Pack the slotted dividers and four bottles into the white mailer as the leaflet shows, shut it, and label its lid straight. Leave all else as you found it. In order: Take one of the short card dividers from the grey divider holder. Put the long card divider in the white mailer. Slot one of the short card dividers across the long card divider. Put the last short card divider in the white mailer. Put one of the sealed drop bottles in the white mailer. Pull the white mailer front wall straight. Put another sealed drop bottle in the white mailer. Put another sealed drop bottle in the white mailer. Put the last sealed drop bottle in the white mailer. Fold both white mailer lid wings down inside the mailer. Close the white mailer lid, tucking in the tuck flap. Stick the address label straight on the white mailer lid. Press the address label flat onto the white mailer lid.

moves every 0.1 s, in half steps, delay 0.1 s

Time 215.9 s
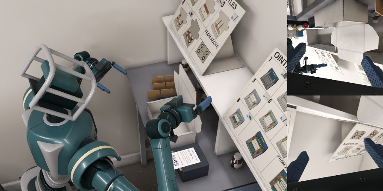C543 R534712476562516577425539553110e505757381 L457764558578526443562473574110e380814572

hold
R500498500 L500498500
R500490500e500490500 L500490500e500490500
R500478500e499476498 L500478500e500478500
R500466500e499464498 L500466500e499466498
R500458500e501460502 L500458500e500458500
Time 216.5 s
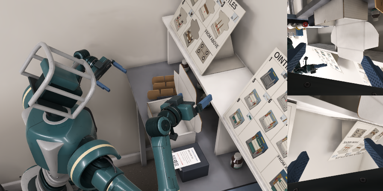C543 R534708476562516577425539553110e505753381 L457760558578526443562473574110e380810572

R500448500e506456508 L500450500e503452505
R500446500e510456510 L500448500e503452508
R500452500e506458508 L500452500e501454504
R500458500e501458502 L500458500e500458500
R500458500e500458500 L500458500e500458500
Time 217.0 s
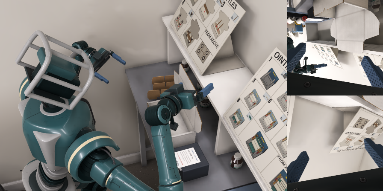C543 R534696476562516577424539553110e506742383 L457747558578526443562474574110e380798573

R500456500e501456502 L500456500e501458502
R500460500e500458500 L500458500e500458500
R500462500e498458497 L500462500e499460496
R500460500e499456498 L500460500e498458497
R500456500e500456500 L500456500e500456500
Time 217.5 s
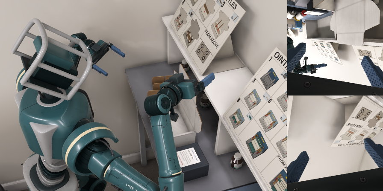C543 R534685476562516577425539553110e506731383 L457736558578526443562473574110e380787573

R500454500e501456502 L500456500e501456502
R500456500e501456502 L500456500e501458502
R500460500e499458498 L500460500e499460498
R500460500e499458498 L500458500e499458498
R500458500e499456498 L500458500e499458498
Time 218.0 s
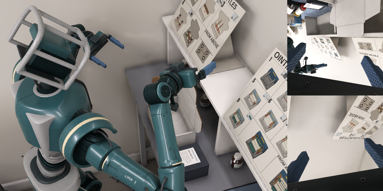C543 R534673476562516577425539553110e506720383 L457725558578526443562474574110e380775573

R500456500e500456500 L500456500e500456500
R500456500e500456500 L500458500e500458500
R500458500e500458500 L500458500e500458500
R500464500e495458493 L500464500e498462494
R500476500e488462486 L500474500e495470489
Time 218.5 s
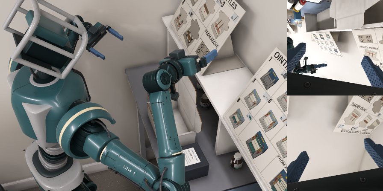C543 R534662476562516577425539553110e506708382 L457714558578526443562473574110e380764573

R500486500e490476490 L500486500e496484491
hold
L500500500
hold
hold
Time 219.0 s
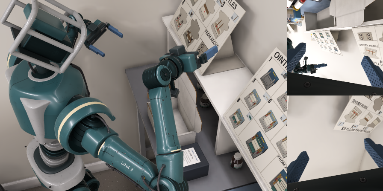C543 R534661476562516577425539553110e505705381 L457712558578526443562473574110e380762572

B500500499
B500500491
B500500476
B500500458
B500500444
B500500435
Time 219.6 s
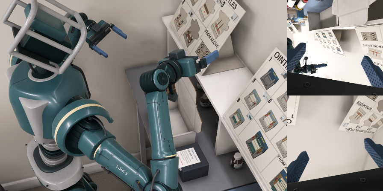C543 R534661465568516571429539559110e494705370 L464712553573526437568473568110e391762574

B500500431
B500500433
B500500439
B500500452
B500500467
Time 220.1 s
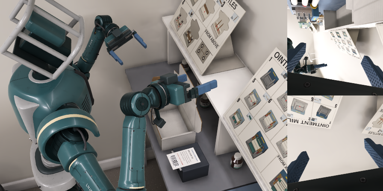C543 R529661434583516554445539574110e469705352 L481712536556526422582473550110e414762574

B500500485
hold
hold
hold
hold
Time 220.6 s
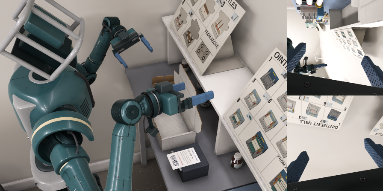C543 R527661429585516550448539576110e466705351 L484712533553526419584473547110e417762573

R500516507496492508500 L513524515502508506497
R500532517494484516497 L526552530501518512493
R500544524492478523500 L533576543497528517500
R496546530490474524495 L531586547493532517496
R491544529491470526500 L523584550486532515500e497486520
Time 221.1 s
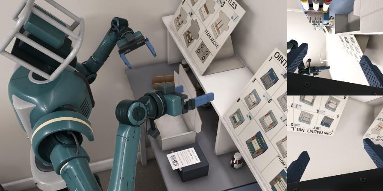C543 R527667433576528559435536567105e469707352 L489724540538530413592482534099e418761574

R486544529493468525500 L514578551479528512495e487478534
R481540528495468523500 L508564553471520511500e485482528
R478536528495468523497 L507548551465510510496e492488516
R477532526497468524500 L509532550464500508500e495498503
R476530525500468524500 L509520547464492508500
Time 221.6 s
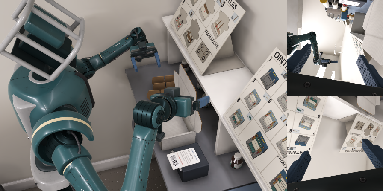C543 R523678441548546575412522543102e474710356 L492741553519509402598498519090e415758580

R475526523502468523500 L511508546464486508500
R473522521503468522496 L514500544465484510495
R471522521505468524500 L516496543467482509500
R471520518506468525500 L516494540468480510497
R473516517506470525500 L519492538466478511500
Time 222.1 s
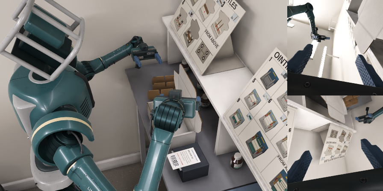C543 R516684447514550585401501516098e480716362 L496742565533481408594513531082e414761576

R473514514507472524496 L521492537468480513500
R473512514508472526500 L521492534468480513500
R475512513510472527500 L520490532469482515496
R476510512509472530500 L521492529467482516500
R478510511509474530497 L522492528467484516500
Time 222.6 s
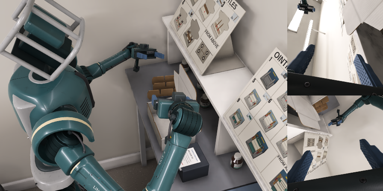C543 R509688450480543588403478489094e484721368 L501740574552462424585535540078e412765572

R480510509509476530500 L522496524467486516500
R481510508509478530500 L522496521467486516495
R483510507508478531500 L522498517466486517500
R485510506509478533496 L522498514466488517500
R486510508507480534500 L520500511464490515500
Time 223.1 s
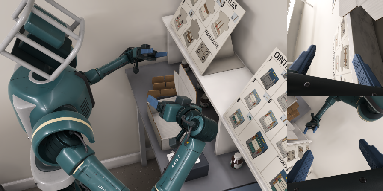C543 R504691453452526583418454467087e486728374 L507739580568451445572559537073e409769565

R487510509507480534500 L520500508464490515496
R489512508504482534500 L521502505464490515500
R490514507504482534497 L520502503464492515500
R493512507505482535500 L517502500464494515500
R493514510504482537500 L518504497463494514496
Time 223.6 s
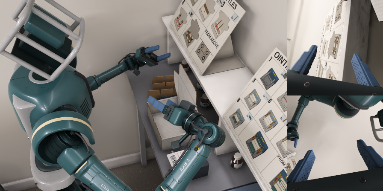C543 R501694455433503574443434452084e486735379 L512739581579447468560577520069e406773558

R493514510502484538500 L517502496463492514500
R493516510501484536497 L515502494463492514500
R494516512501484536500 L513500494464492511500
R495516513501486536500 L511502495464492511496
R495518513499486537500 L511500495464492511500
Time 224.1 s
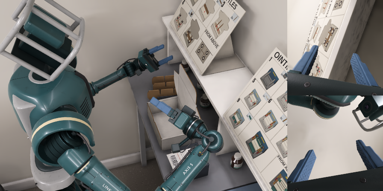C543 R499698458426478563475421444081e484743384 L516740580586450492550587497061e402776549

R495518513499486537497 L507500495464492511500
R496518515499486537500 L505500497463492509500
R496518515498486536500 L504500499463492509496
R494516516497484537500 L506500501461490508500
R494516519497486537497 L502500503461488508500
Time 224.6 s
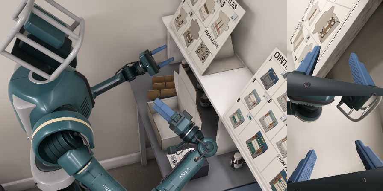C543 R498703462430454554510418444078e479751387 L518740579590459514543585471057e400777543

R494516519497486537500 L501504504463488509500
R496516518497486537500 L497506507464490508495
R496516518497486537500 L499508508464490508500
R495516521497486537497 L500512510464488511500
R495514521495486538500 L498516511464488511500
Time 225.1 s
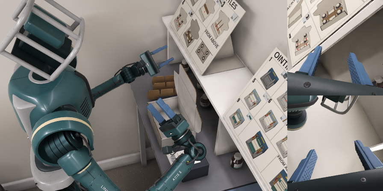C543 R496707467442434548544425450072e473757390 L518741581590475536541575448052e400778540

R495514521495486538500 L498520511464488511496
R497514520495486538500 L500524510464490511500
R497512520497488534500 L501526509468492513500
R499508513498494521500 L502518506480494509500
R499504506499498508500
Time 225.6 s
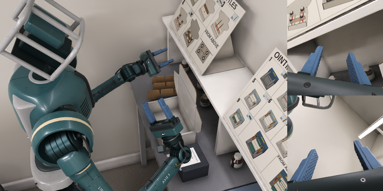C543 R495711472461420544571443459072e467762391 L517747583587498549540561431048e404778537

hold
L500500500500500500500
R500500503500498503497 L498502501498500501497
R499504508499494516500 L501516504486498508500
R499508516498490528500 L503532505473496514500
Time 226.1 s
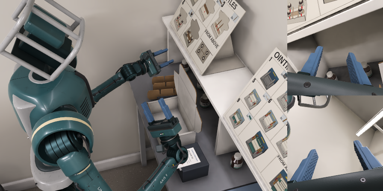C543 R495711472463419545574445461069e466763391 L517748583587500550540559430045e404778537

R499512520495486535500 L505542504466494517500
R499512523495486538500 L506546501465496520496
R501512522495486538500 L507550500466498521500
R501512522497486537496 L506550498469498525500
R501512522497486537500 L505552497470500526500
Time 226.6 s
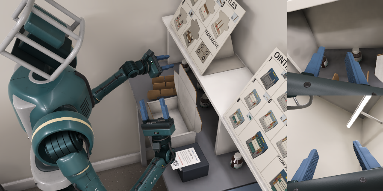C543 R495714478485412545591470472069e459767392 L518759584582530549534543416041e410777538

R503512522495486538500 L504550495470502526496
R503512522495486538500 L502550496471504528500
R502514520497486537497 L501548494471504528500
R502514520495486535500 L497544492472506530500
R503514522494486536500 L493542493474508528496
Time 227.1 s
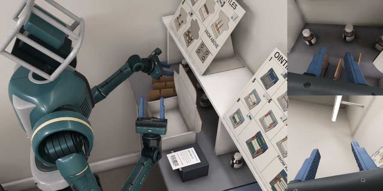C543 R496717483509412547599502485062e452770392 L519772583571561535524527407037e418775543

R505514521495486538500 L488538496474508528500
R505516521495486538497 L485534496475508530500
R504516519495486535500 L482524496475508530500
R504518519494486536500 L478520496476510529497
R502518520494484536500 L477514499479510525500
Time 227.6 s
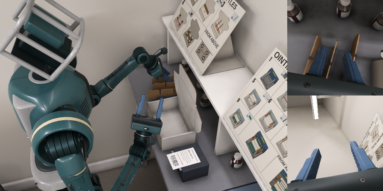C543 R497721489531421554594535497059e445772392 L514781582553583514513509401030e426771549

R502518520494486533500 L480508499482508523500
R502512513498492521500 L489504498
R501504504499496508500 L496502501496502505500
hold
hold
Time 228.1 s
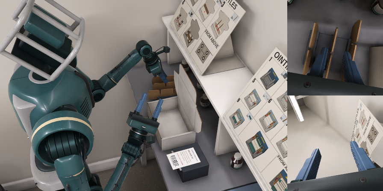C543 R497724492541431559585553503059e441773392 L511783582542591503507500400030e428769553

R501508509498494514497 L501526502503502500494
R502518516495488528500 L503548505503504500486
R499524520494484536496 L508556504503504500500
R499524520493484535500 L516544501
R501514512495490521500 L512526499
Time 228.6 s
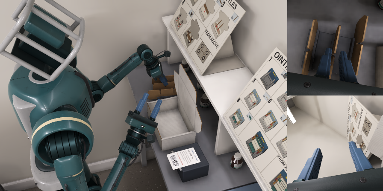C543 R497728496548442565573568508053e436774393 L512791583542591503505502400016e426770552

hold
R500500500 L501500502
L500500500500500500484
L500500500
hold
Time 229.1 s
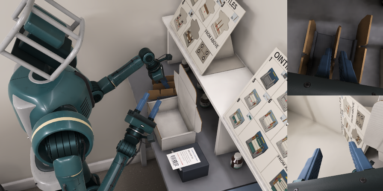C543 R497729497549445568568573509053e436774393 L513794583542591503505502400010e426770552

hold
hold
hold
hold
hold
R499510508496492515497 L496484501
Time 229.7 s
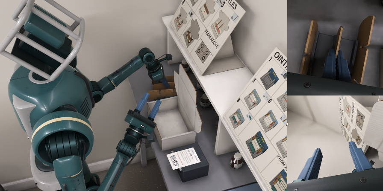C543 R497729496549445568568573509053e436774393 L513794583542591503505502400002e426770552

R497522517494486529496 L487466499
R495528521491482533500 L466448497497498500500
R495528521491480533500 L450440491492498499500e488504496
R493528522489480533500 L461440479480498497500
R492528520489478533495 L481446467467498494500
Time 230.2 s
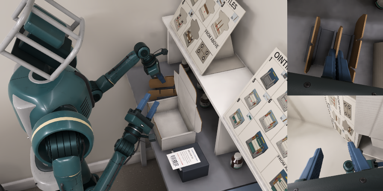C543 R496735501551463578546588511049e429775397 L506782582543590500506498400002e425770551

R492530520488478531500 L495454462459498494500
R492532520486476529497 L497458458459498494500e524494493
R492530520485474528500 L496464453459498494500e507498503
R493528517487474526496 L497472451458498493500e490502507
R493524515487472526500 L497478448458496493500e482506506
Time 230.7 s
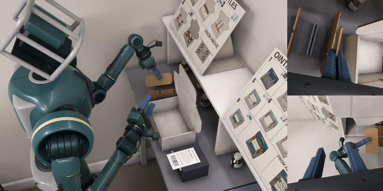C543 R494743506540486591519598507038e429776400 L504771571548583471508463407002e428770550

R492522513487470524500 L497480448459496494500e477508502
R493516510488472518500 L498480445459496494500e474510501
R493510507492476513500 L496480446460498492500e470510499
R495506503496486508500 L497480448460498492500e467512499
R498502501498496504497 L496480449458496493500e466510497
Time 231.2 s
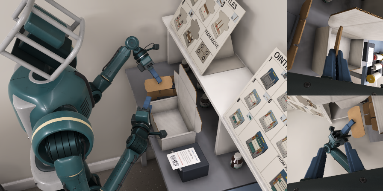C543 R492747509519500598501600500037e441774397 L503766556554565446508432427002e421772551

R500500500500500500500 L496480449459496494500e462510495
L496478449458496493500e470512482
L497478451460496492500
L497480451460496492500
L497480451461498493500
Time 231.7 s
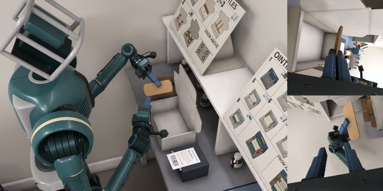C543 R492747509518500598500600500034e441774397 L502761543559538429506410457002e415776543

L497480451459498494500
L496480453459496494500
L496480453461496493500e473506455
L498482462467496494500e463506479
L496488471475498496500e467504491
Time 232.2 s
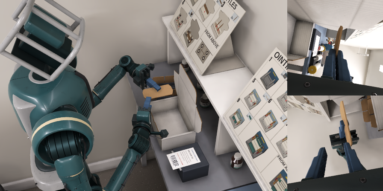C543 R492747509518500598500600500034e441774397 L502755530563508423501400491002e409778531

L498494484486498498500e481502494
L501496494494500499500
L500500500
hold
R502502503500500500497
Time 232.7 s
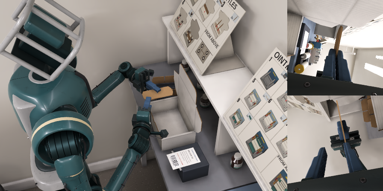C543 R492747509518500598500600500034e441774397 L502754527564500423500400500002e407778530

R509518520497500500500
R516532540496498501493
R517530549
R515518548497500500492
R511510546
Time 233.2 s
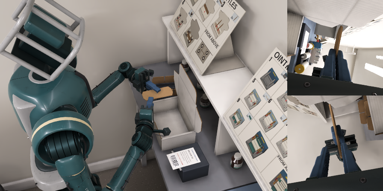C543 R495752517517502598500600498020e445775405 L502754527564500423500400500002e407778530

R507504541
R504500527
R501500509
hold
R502500499500500500484
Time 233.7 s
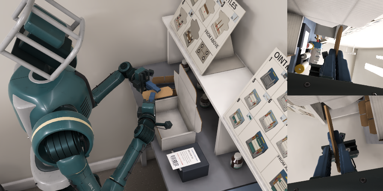C543 R496753524518503598501600497016e446776411 L502754527564500423500400500002e407778530

R500500500
hold
hold
hold
hold
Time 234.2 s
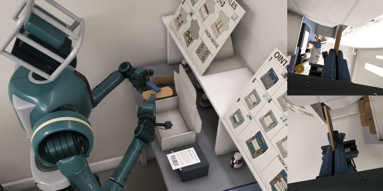C543 R496753524518503598501600497002e446776411 L501754527564500423500400500002e407778530

L500500500500500500518
hold
hold
hold
hold
hold
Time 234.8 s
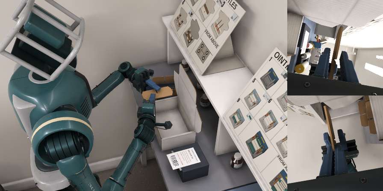C543 R496753524518503598501600497002e446776411 L501754527564500423500400500020e407778530

R503500490 L495500511
R508500473 L488500531
R511502463492500496500 L480504548506500501500
R512506462479502491500 L478512555516502501500
R513508466467504489500 L481518550525502504500
R515512472462504488500 L489524537533502506500
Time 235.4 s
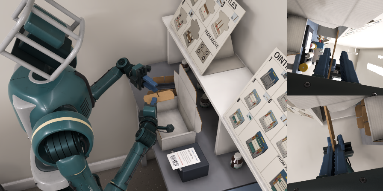C543 R499754516519512598505599487002e448775405 L497756537563506423501400493020e405777540

R516512474462504488500 L494526526538502505503
R516512474462504485500 L496526522538504505500
R513512474462504485500 L496526522537504508500
R511512475462504488500 L496526522537504508500e501490536
R513510474462504488500 L496526525538504505500
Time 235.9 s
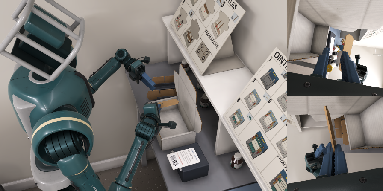C543 R502757509526541588516588455002e456772405 L496763544560535428506408461023e404775551

R514510475462504485500 L496524525538504505500
R513510474462504485500 L496524525539502507500
R513508474461504486500 L496526525539502507500
R515508472462504488500 L496526525539504507503
R515508472462504488500 L494524526536504506500
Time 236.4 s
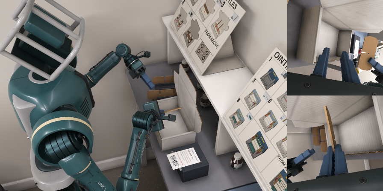C543 R506759502536564568523565427002e467767407 L494770551555561442508428432023e403772560

R514510471462504488500 L495524528536502506500
R514508471462504485500 L495524528539502507500
R514506471462504485500 L497522527539504507500
R515506470462504488500 L495522528536504506500
R515506470462504488500 L496522530538502505503
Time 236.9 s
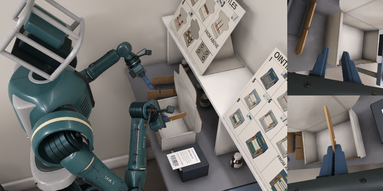C543 R510761494547578542526533409002e476762411 L493776559549580465509455411026e401768568

R514506471462504488500 L495522528538502505500
R513504474466504487500 L495522528537504508500e499490516
R511502477470502489500 L495520531537504508500e499490516
R508500484480502492500 L495518528535502505500
L496514522530502504500
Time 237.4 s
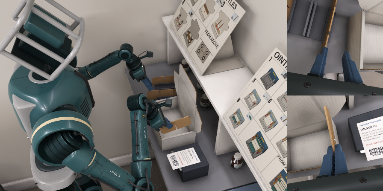C543 R513762487556581516525502403002e482757414 L492781567544590492507488401029e400765572

L498510514520502503500
hold
L498502501
hold
hold
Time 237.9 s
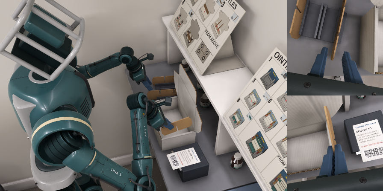C543 R514762487557581515525500403002e482757414 L491783569542591502506500400029e400764574

L506518498503502500497
L512536496503502500492
L514540495503502500500
L515534497503502500495
L514530500
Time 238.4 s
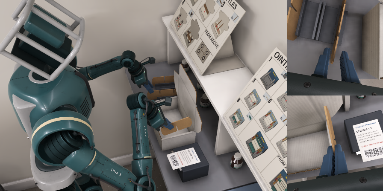C543 R514762487557581515525500403002e482757414 L493789568542591503504502400017e400765572

L513526501
L507516500
L504506499
hold
L500500500500500500484
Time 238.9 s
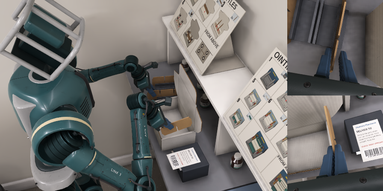C543 R514762487557581515525500403002e482757414 L496794568542591504504502400016e401766571

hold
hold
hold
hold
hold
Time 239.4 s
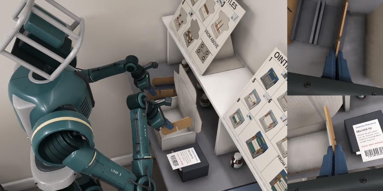C543 R514762487557581515525500403002e482757414 L495794568542591504504502400002e401766571

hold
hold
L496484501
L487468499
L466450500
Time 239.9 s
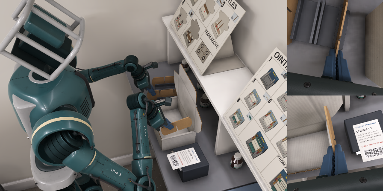C543 R514762487557581515525500403002e482757414 L495792568542591504504502400002e401765572

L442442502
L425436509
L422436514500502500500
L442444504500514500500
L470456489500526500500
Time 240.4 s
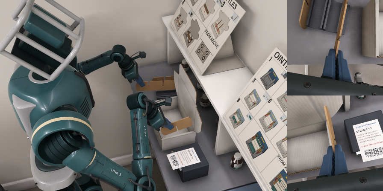C543 R514762487557581515525500403002e482757414 L479776570543590503503502400002e389760577

L504474475500534500500
L529490465500538500500e539496514
L541498461500540500500e551500510
R500500500 L541498461500540500500e552498507
L540498459500540500500e550496504
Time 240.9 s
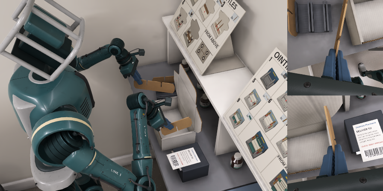C543 R514762487557581515525500403002e483757415 L483772563540591489471502404002e398758581

L540500459500540500500
L538500461499540498500
L538498461499540498500
L538498461499540498500
L538498461502538499500
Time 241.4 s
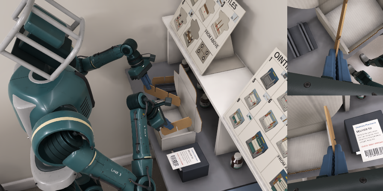C543 R514762487557581515525500403002e482757414 L493772552533591474438501421002e412757581

L537500462502538499500
L537498462500540500500
L535498463500540500500
L537498462500538500500
L537500462500538497500
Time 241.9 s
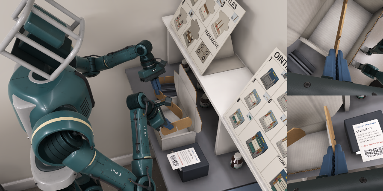C543 R514762487557581515525500403002e482757414 L503772543522591464415500448002e427754578

L535500463500538497500e556490475
L530500469500532500500e549490475
L523498477500524500500
L514498488500514500500
L504500495
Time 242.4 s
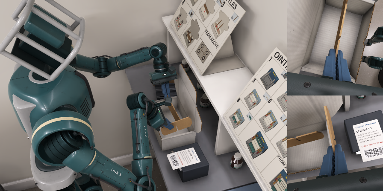C543 R514762487557581515525500403002e482757414 L510772535511591459403500474002e438751573

hold
hold
hold
hold
R498504526497500507500 L501522502
R498506553496500512500 L502546503
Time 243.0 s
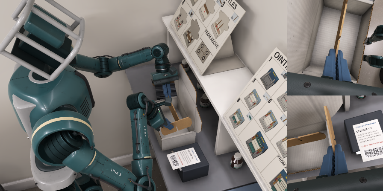C543 R514762487557581514525500403002e483757416 L511772535510591459403500475002e438752573

R496508581494500519500 L501564504
R494514592495500523500 L501568502
R493532583497500520500 L500568500
R493550566499498513500e490498549 L502564499
R494556543e488506521 L503548500500500497500
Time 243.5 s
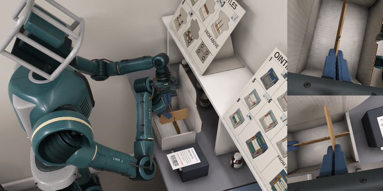C543 R512767507542590510524499403002e482754437 L510788535510590458403499475002e434756571

R496548525501500502500e487508506 L500534500
R497528510e493508500 L500518500
R498512501
hold
hold
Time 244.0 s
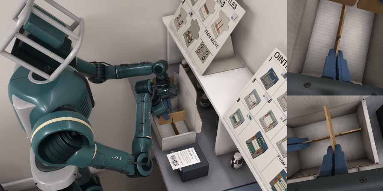C543 R511776512541591511525500403002e481756437 L511794535511590457403501476002e432758571

R516498491500498500500
R530498484
R525504487 L498502501504500502500
R509514496
R502532499
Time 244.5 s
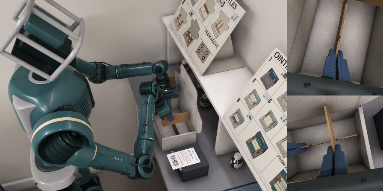C543 R515776510541591511526500403002e482756435 L511794535511590458403501475002e432758571

R500548500 L498504501504500502510
R500544500 L498504501504500502506
R500532500 L500502500
R500524500 L500498500500500500500
R500526500
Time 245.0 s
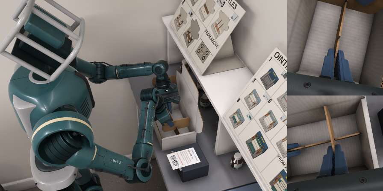C543 R516785510541591511526500403002e479759433 L511795535511591459403500475006e433758571

R500534500
R500540500
R500528500
hold
hold
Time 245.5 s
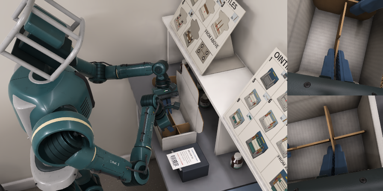C543 R516793510541591511526500403002e477760432 L510795535511590459403500475006e432758571

hold
hold
R495500503 L498500504
R490500507 L496500508
R487500509 L494500509
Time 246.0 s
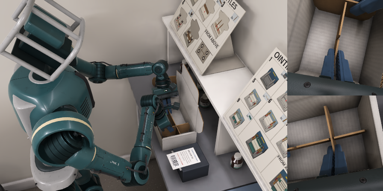C543 R515793510541591511526500403002e477761433 L510795536511590459403500475006e432758571

R489500508 L494500509
R492500506
hold
hold
hold
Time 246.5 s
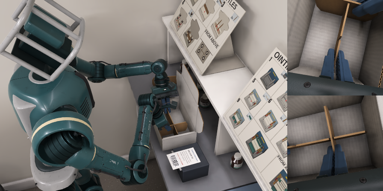C543 R513793512541591511526500403002e476761434 L509795537511590459403500475006e431758572

R500500500500500500516 L500500500500500500512
hold
hold
hold
R502492499 L500492500
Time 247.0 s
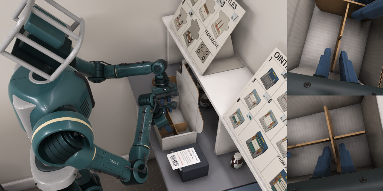C543 R513793512541591511526500403018e476761434 L509795537511590459403500475018e431758572

R502478499 L500476500
R499456498 L493454500
R494436499e519480509 L478434501
R492428499507500503500 L471434511500494500500
R487434499518500504500 L472448527500482500500
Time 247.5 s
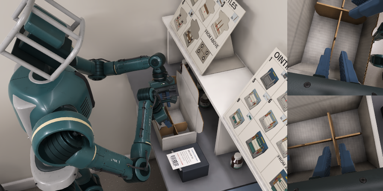C543 R512781511541591513526502403018e479758435 L506782538512591459404501473018e430755575

R484452499527500508503 L483472542498472501503
R483468500533500509500 L496492550498464501500
R483476500536502509500 L505504555498460501500
R483478500536500509500 L506506557498460501500
R486478500536500509500 L504504558498462501500
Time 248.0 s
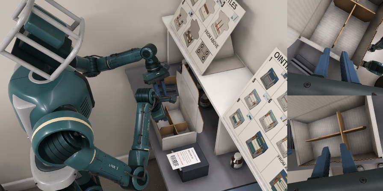C543 R508771511534586538524532408021e475763427 L505780551524590464417500445021e422755580

R486478500536500509500 L506506560498460501500
R484478499536502509504 L506506560500460500503
R483476500537500508500 L504506558500460500500
R484476499537500508500 L504506558500460500503e483506500
R484474499537500511500 L504506558498460501500
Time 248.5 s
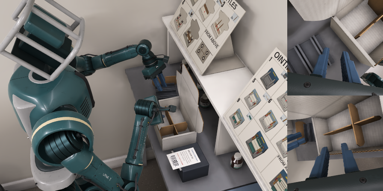C543 R504765511528571565520562424025e466769418 L506781566535590475442500419025e416756582

R484474499537500511503 L504506558498462501500
R484474499536500509500e460516464 L504506558498462501500
R483476497536502509500 L503506559500460503500
R485474496537502508500 L502506558501460502500
R485474496537500508503 L503506559500460500504
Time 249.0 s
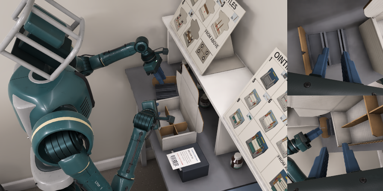C543 R499759511523548585513585448028e455773410 L507782581541591489474500403025e414756582

R485472496537500508500 L503506559498460501500
R485472496537500511500 L503504552498464501500
R485472496537500511500 L501504543500470500500
R485472493536500509503 L501504529502480499500
R485472493537500508500 L500502514
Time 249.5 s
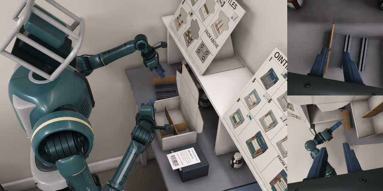C543 R495752510520520596505598479034e444775403 L507783593542591501503500400029e414756582

R488474494535500507500 L501500504500498500500
R491480494527502508500 L500500500
R495488496518502504500
R496494498
R497500500503500500500
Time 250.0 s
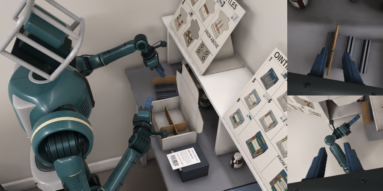C543 R493747508520500598500600500034e438775400 L507783594542591502504500400029e414756582

R500500500
hold
hold
L506524501503500500494
L511546502503500500486
L516554501503500500500
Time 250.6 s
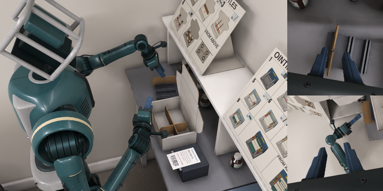C543 R493747508520500598500600500034e438775400 L508787594542591502504501400021e414757581

L516542501
L510524500
hold
hold
L500500500500500500484
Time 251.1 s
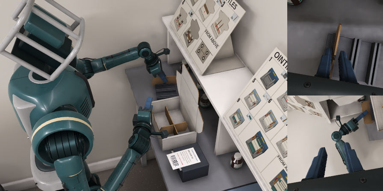C543 R493747508520500598500600500034e438775400 L510794594542591503504502400015e415758579

hold
hold
hold
hold
hold
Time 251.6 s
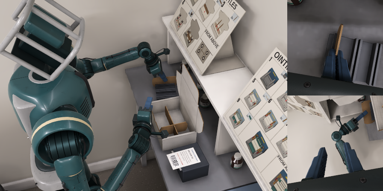C543 R493747508520500598500600500034e438775400 L510794594542591503504502400002e415758579

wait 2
L496484501
L487466499
L465450495497500500500
L451444486492500499500
L461454469479500498500
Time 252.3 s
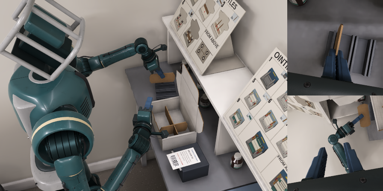C543 R493747508520500598500600500034e438775400 L504785593543590501504500400002e410757582

L484470450466498497500
L496478439459496494500
L498478438459496494500
L498478438459498494500
L499478440459498494500e505524469
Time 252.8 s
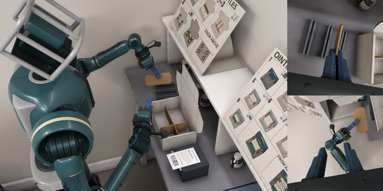C543 R493747508520500598500600500034e438775400 L502778578547584474506467406002e409760578

L499478440459496494500
L498476442459496494500
L498474442459498494500
L498474442459498494500
L498474442459496494500
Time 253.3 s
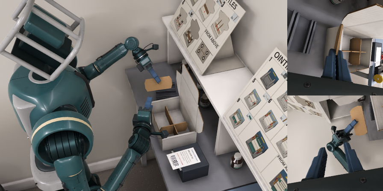C543 R493747508520500598500600500034e438775400 L502771562552567447507435424002e409767569

L497474443459496494500
L497474443459498494500
L498474445459498494500
L501474446459496494500
L498474445459496494500
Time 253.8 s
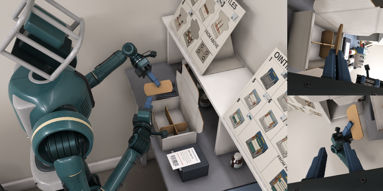C543 R493747508520500598500600500034e438775400 L502764547557541429506412453002e408772558

L498472445459496494500
L497472448459496494500
L497472448459496494500e495518430
L499474450461496493500
L499478457467498494500
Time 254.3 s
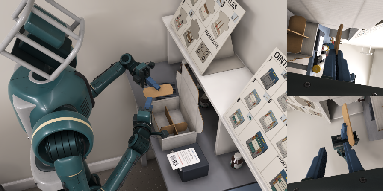C543 R493747508520500598500600500034e438775400 L501757533562511422502401488002e406777541

L499482467475498496500
L499490481486498498500
L500496493494500499500
L500500500
hold
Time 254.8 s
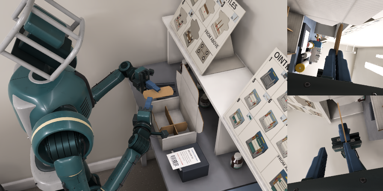C543 R493747508520500598500600500034e438775400 L501754528562500422500400500002e406778535

hold
hold
R505518524497498500497
R511534546494498499490
R513534557
R514522554497500500492
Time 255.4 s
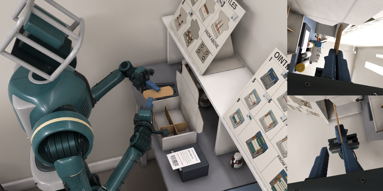C543 R495751514519502598500600498024e441776406 L501754528562500422500400500002e406778535

R511512551
R510504545
R505500528
hold
hold
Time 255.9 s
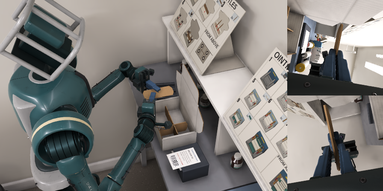C543 R497754525519503598501600497016e443777414 L501755528562500422500400500002e406778535

R502500499500500500484
hold
hold
hold
hold
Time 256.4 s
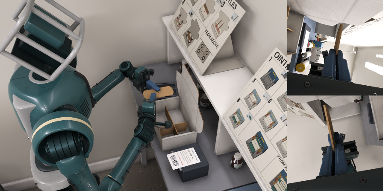C543 R497754525519503598501600497002e443777414 L501754528562500422500400500002e406778535

hold
L500500500500500500518
hold
hold
hold
hold
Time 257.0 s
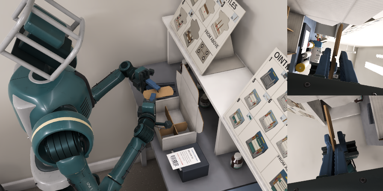C543 R497753525519503598501600497002e443777414 L501754528562500422500400500020e406778535

hold
R501500492 L495500511
R504500475 L486500529
R508504470492500499500 L487504554504498499503
R509510481478500493500 L493510573515498497500
R510514497469500490500 L508516580524498495506
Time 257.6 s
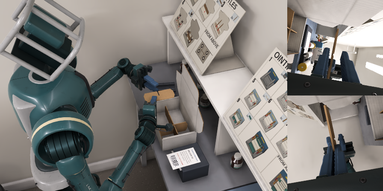C543 R498755520519509598502599490002e445776411 L499755538563503422499400495023e405777542

R510516507464500491500 L523522574531496495500
R510518510463500492500 L535526566538496495505
R511516509461500491500 L538526564540494494500
R510516510461500491500 L536524565538494495505
R507518510463500492500 L535524566538494495500
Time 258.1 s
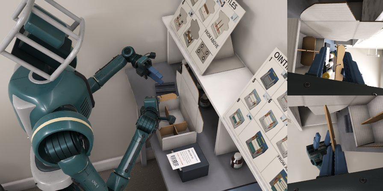C543 R501759522521539590511590458002e453774418 L507762557566523429495407465038e411772557

R507518510463500492500 L536524568538494495505
R509516509461500491500 L537524567538494495500
R509516509461500491500 L537524562538494495504e527480528
R509516509464500491500 L538524557540494494500
R509516506464500491500 L540524550540494494500
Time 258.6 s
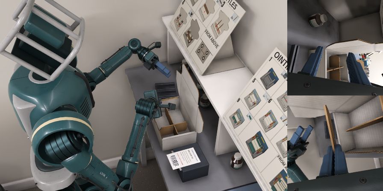C543 R503763525526565572517570431002e464769427 L516768574570542443492425435047e418767566

R509514506463500492500 L543522543538494495500
R509512506461498491500 L546522534538494495500
R509512506461498491500 L548522527538494495500
R509514506464500491500 L549522521537496493503
R509514506464500491500 L550522519537494493500
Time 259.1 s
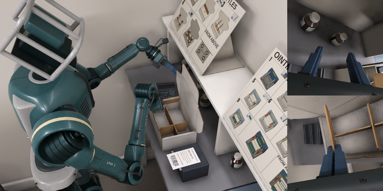C543 R506767526532582547522541412002e473761438 L528774583575555462491452413047e424763569

R509512506463500492500 L550520516538494495500
R509510506461500491500 L549520514538494495500
R509512506461500491500 L550520516537494493500
R509514506464500491500 L550520516537494493500
R508520504471500494500 L546518514535494495500
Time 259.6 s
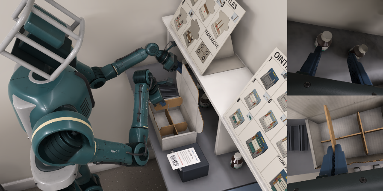C543 R508770527539590517524507403002e478752450 L542780587579559485493484401050e430761567

R504530502485500496500 L539514509529496496500
R500530500 L525508507520498498500
R499518498500498500500
hold
R500500500
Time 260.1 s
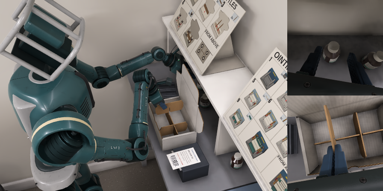C543 R509775528541591511525500403002e477752452 L547782589581559495494500400050e434760566

L500502500
hold
hold
R501508502500502500500 L510508497
R503520500 L522516497500500500497
R503538500 L528520498
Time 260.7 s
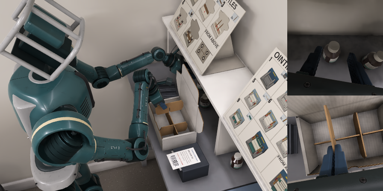C543 R509776528541591510524500403002e477752452 L549783589581559495494500400050e436760565

R503548500 L526518499
R500542500 L523516498
R500532500 L522516497500500500495
R500526500 L520514498
R500526500 L520516498
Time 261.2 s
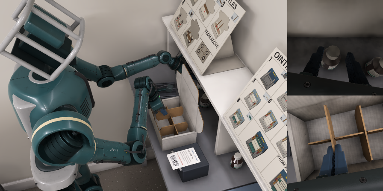C543 R509786528541591510524500403002e475755450 L555788588581559495494500400042e442756563

R500534500e498506494 L520514498
R500540500e497506492 L518514497
R500528500 L512508499
L504504499500498500497
hold
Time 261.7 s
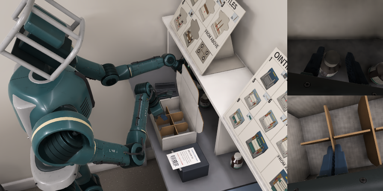C543 R509793528541590510524500403002e474756449 L559791588581559495494500400042e446754562

L501500502500500500473
hold
hold
hold
hold
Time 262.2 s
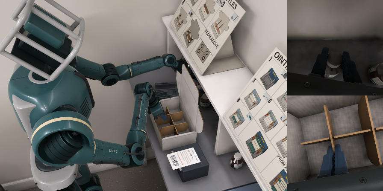C543 R509793528541591510524500403002e474756449 L559791588581559496495500400026e446754562

hold
hold
R500500500
hold
L500500500
hold
R500500500500500500516
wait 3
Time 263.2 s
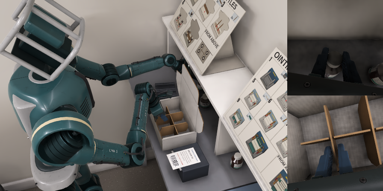C543 R509793528541591510524500403018e474756449 L559791588581559496495500400026e446754562

hold
R500488500 L491488501
R500474500 L481472501
R497446500 L463450504
R493426497 L445438502
R490432490500488500500 L423434498500498500500
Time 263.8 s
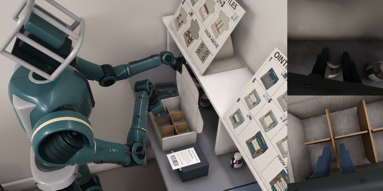C543 R509785528541591510524500403018e476754450 L554784588581559496495500400026e438758565

R492456481500472500503 L409438493
R494482475500464500500 L401440492499498498500
R496494473500460500500 L400440490499498498500
R494500475500460500500 L401442482500496500500
R494502475500460500500 L406446468500494500500
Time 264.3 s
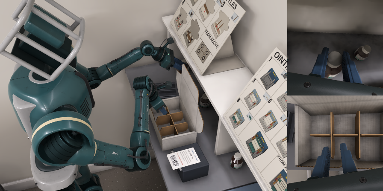C543 R507777522537591521550500413021e480755440 L530768586581559498498500400026e417765569

R494502475500460500500 L427462442500490500500e453526475
R496502473500460500503e519496447 L451482417498486501500
R496500473500460500500 L482502398498484501500
R496500473500460500500 L507516392498482501500
R493500473500460500500 L520524390498482501500
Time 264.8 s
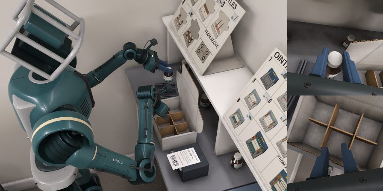C543 R506777516527591533578500437024e484755426 L517762567580559507509500400026e412772556

R495502472500460500500 L523524393498484501500
R493502473500460500500 L519520406500486500500
R493500473500460500503 L516516422500490500500
R493500473500460500500 L509510454500494500500
R493500473500458500500 L504504482
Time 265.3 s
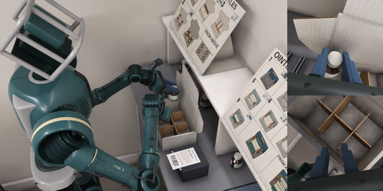C543 R504777508513591540595500469027e486753415 L522767543579559518522500402026e417776538

R493502473500458500500
R495502472500460500500
R494502470500460500500
R494500470500460500503
R493500473500464500500
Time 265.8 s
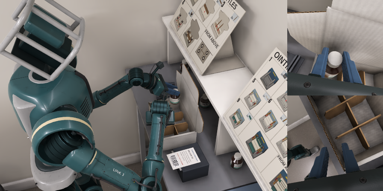C543 R503778501497591542600500506027e488750407 L522767542579559518522500403026e417776538

R495502479500472500500
R496502488500484500500
R499500496500494500500
hold
hold
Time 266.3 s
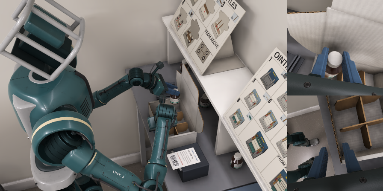C543 R502778497490591541597500523030e488749404 L522767542579559518522500403026e417776538

hold
hold
R501510504 L503520493
R501522509500500500497 L506542491
R501528512 L506562491
R501526512500500500497 L502566496
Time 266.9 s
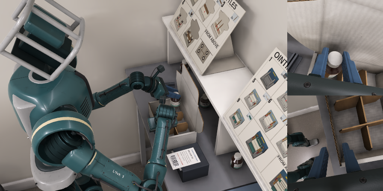C543 R502781499490591541597500523027e488750406 L523775541579559518522500403026e414777537

R501524512 L499566498
R500522510 L498562501
R497520510 L498548501500498500500
R497520510 L500532500
L500516500
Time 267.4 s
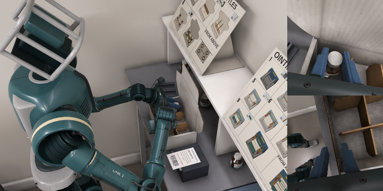C543 R502787502490591541597500523026e487752408 L523789541579559519523500403026e408777536

R500504500500500500497
R500500500500500500497
R500500500500500500477 L500500500500500500510
hold
hold
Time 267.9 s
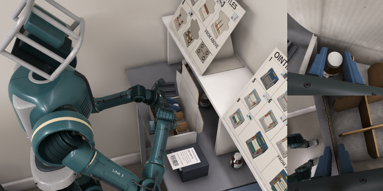C543 R502788502490591541597500523005e486752408 L523789541579558519523500403036e408777536

hold
hold
hold
L496478498
L487454499500500500503
L468432503
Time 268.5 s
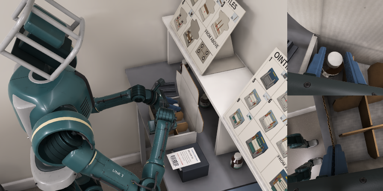C543 R502788502490591541597500523003e486752408 L522786541579558519523500403036e409777536

L448420510500500500504
L430414512
R499500498 L424416517501500502505
R497500492 L425420533501498502500
R494500485 L438430554500494503500
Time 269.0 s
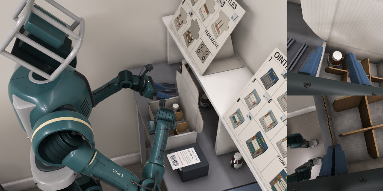C543 R502788501490591541597500523003e486752407 L507765544579559519523500403048e404777540

R493500476 L469460581500490503500
R489500471500498500500 L502492604498486504500
R488500469 L530518611498484504500
R488500469500496500500 L542530608498484504500
R490500473 L547538604498484504500
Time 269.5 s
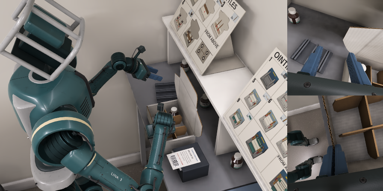C543 R499788495490591541597500524003e484752400 L505761567575561526533499406048e408775549

R491500480 L548538603498484504500
R495500489 L548538603500486503500
L548538603500486503500
L548540603498484504500
L547540601498484504500
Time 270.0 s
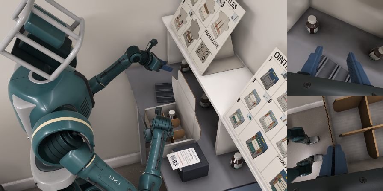C543 R498788491490591541597500525003e483752397 L517771594568564534545499411048e418771557

L549538600500484503500
L548538599500486503500
L540532584500488503500
L531526564498490501500
L518514536
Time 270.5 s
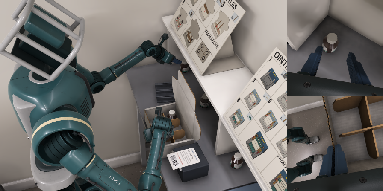C543 R498788491489591541597500525003e483752397 L529780619561567542556500417048e431763564

hold
hold
hold
L502502499
hold
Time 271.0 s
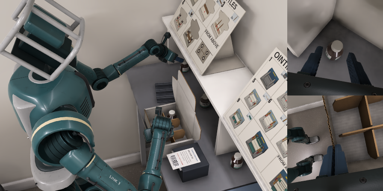C543 R498788491489591541597500525003e483752397 L530781622561567543558499418048e432762565

L511508502
L529520509
L539528514500500500496
L540530516
L533530516500500500493
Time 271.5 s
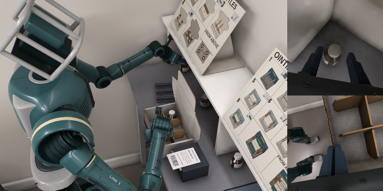C543 R498788491489591541597500525003e483752397 L537786625561567543558500418044e438758565

L530528515
L523522511
L511510505
hold
hold
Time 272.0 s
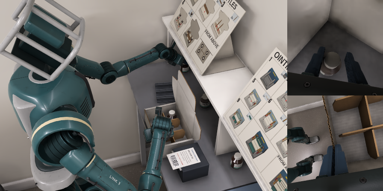C543 R498788491489591541597500525003e483752397 L541790627561567543558500418040e443754566

L498500501500500500472
hold
hold
hold
L502502499
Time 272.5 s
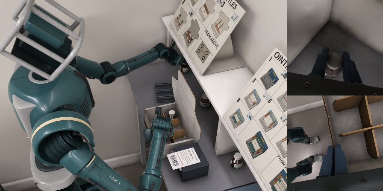C543 R498788491490591541597500525003e483752397 L541790627561567543558500418027e443754566

hold
hold
hold
R500500500500500500524
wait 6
L500502500
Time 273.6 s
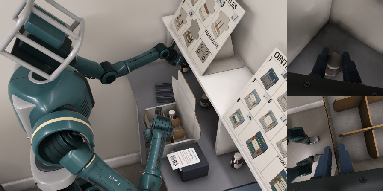C543 R498788491490591541597500525024e483752397 L541790627561567543558500418026e443754566

hold
hold
R502490496 L496494498
R505472487 L491480494
R516450474502506499504 L482458486
R534434461506518498500 L472440474
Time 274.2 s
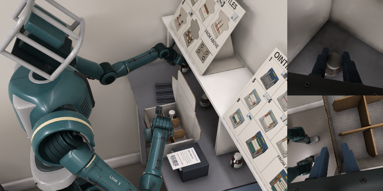C543 R499784489490591541597500525027e484750395 L540788626561567543558500418026e441756565

R552428449510528497509 L460440454500502500500
R561426444512534496500 L454444435500504500500
R564426445512536496505 L452450421500506500500
R567426445515536497500 L451450417500506500500
R569436449515536497505 L452450419500506500500
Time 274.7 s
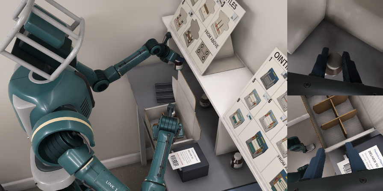C543 R513765476505586551600496497042e483742381 L529774610562567541555499417026e430765561

R573448451514536495500 L451450417
R579466459514536495500 L451452417503504500500
R585488464514536495500 L453452416501506502500
R592512474512538496503 L453454416500506500500
R599536484512536496500 L453456413500506500500
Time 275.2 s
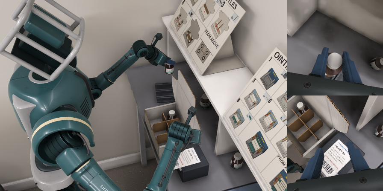C543 R533755465526578556593495465050e480739375 L517761588564567538551500414026e423770554

R600552493514534495500 L457466408500508500500
R598562497514534495500 L461476403500510500500
R596566498512534496500 L467490398500512500500
R595568499512532496500 L473504396500514500500
R588564499511530495500 L479520395500516500500
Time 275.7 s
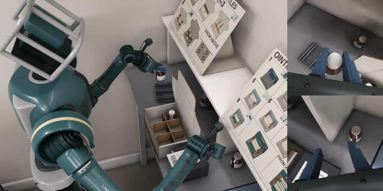C543 R559770463545571554578498437050e481747384 L506755563567567532544500410026e419774545

R573554500509526496500 L485530396500518500500
R549536500505518497500 L488536396500518500500e459512470
R523514501 L489538398500518500500
L490536406500516500500
R498500501 L492530423500514500500
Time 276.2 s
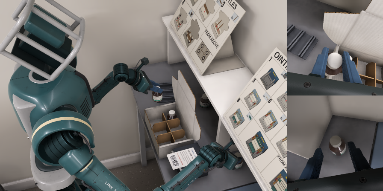C543 R573779463555567550567500426050e482750391 L502764536571567522529500404026e409777536

L493520449500510500500
L497510478
L499502496
hold
hold
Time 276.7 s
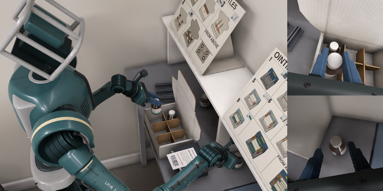C543 R573779463555567550567500426050e482750391 L501767527572567517524500403026e406778534

R509512506 L502520496
R516522513500500500496 L506542491
R519526516 L504560492
R519522516 L500566497
R519522513 L498566501
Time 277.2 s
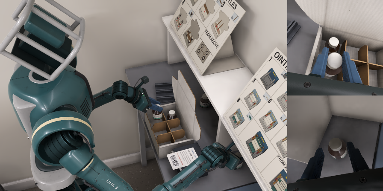C543 R576784465555567550567500426046e484751395 L502778526572567518524500403026e400778535

R518520514500500500494 L500564500
R516520513 L500548500
R515518514 L500532500
R509512509 L498514501
L500504500
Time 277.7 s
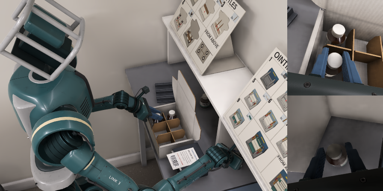C543 R580789469555567550567500426040e486751401 L502790526572567517523500403026e394778535

hold
R500498500500500500472 L500500500500500500510
R500500500
hold
hold
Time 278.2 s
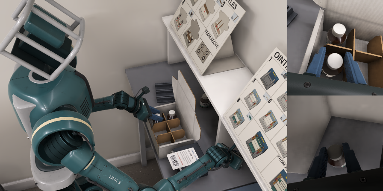C543 R580789469555567550567500426027e486751401 L502790526572567517523500403036e394778535

hold
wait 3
R494486495 L496478498e509500506
R486470488 L494454495500500500508
R474446484 L492424486500502500500
R458436483 L493410483500506500511
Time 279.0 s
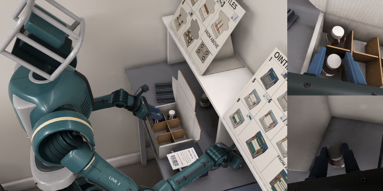C543 R578785467555567550567500426027e485750397 L501783526572567517523500403043e397778535

R440430484502502499500 L503420510499516498500
R425432487 L512444545499528496500
R415432491 L523472577501538494500
R417432493500500500500 L525492590500540493500
R413436495500504500500 L527500596500540493500
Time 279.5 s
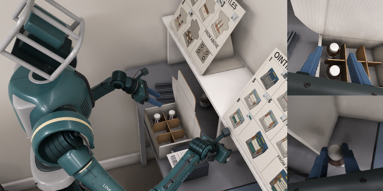C543 R560768463556567549566500425027e478749383 L504769535576565501501500400050e402775552

R411442499500506500500 L527502596498540494500
R409454513501512502500 L527502596498540494500e492450596
R409468530501518502500 L527502596500540493500e501450580
R413488547500524500500 L525504595501540494500e514454568
R420506559500528500500 L531504593501540494500e534458555
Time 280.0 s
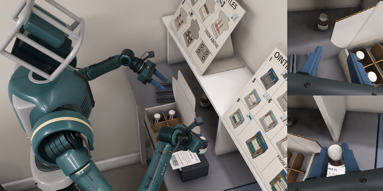C543 R537756467561567543558500418027e474753383 L510770560573562472465499406050e401762577

R430520567501532502500 L549512576498538494500
R436528572501534502500 L571520552498536494500
R439532573501534502500 L587528509499526496500
R438532571500532500500e485534606 L598532472502514499500
R444526559502528499500e485524589 L599536447503506500500
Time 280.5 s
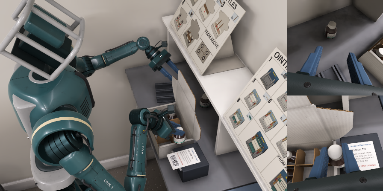C543 R519762484570567523531500405027e472765410 L527775573564558450439499421050e424756579

R458518544502522499500e484516570 L595534437
R477510526501512502500e487508541 L582530442
L563522453
L535514473
hold
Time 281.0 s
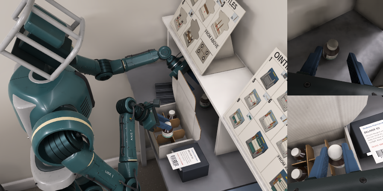C543 R512766493573567514519500402027e469767420 L548782561564559450438500422050e441753569

hold
L499502498
hold
hold
hold
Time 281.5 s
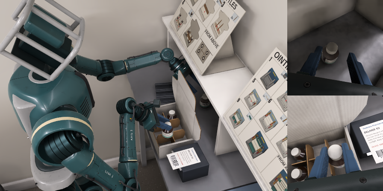C543 R512766492573567514519500402027e469767419 L548782561564559450438500421050e441753569

hold
hold
R497522500 L513512491
R496546501 L526522484498500501497
R496562501 L532526480
R497564500 L529522482500500500497
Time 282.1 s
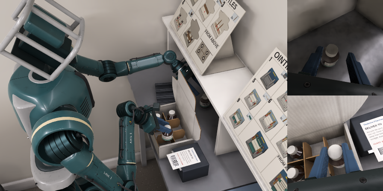C543 R511774493573567514519500402027e466769417 L552786558564559450438499421047e446751566

R499564498e485508479 L524522483
R500560500e487506482 L524522483500500500496
R498546501500500500500e489504488 L523522484
R498530501 L520518483
R498516501 L512510489
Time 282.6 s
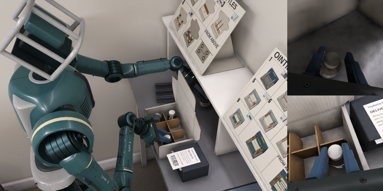C543 R511787493573567514519500402027e463770413 L559791554563558449438500422040e453748561

hold
R499500498
R499500498500500500510 L501500502500500500472
R500500500500500500509
L500500500
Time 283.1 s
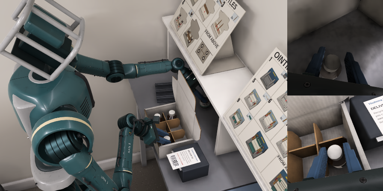C543 R511788492573567514519500402036e462770412 L559792554563558449438500422030e454747560

hold
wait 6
L500500503
hold
hold
hold
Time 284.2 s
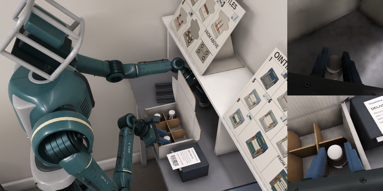C543 R511788493573567514519500402036e462770412 L559792554563558449438500422026e453747560

R497480500 L492486506
R494460499500498503503 L482470516
R495458503496492512500 L467454526502498499500
R500470500492484520500 L453448534
R509474474492480523500 L432452543499494498500
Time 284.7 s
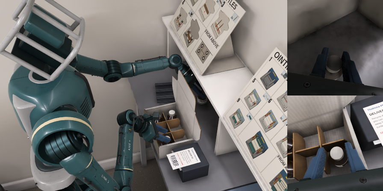C543 R510781493569571516523500403039e465769414 L554785557564559451439500421026e445752566

R516472442492482523500 L417460549499490498500
R523468415496486518500e522476428 L405468550500488500500
R526466401496490512500e516472412 L405468550500490500500
R528464394497492510500e509468408 L407470551497490500500
R526464398496494508500e500466414 L407468551497488500500
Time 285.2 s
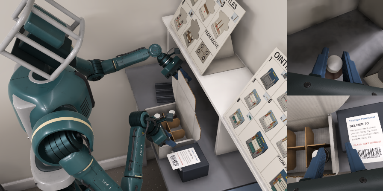C543 R515773474553582520536500407039e470763396 L532776569568559457446501416026e420758578

R522470413497496507500e497468426 L404468541500484500500
R519478433498496504500 L409466523500480500500
R512488462 L432470480498474501500
R504494485498500501500 L460474440498470501500
L491482411497470500500e488538455
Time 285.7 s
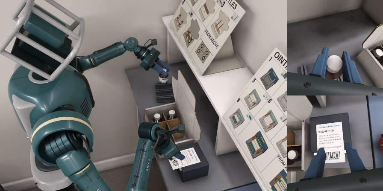C543 R520767457549585521539500408039e469757384 L511768572575560470463500407026e398759580

L510490400497472500500e522548438
L520492397497472500500e541550427
L522492396498474501500e550546418
L520492397498474501500
L520492397498474501500
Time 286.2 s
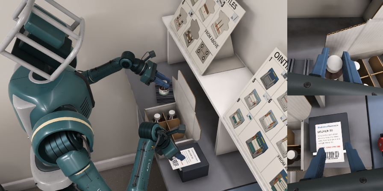C543 R520767457549585520539500408039e470757384 L514765546580559490488500401026e408771561

L520494397500474500500
L523496398500476500500
L524500399498478501500
L526504398500482503500
L530510398501488502500
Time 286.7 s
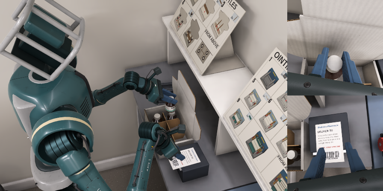C543 R520767457549585520539500408039e470757384 L520764519580559508510499401026e421775534

L536514401500494500500e541488447
L532518414e541486476
L525514435e537486493
L513508464e523492501
hold
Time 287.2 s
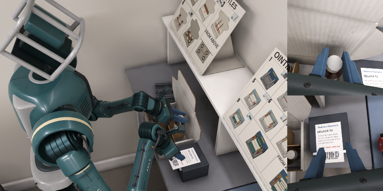C543 R520767457549585520539500408039e470757384 L528767498580559512515500401026e430772527

hold
hold
L506522501
L510544503
L507560503
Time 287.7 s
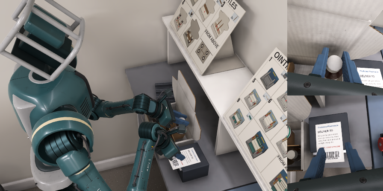C543 R520767457549585520539500408039e470757384 L528770498580559512514500401026e429773527

L503566500
L502568499
L500564500
L500550500
L499534498500498500510e495502506
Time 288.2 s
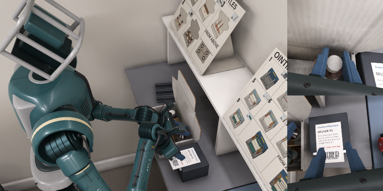C543 R520767457549585520539500408039e470757384 L529787498580559512514500401026e424775529

L499516498e499500506
L500504500500500500500e500500503
hold
hold
hold
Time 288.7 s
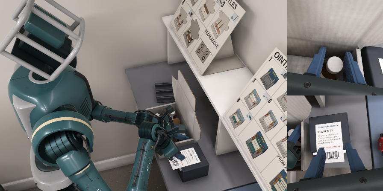C543 R520767457549585520539500408039e470757384 L529790498580559512515500401036e423775529

R506498505502492499500 L496480501
R513494511505482497500 L487458499500502500500
R519490513505474494500 L457446491501510502500
R522490517507470493500 L428448492502520503500
R523488518508466494500 L426450520502528503500
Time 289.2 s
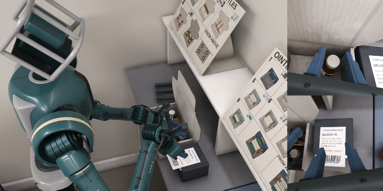C543 R523765460547582532554501416039e470755381 L521780496580559506508500400036e420776532

R523486518508466494500 L440456554502532503500
R524488517507466493500 L466462583502532503500e480484617
R524488517507466493500 L484464599502530503500
R523488518507466493500 L496464608502528503500
R523486518507466493497 L497464610502528503500
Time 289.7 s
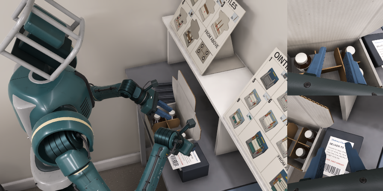C543 R530762464539577550577503437039e472751378 L512770517576563486480501402036e414771560

R522488517508466494500 L496464608502528503500
R522488517508466494500 L496464608502528503500
R522488517507468493500 L496466606502526503500
R520488515507468493500 L496466608501526502500
R516490513507472495500 L496466608501528502500
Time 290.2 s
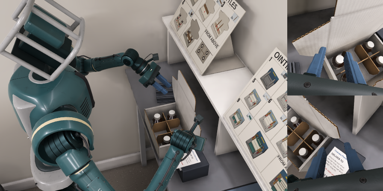C543 R535759469525571565593501463036e476748379 L511762546568566469457502410036e408753586

R513492511505478497500 L497468603502528503500e489444547
R507496507502488496500 L508482570502532503500
L520500535503536505500
R500502500500500500500 L526514499503534505500
L527520479502526503500
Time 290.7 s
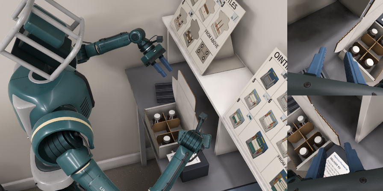C543 R537758470520569569596500473036e478748381 L514758561554569451433501426036e414745592

L517514478501514502500
L506506491
hold
hold
R512520521500498500500 L505518487
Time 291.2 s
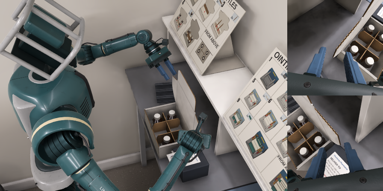C543 R537758470520569569596500473036e478748381 L516760559550569448428500431036e417745590

R523538543500498500496 L513534474498498501496
R520544549 L520542469498496501500
R511536539500500500484 L520536473500498500486
R492520520 L503522476
R476506507500500500484 L483508480500500500483
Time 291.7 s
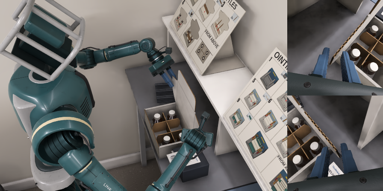C543 R540767480519569569596500474018e480751389 L519768552551569449429500430019e419749587

R465500503 L473502482
R467502501 L474502484
R480500499 L483502493
hold
hold
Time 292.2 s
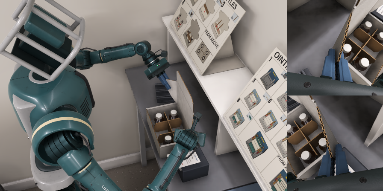C543 R534767480519570569596500474005e477752387 L514769549551569449429500430004e415750587

R500500500500500500497
hold
hold
R500502500501500502504
hold
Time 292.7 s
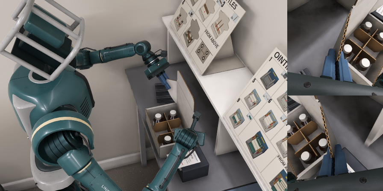C543 R534767480519570569597499474004e477752387 L514769549551569449429500430004e415750588

hold
R500500500500500500500 L500500500
R500500500500500500495
hold
R500500500 L502498499500498500495
R496500501501510502500 L499500498500492500500
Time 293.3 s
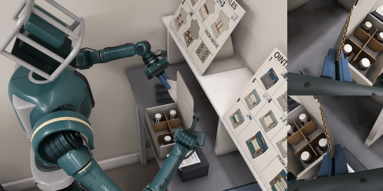C543 R534767480519570569597499474002e477752387 L514769549551569448429500430004e415750587

R492500503501520502500 L497498495500480500500
R488500504503530500500 L493500493498470501500
R486500505503536500500 L491500491498464501500
R487500506501538502500 L491500491498462501500
R489500508502538503500 L492500489497460502500
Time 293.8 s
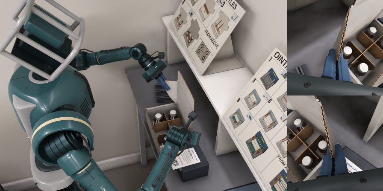C543 R531767481535570563588499453002e473756388 L512769547561569462446501416002e409752586

R489500508501538502500 L492500489497460502500
R489500508503540500500 L494502487497460502500
R490502510503540500500 L495502486497462502500
R490502510501540502500 L495502486497462502500
R490504510503538498500 L495506486497462500500
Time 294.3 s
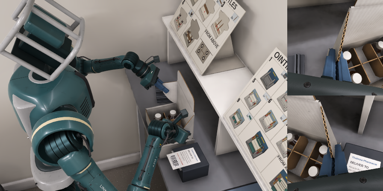C543 R528767483555569547566499425002e469764398 L511768543571569486480501402002e409760578

R487506509504536492500 L492510486498462494500
R486508508506536488500 L490514485497464490500
R486510508508536487500 L490514485496464488500
R487510509510536486500 L491516487496464488500
R487512509511536487500 L491518487496464488500
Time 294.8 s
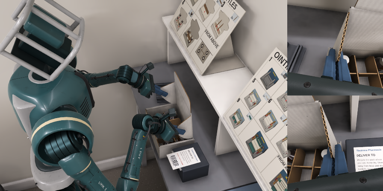C543 R524768486574561529538498407002e460771408 L509769539579559512513502401002e406770563

R489514508511530485500 L490520490495470486500
R488516504512524482500 L489524491497476482500
R487520499511514477500 L487528495500484476500
R485524496512508472500e465506468 L484532499504492470500
R487526495510502469500 L484534502505496469500e431498490
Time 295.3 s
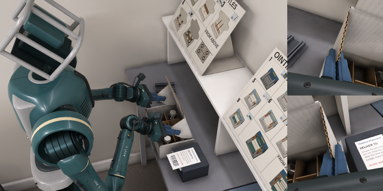C543 R521771487590541517518502402002e450775409 L506772536587540529533498406002e394775552

R488528494510502469500 L484536502507498468500e439496487
R491526494509502471500 L485536503508498473500
R491524494509500474500 L487534502504498478500
R495516496507500485500 L491528501502498489500
hold
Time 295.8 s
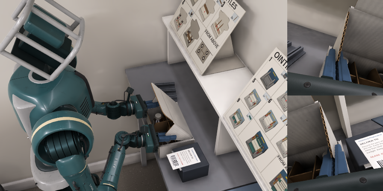C543 R517777487598510520519504402002e445775403 L503777535595509531531495405002e383774548

R500504497
L497514502496498505500
hold
hold
L500500500500500500500
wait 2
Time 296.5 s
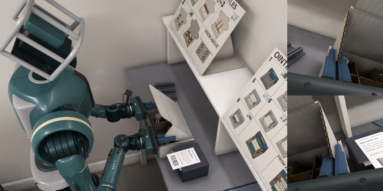C543 R517777487598509519519505402002e445775403 L503778535595508531531495405002e383774547

hold
hold
L501500502499500498520
hold
hold
hold
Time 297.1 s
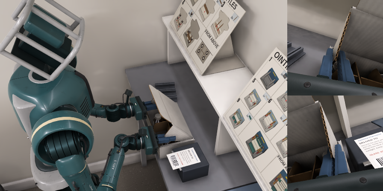C543 R517777486598510519519505402002e444775403 L503778535595508531531495405020e383774548

hold
hold
L500500497500500503500e505500507
L500502497498498504500e513498522
L500500500498498504500e520494535
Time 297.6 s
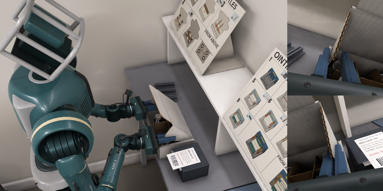C543 R517777486598510519519505402002e444775403 L503778535595509531532494405022e384774549

L492502499e511492534
L473506492e486490518
L451506486e460488506
L432500480e444484500
L426494489497500502500e434480500
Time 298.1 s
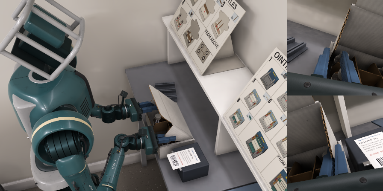C543 R517777486598510519519505402002e444775403 L494778532594510531532494405022e378771554

L439490521489498505500e436472513
L459484556483496504505e453464538
L484474578481496504500
L507460583483498504519
L534444576
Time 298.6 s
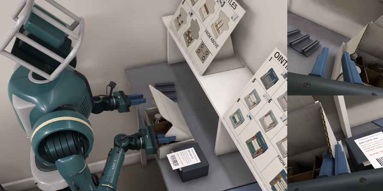C543 R517777486598510519519505402002e444775403 L485773546593519531534483408036e369762565

L555430567498500501520
L562424564498500501500e569484564
L562424559494500502519e574478563
L560424550485498503500e579476557
L553430533477496506508
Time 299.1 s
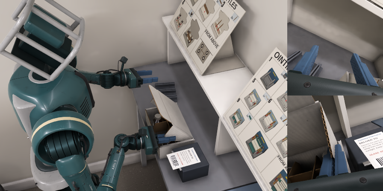C543 R517777486598510519519505402002e444775403 L501754563592523531536479409069e386757581

L535446507468496510500
L516464484465496513500
L505476469462496512500
L502484464462496512500
L502484464460496513500
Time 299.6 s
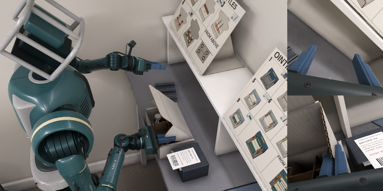C543 R517777486598510519519505402002e444775403 L505745560588541525543456421072e402758581

L500484466462496515500
L499484464463494514500
L499484464463494514500
L501482463462496512500
L502482464462496512500
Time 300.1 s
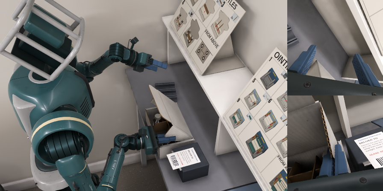C543 R517777486598510519519505402002e444775403 L505740550581558513553438442072e418762574

L501482463462496512500
L499482464463496514500
L499482464463496514500e554494469
L501480463463494514500e547484486
L499478461460494513500e538476505
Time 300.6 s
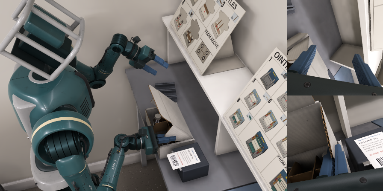C543 R517777486598510519519505402002e444775403 L505735541573568496564430468072e432761566

L499478461460496513500e530472515
L499478461462496512500e526474516
L499478461463496514500e522474517
L499478461463496514500e518474519
L499476461462496512500e514476520
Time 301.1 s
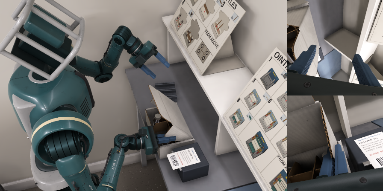C543 R517777486598510519519505402002e444775403 L505730531566572476573432495072e439753571

L499476461462496512500e509478520
L503480459462496512500e506480518
L511494450465496513500e507494500
L521512446473498510500
L529530450
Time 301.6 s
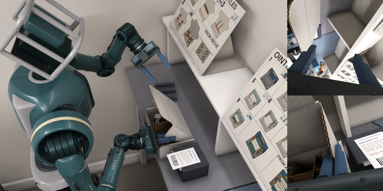C543 R517777486598510519519505402002e444775403 L507727519560568457579442519072e441751571

L527534462496500501500
L515520480
hold
L500502500
hold
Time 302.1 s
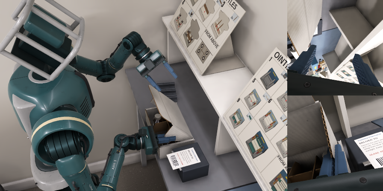C543 R517777486598510519519505402002e444775403 L510732514560567456579442520072e442753568

L497506500
L485518496500500503500
L472534495498500504500
L462546495499500506500
L461554493499500508500
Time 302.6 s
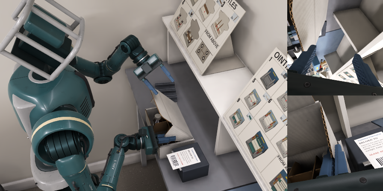C543 R517777486598510519519505402002e444775403 L505738513558568455581445520072e435757568

L465562493496502518500
L477570495494502526500
L493576497493500532500
L506576501493500532500
R502502499501500504500 L520570503495502531500
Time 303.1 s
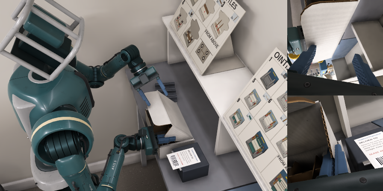C543 R517777486598509519519505402002e444775403 L500755512542576450591465523072e428762567

L527564503495502528496
L528554505496500525500
L525542504495500521500
L514524502498500511500
hold
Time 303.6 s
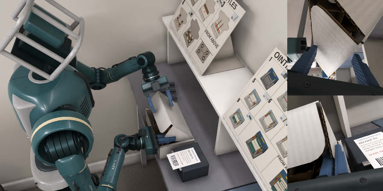C543 R517777486598509519519505402002e444775403 L505766513525581447596485523069e432762564

hold
L503502500502500499478
hold
hold
hold
hold
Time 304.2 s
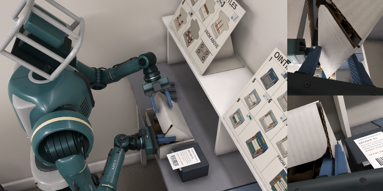C543 R517777486598509519518505402002e444775403 L505766513526581447596484523051e432762564

hold
R500502500501500504522 L500502500500500500504
hold
R501500502
hold
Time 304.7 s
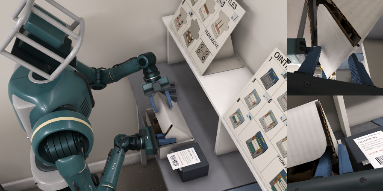C543 R517778486598511519518505402022e444775403 L505766513526581447596484523054e432762564

hold
hold
Re509498496
Re530492491
Re548486488
Re555482488
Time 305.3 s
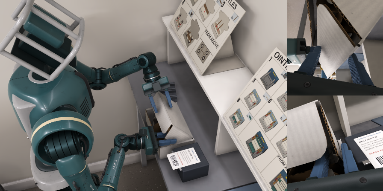C543 R517778486598511519518506402024e450773402 L505766513526581447596484523054e432762564

R497500500e552480490
R475498496e524488488
R449496490e490500485
R425494477e466504473
R416490461e459502460 L501502502
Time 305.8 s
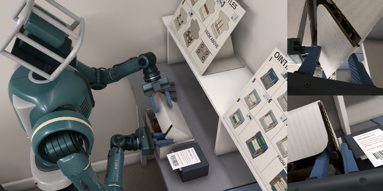C543 R510777485598511519519506402024e453771398 L505766513526581447596484523054e432762564

R440494442490496497500 L497510500503498490500
R470502430481494494503 L490520500505498479500
R495508437471492491500 L487526499508498473500
R505512455467488489504 L487528499508498473500
R510514466465488488500 L487530499508498473500
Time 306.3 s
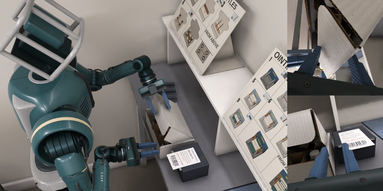C543 R500777470597510523524490403029e450765381 L503770513538578450593470523054e422766565

R510514469465488488500 L488528501509500474500
R506508481475492493500 L493520500507500483500
hold
hold
hold
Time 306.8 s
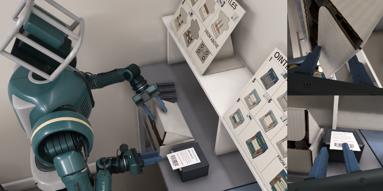C543 R501779465596509528529469410029e452761375 L501774512549573453587455521054e413768565

R501504492485496496500e512488489 L497512502503500490500e480500507
R503508483471490491500 L494520502504498482500e459504507
R503510480465488488500 L492526503507498478500e448506503
R504508485463488489500 L494524502506498481500
R503506490463488489500 L492518499502500499500
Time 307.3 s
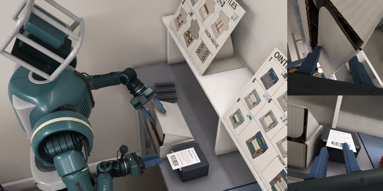C543 R502780461594509532532450419029e455756371 L499777512558568455581445520055e404769566

R501504494463488489500 L488512496495500521511
R499504496463486489500 L487510495491500533500
R499504496463486489500 L485510493491500533515
R499506496463488489500 L485516493494502529500
R499506496465488488500 L487524495496502522500
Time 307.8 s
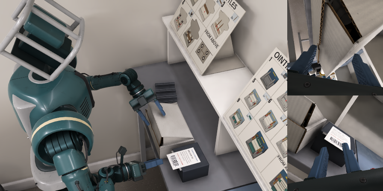C543 R502782460591512539533423445029e457751367 L496780511545575452589461522074e410769566

R499504496465488488500 L487528495496502515500
R501502494463488489500 L489530495497500510500
R499504496463488489500e515478490 L490530497
R499506496463486489500 L494528499
R499504496465486488500 L497524500
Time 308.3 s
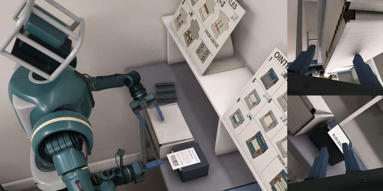C543 R502783459588517545529407477029e459746364 L493787510537578450593470523074e408769565

R499504496466488490500 L500520500
R500504497478494493500
hold
L500514500
hold
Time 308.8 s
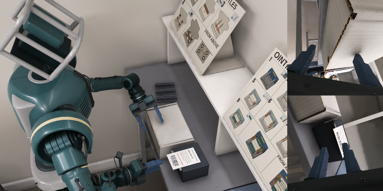C543 R501784458586520547524403498029e460744363 L493788510539577449592468523074e407769565

hold
hold
R503500500
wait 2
R502502499490496497500 L499496498
R502504499484494494500 L500474500502500506489
R502502499488496496500 L507446507
R499500498494498499500 L518426519502500503466
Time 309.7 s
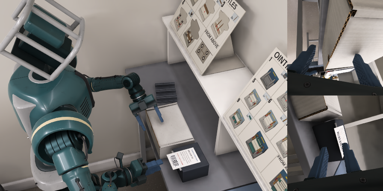C543 R502784458585522547522403505029e460743362 L493785510537578450593470523068e410769565

L532426531506500505500
L545430539509498506460
L551436545509496506500
L551440547511496505463
L553464551511498505500
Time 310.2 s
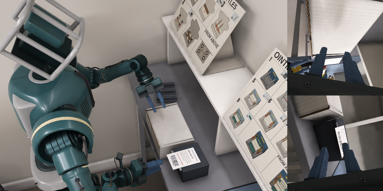C543 R502784457585522547522403507029e460743362 L504767520535583457593473523023e429760569

L555494550511498505500
L547522543510498503500
L534534530507498503500
L516526516504498502500
hold
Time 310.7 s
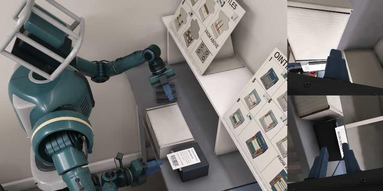C543 R502784457585522547522403507029e460743362 L515768531532587464594475522000e435756570

L500502500
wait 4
R498500501
hold
hold
hold
R525500507
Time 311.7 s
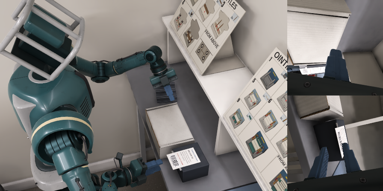C543 R502784458585522547522403507029e460743362 L515769531532588464594474523000e435756570

R548500515500498500493
R557500518
R550498516500500500485
R531496510
R510496503
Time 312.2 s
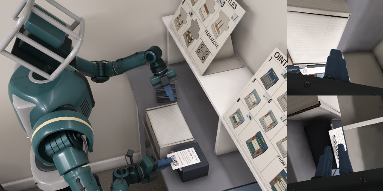C543 R513784461585522548521403507012e465744365 L515769531532588464594474523000e435756570

R500496500
hold
hold
R500500500500500500488
hold
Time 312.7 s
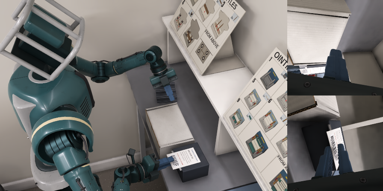C543 R513783461585522548522403507009e465744365 L515769531532588464594474523000e435756570

hold
hold
hold
hold
R502488499
R504470499e510484493
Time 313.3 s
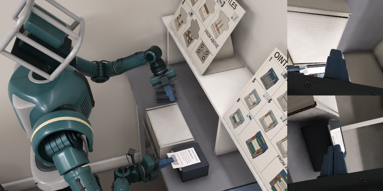C543 R513783461585522548521402507000e465743365 L515769531532588464594474523000e435756570

R506448501e515476490
R508440504
R504436517
R500442534
R490466569502502499500
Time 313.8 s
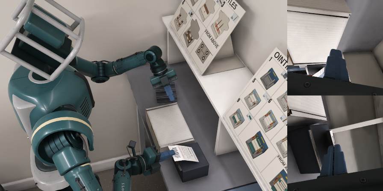C543 R515769463585522548522403507000e469740365 L515769531532588464594474523000e435756570

R481492597
R474504612500504500500e529580617
R474504612e522570624
R473504615500504500500e512560628
R475506611500504500500e502550624
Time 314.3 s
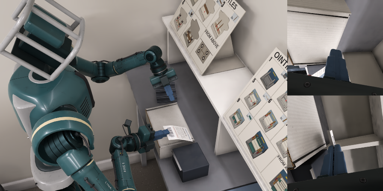C543 R509767490586522545522403506000e475758394 L515769531532588465594474523000e435756570

R477504595e497534607
R480504573500502500500
R489502540
hold
R500500500
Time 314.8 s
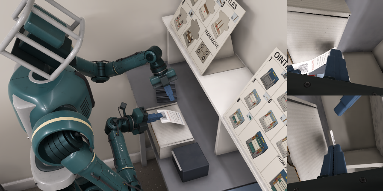C543 R504768508588521543521402505000e473764412 L515769531532588464594474523000e435756570

hold
R500502500
R498514501500498500500
R497528502 L502502499
R494530502500498500500 L506506488
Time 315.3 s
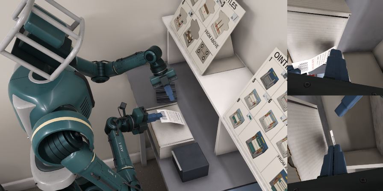C543 R504769509587522544521402505000e473764411 L515769531532588464594474523000e435756570

R496528501 L512510472
R494526499 L520516452
R493526497 L524522437
R493522497 L524530434
R496520498 L520534439
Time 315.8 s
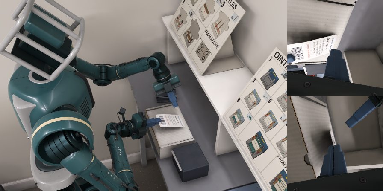C543 R503777508587521545521402505000e470766410 L519773520532588464594474522000e440758562

R497518500 L516540457
R498514501 L509542474
L505538489
L500530497
L500522500
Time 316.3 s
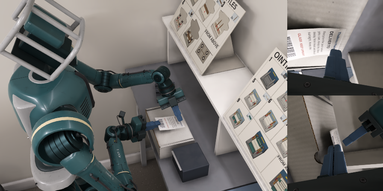C543 R502780508587521545521402505000e469766410 L522783512533588465594474522000e440761558

R500500500498500501514 L500516500
R500496500 L500512500
R497492500 L500512500
R484492494e499500498
R464492491e490504497 L500508500
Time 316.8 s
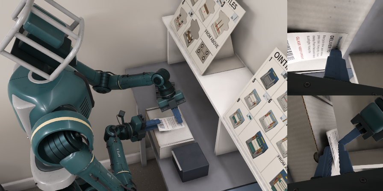C543 R502779508587522545522403506014e469766410 L522785512533587464594473522000e439761557

R446490487e482510496 L497496500
R440490481500500500516e477514492 L492482499
R454486459e482506468 L474486494e489502513
R473486441e490494448 L459500490
R489492454e498492460 L467520491
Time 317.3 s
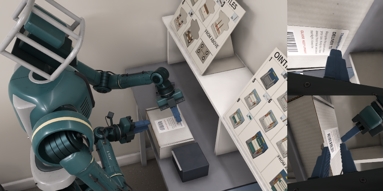C543 R489776501587522545522403506030e465767404 L519783511533588465594474522000e437762559

L488524496
L497502502
L493484500
L472486495
L456500490
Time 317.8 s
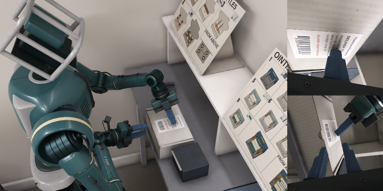C543 R488775497587522545522403506030e465767402 L515783510533588464594474522000e434763560

L465520493
L488526496
L497504500
L493484497
L474486494
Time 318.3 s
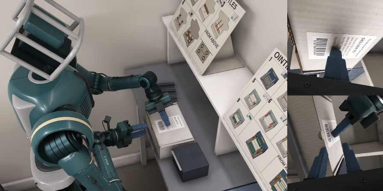C543 R488775497587522545522403506030e465767402 L509785509533588464594474522000e430765560

L457500491
L465520493
L487526495
L499518498
hold
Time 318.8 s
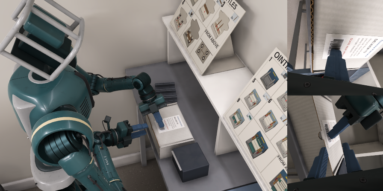C543 R488775497587522545521403506030e465767402 L502785507534587464594473523000e425767561

hold
hold
R517494478503502505505 L499492498
R535486456507506507512 L498466504501500502517e517488507
R550478433510508510500 L496432522503502500500e525476521
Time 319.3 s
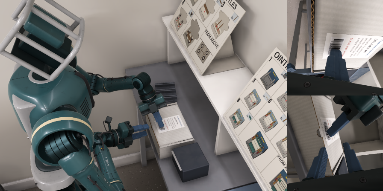C543 R492774493587523544524403503041e466765397 L502782507533587464594474522000e426766561

R557474421511510512507 L490412544504506499539e527468535
R565476415513514515500 L486406564508510497500
R566480417516516518500 L483414573509512496534
R562486424518518522500 L478440589511514495500e489454571
R555492432519520523500 L473470597511514495500e461450587
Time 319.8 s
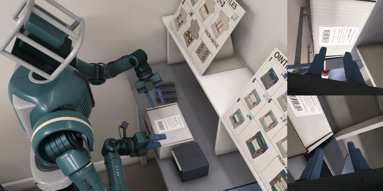C543 R508769472588532536538408487048e469753377 L498761524533589468594470513043e430757574

R550500443519522523500 L474498592509512496500e445462571
R546502448519520523500 L479514571508510497500
R539504458517518520500 L488514538506506498500
R528502468513514515500 L496506512
R516502481507508510500
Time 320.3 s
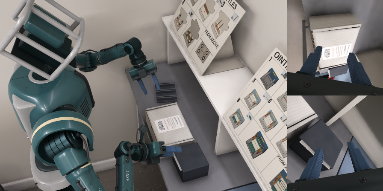C543 R519769459586543528551421466048e469745369 L494762539532590470594467504050e419751585

hold
hold
hold
hold
hold
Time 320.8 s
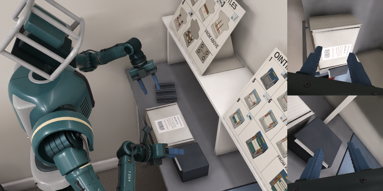C543 R520769459585544527552422465048e469744368 L494762539532590470594467504050e419751585

hold
hold
hold
hold
hold
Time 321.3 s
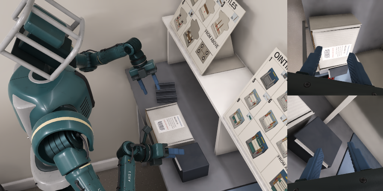C543 R519769459585544527552422465048e469744368 L494762539532590470594467504050e419751585

done
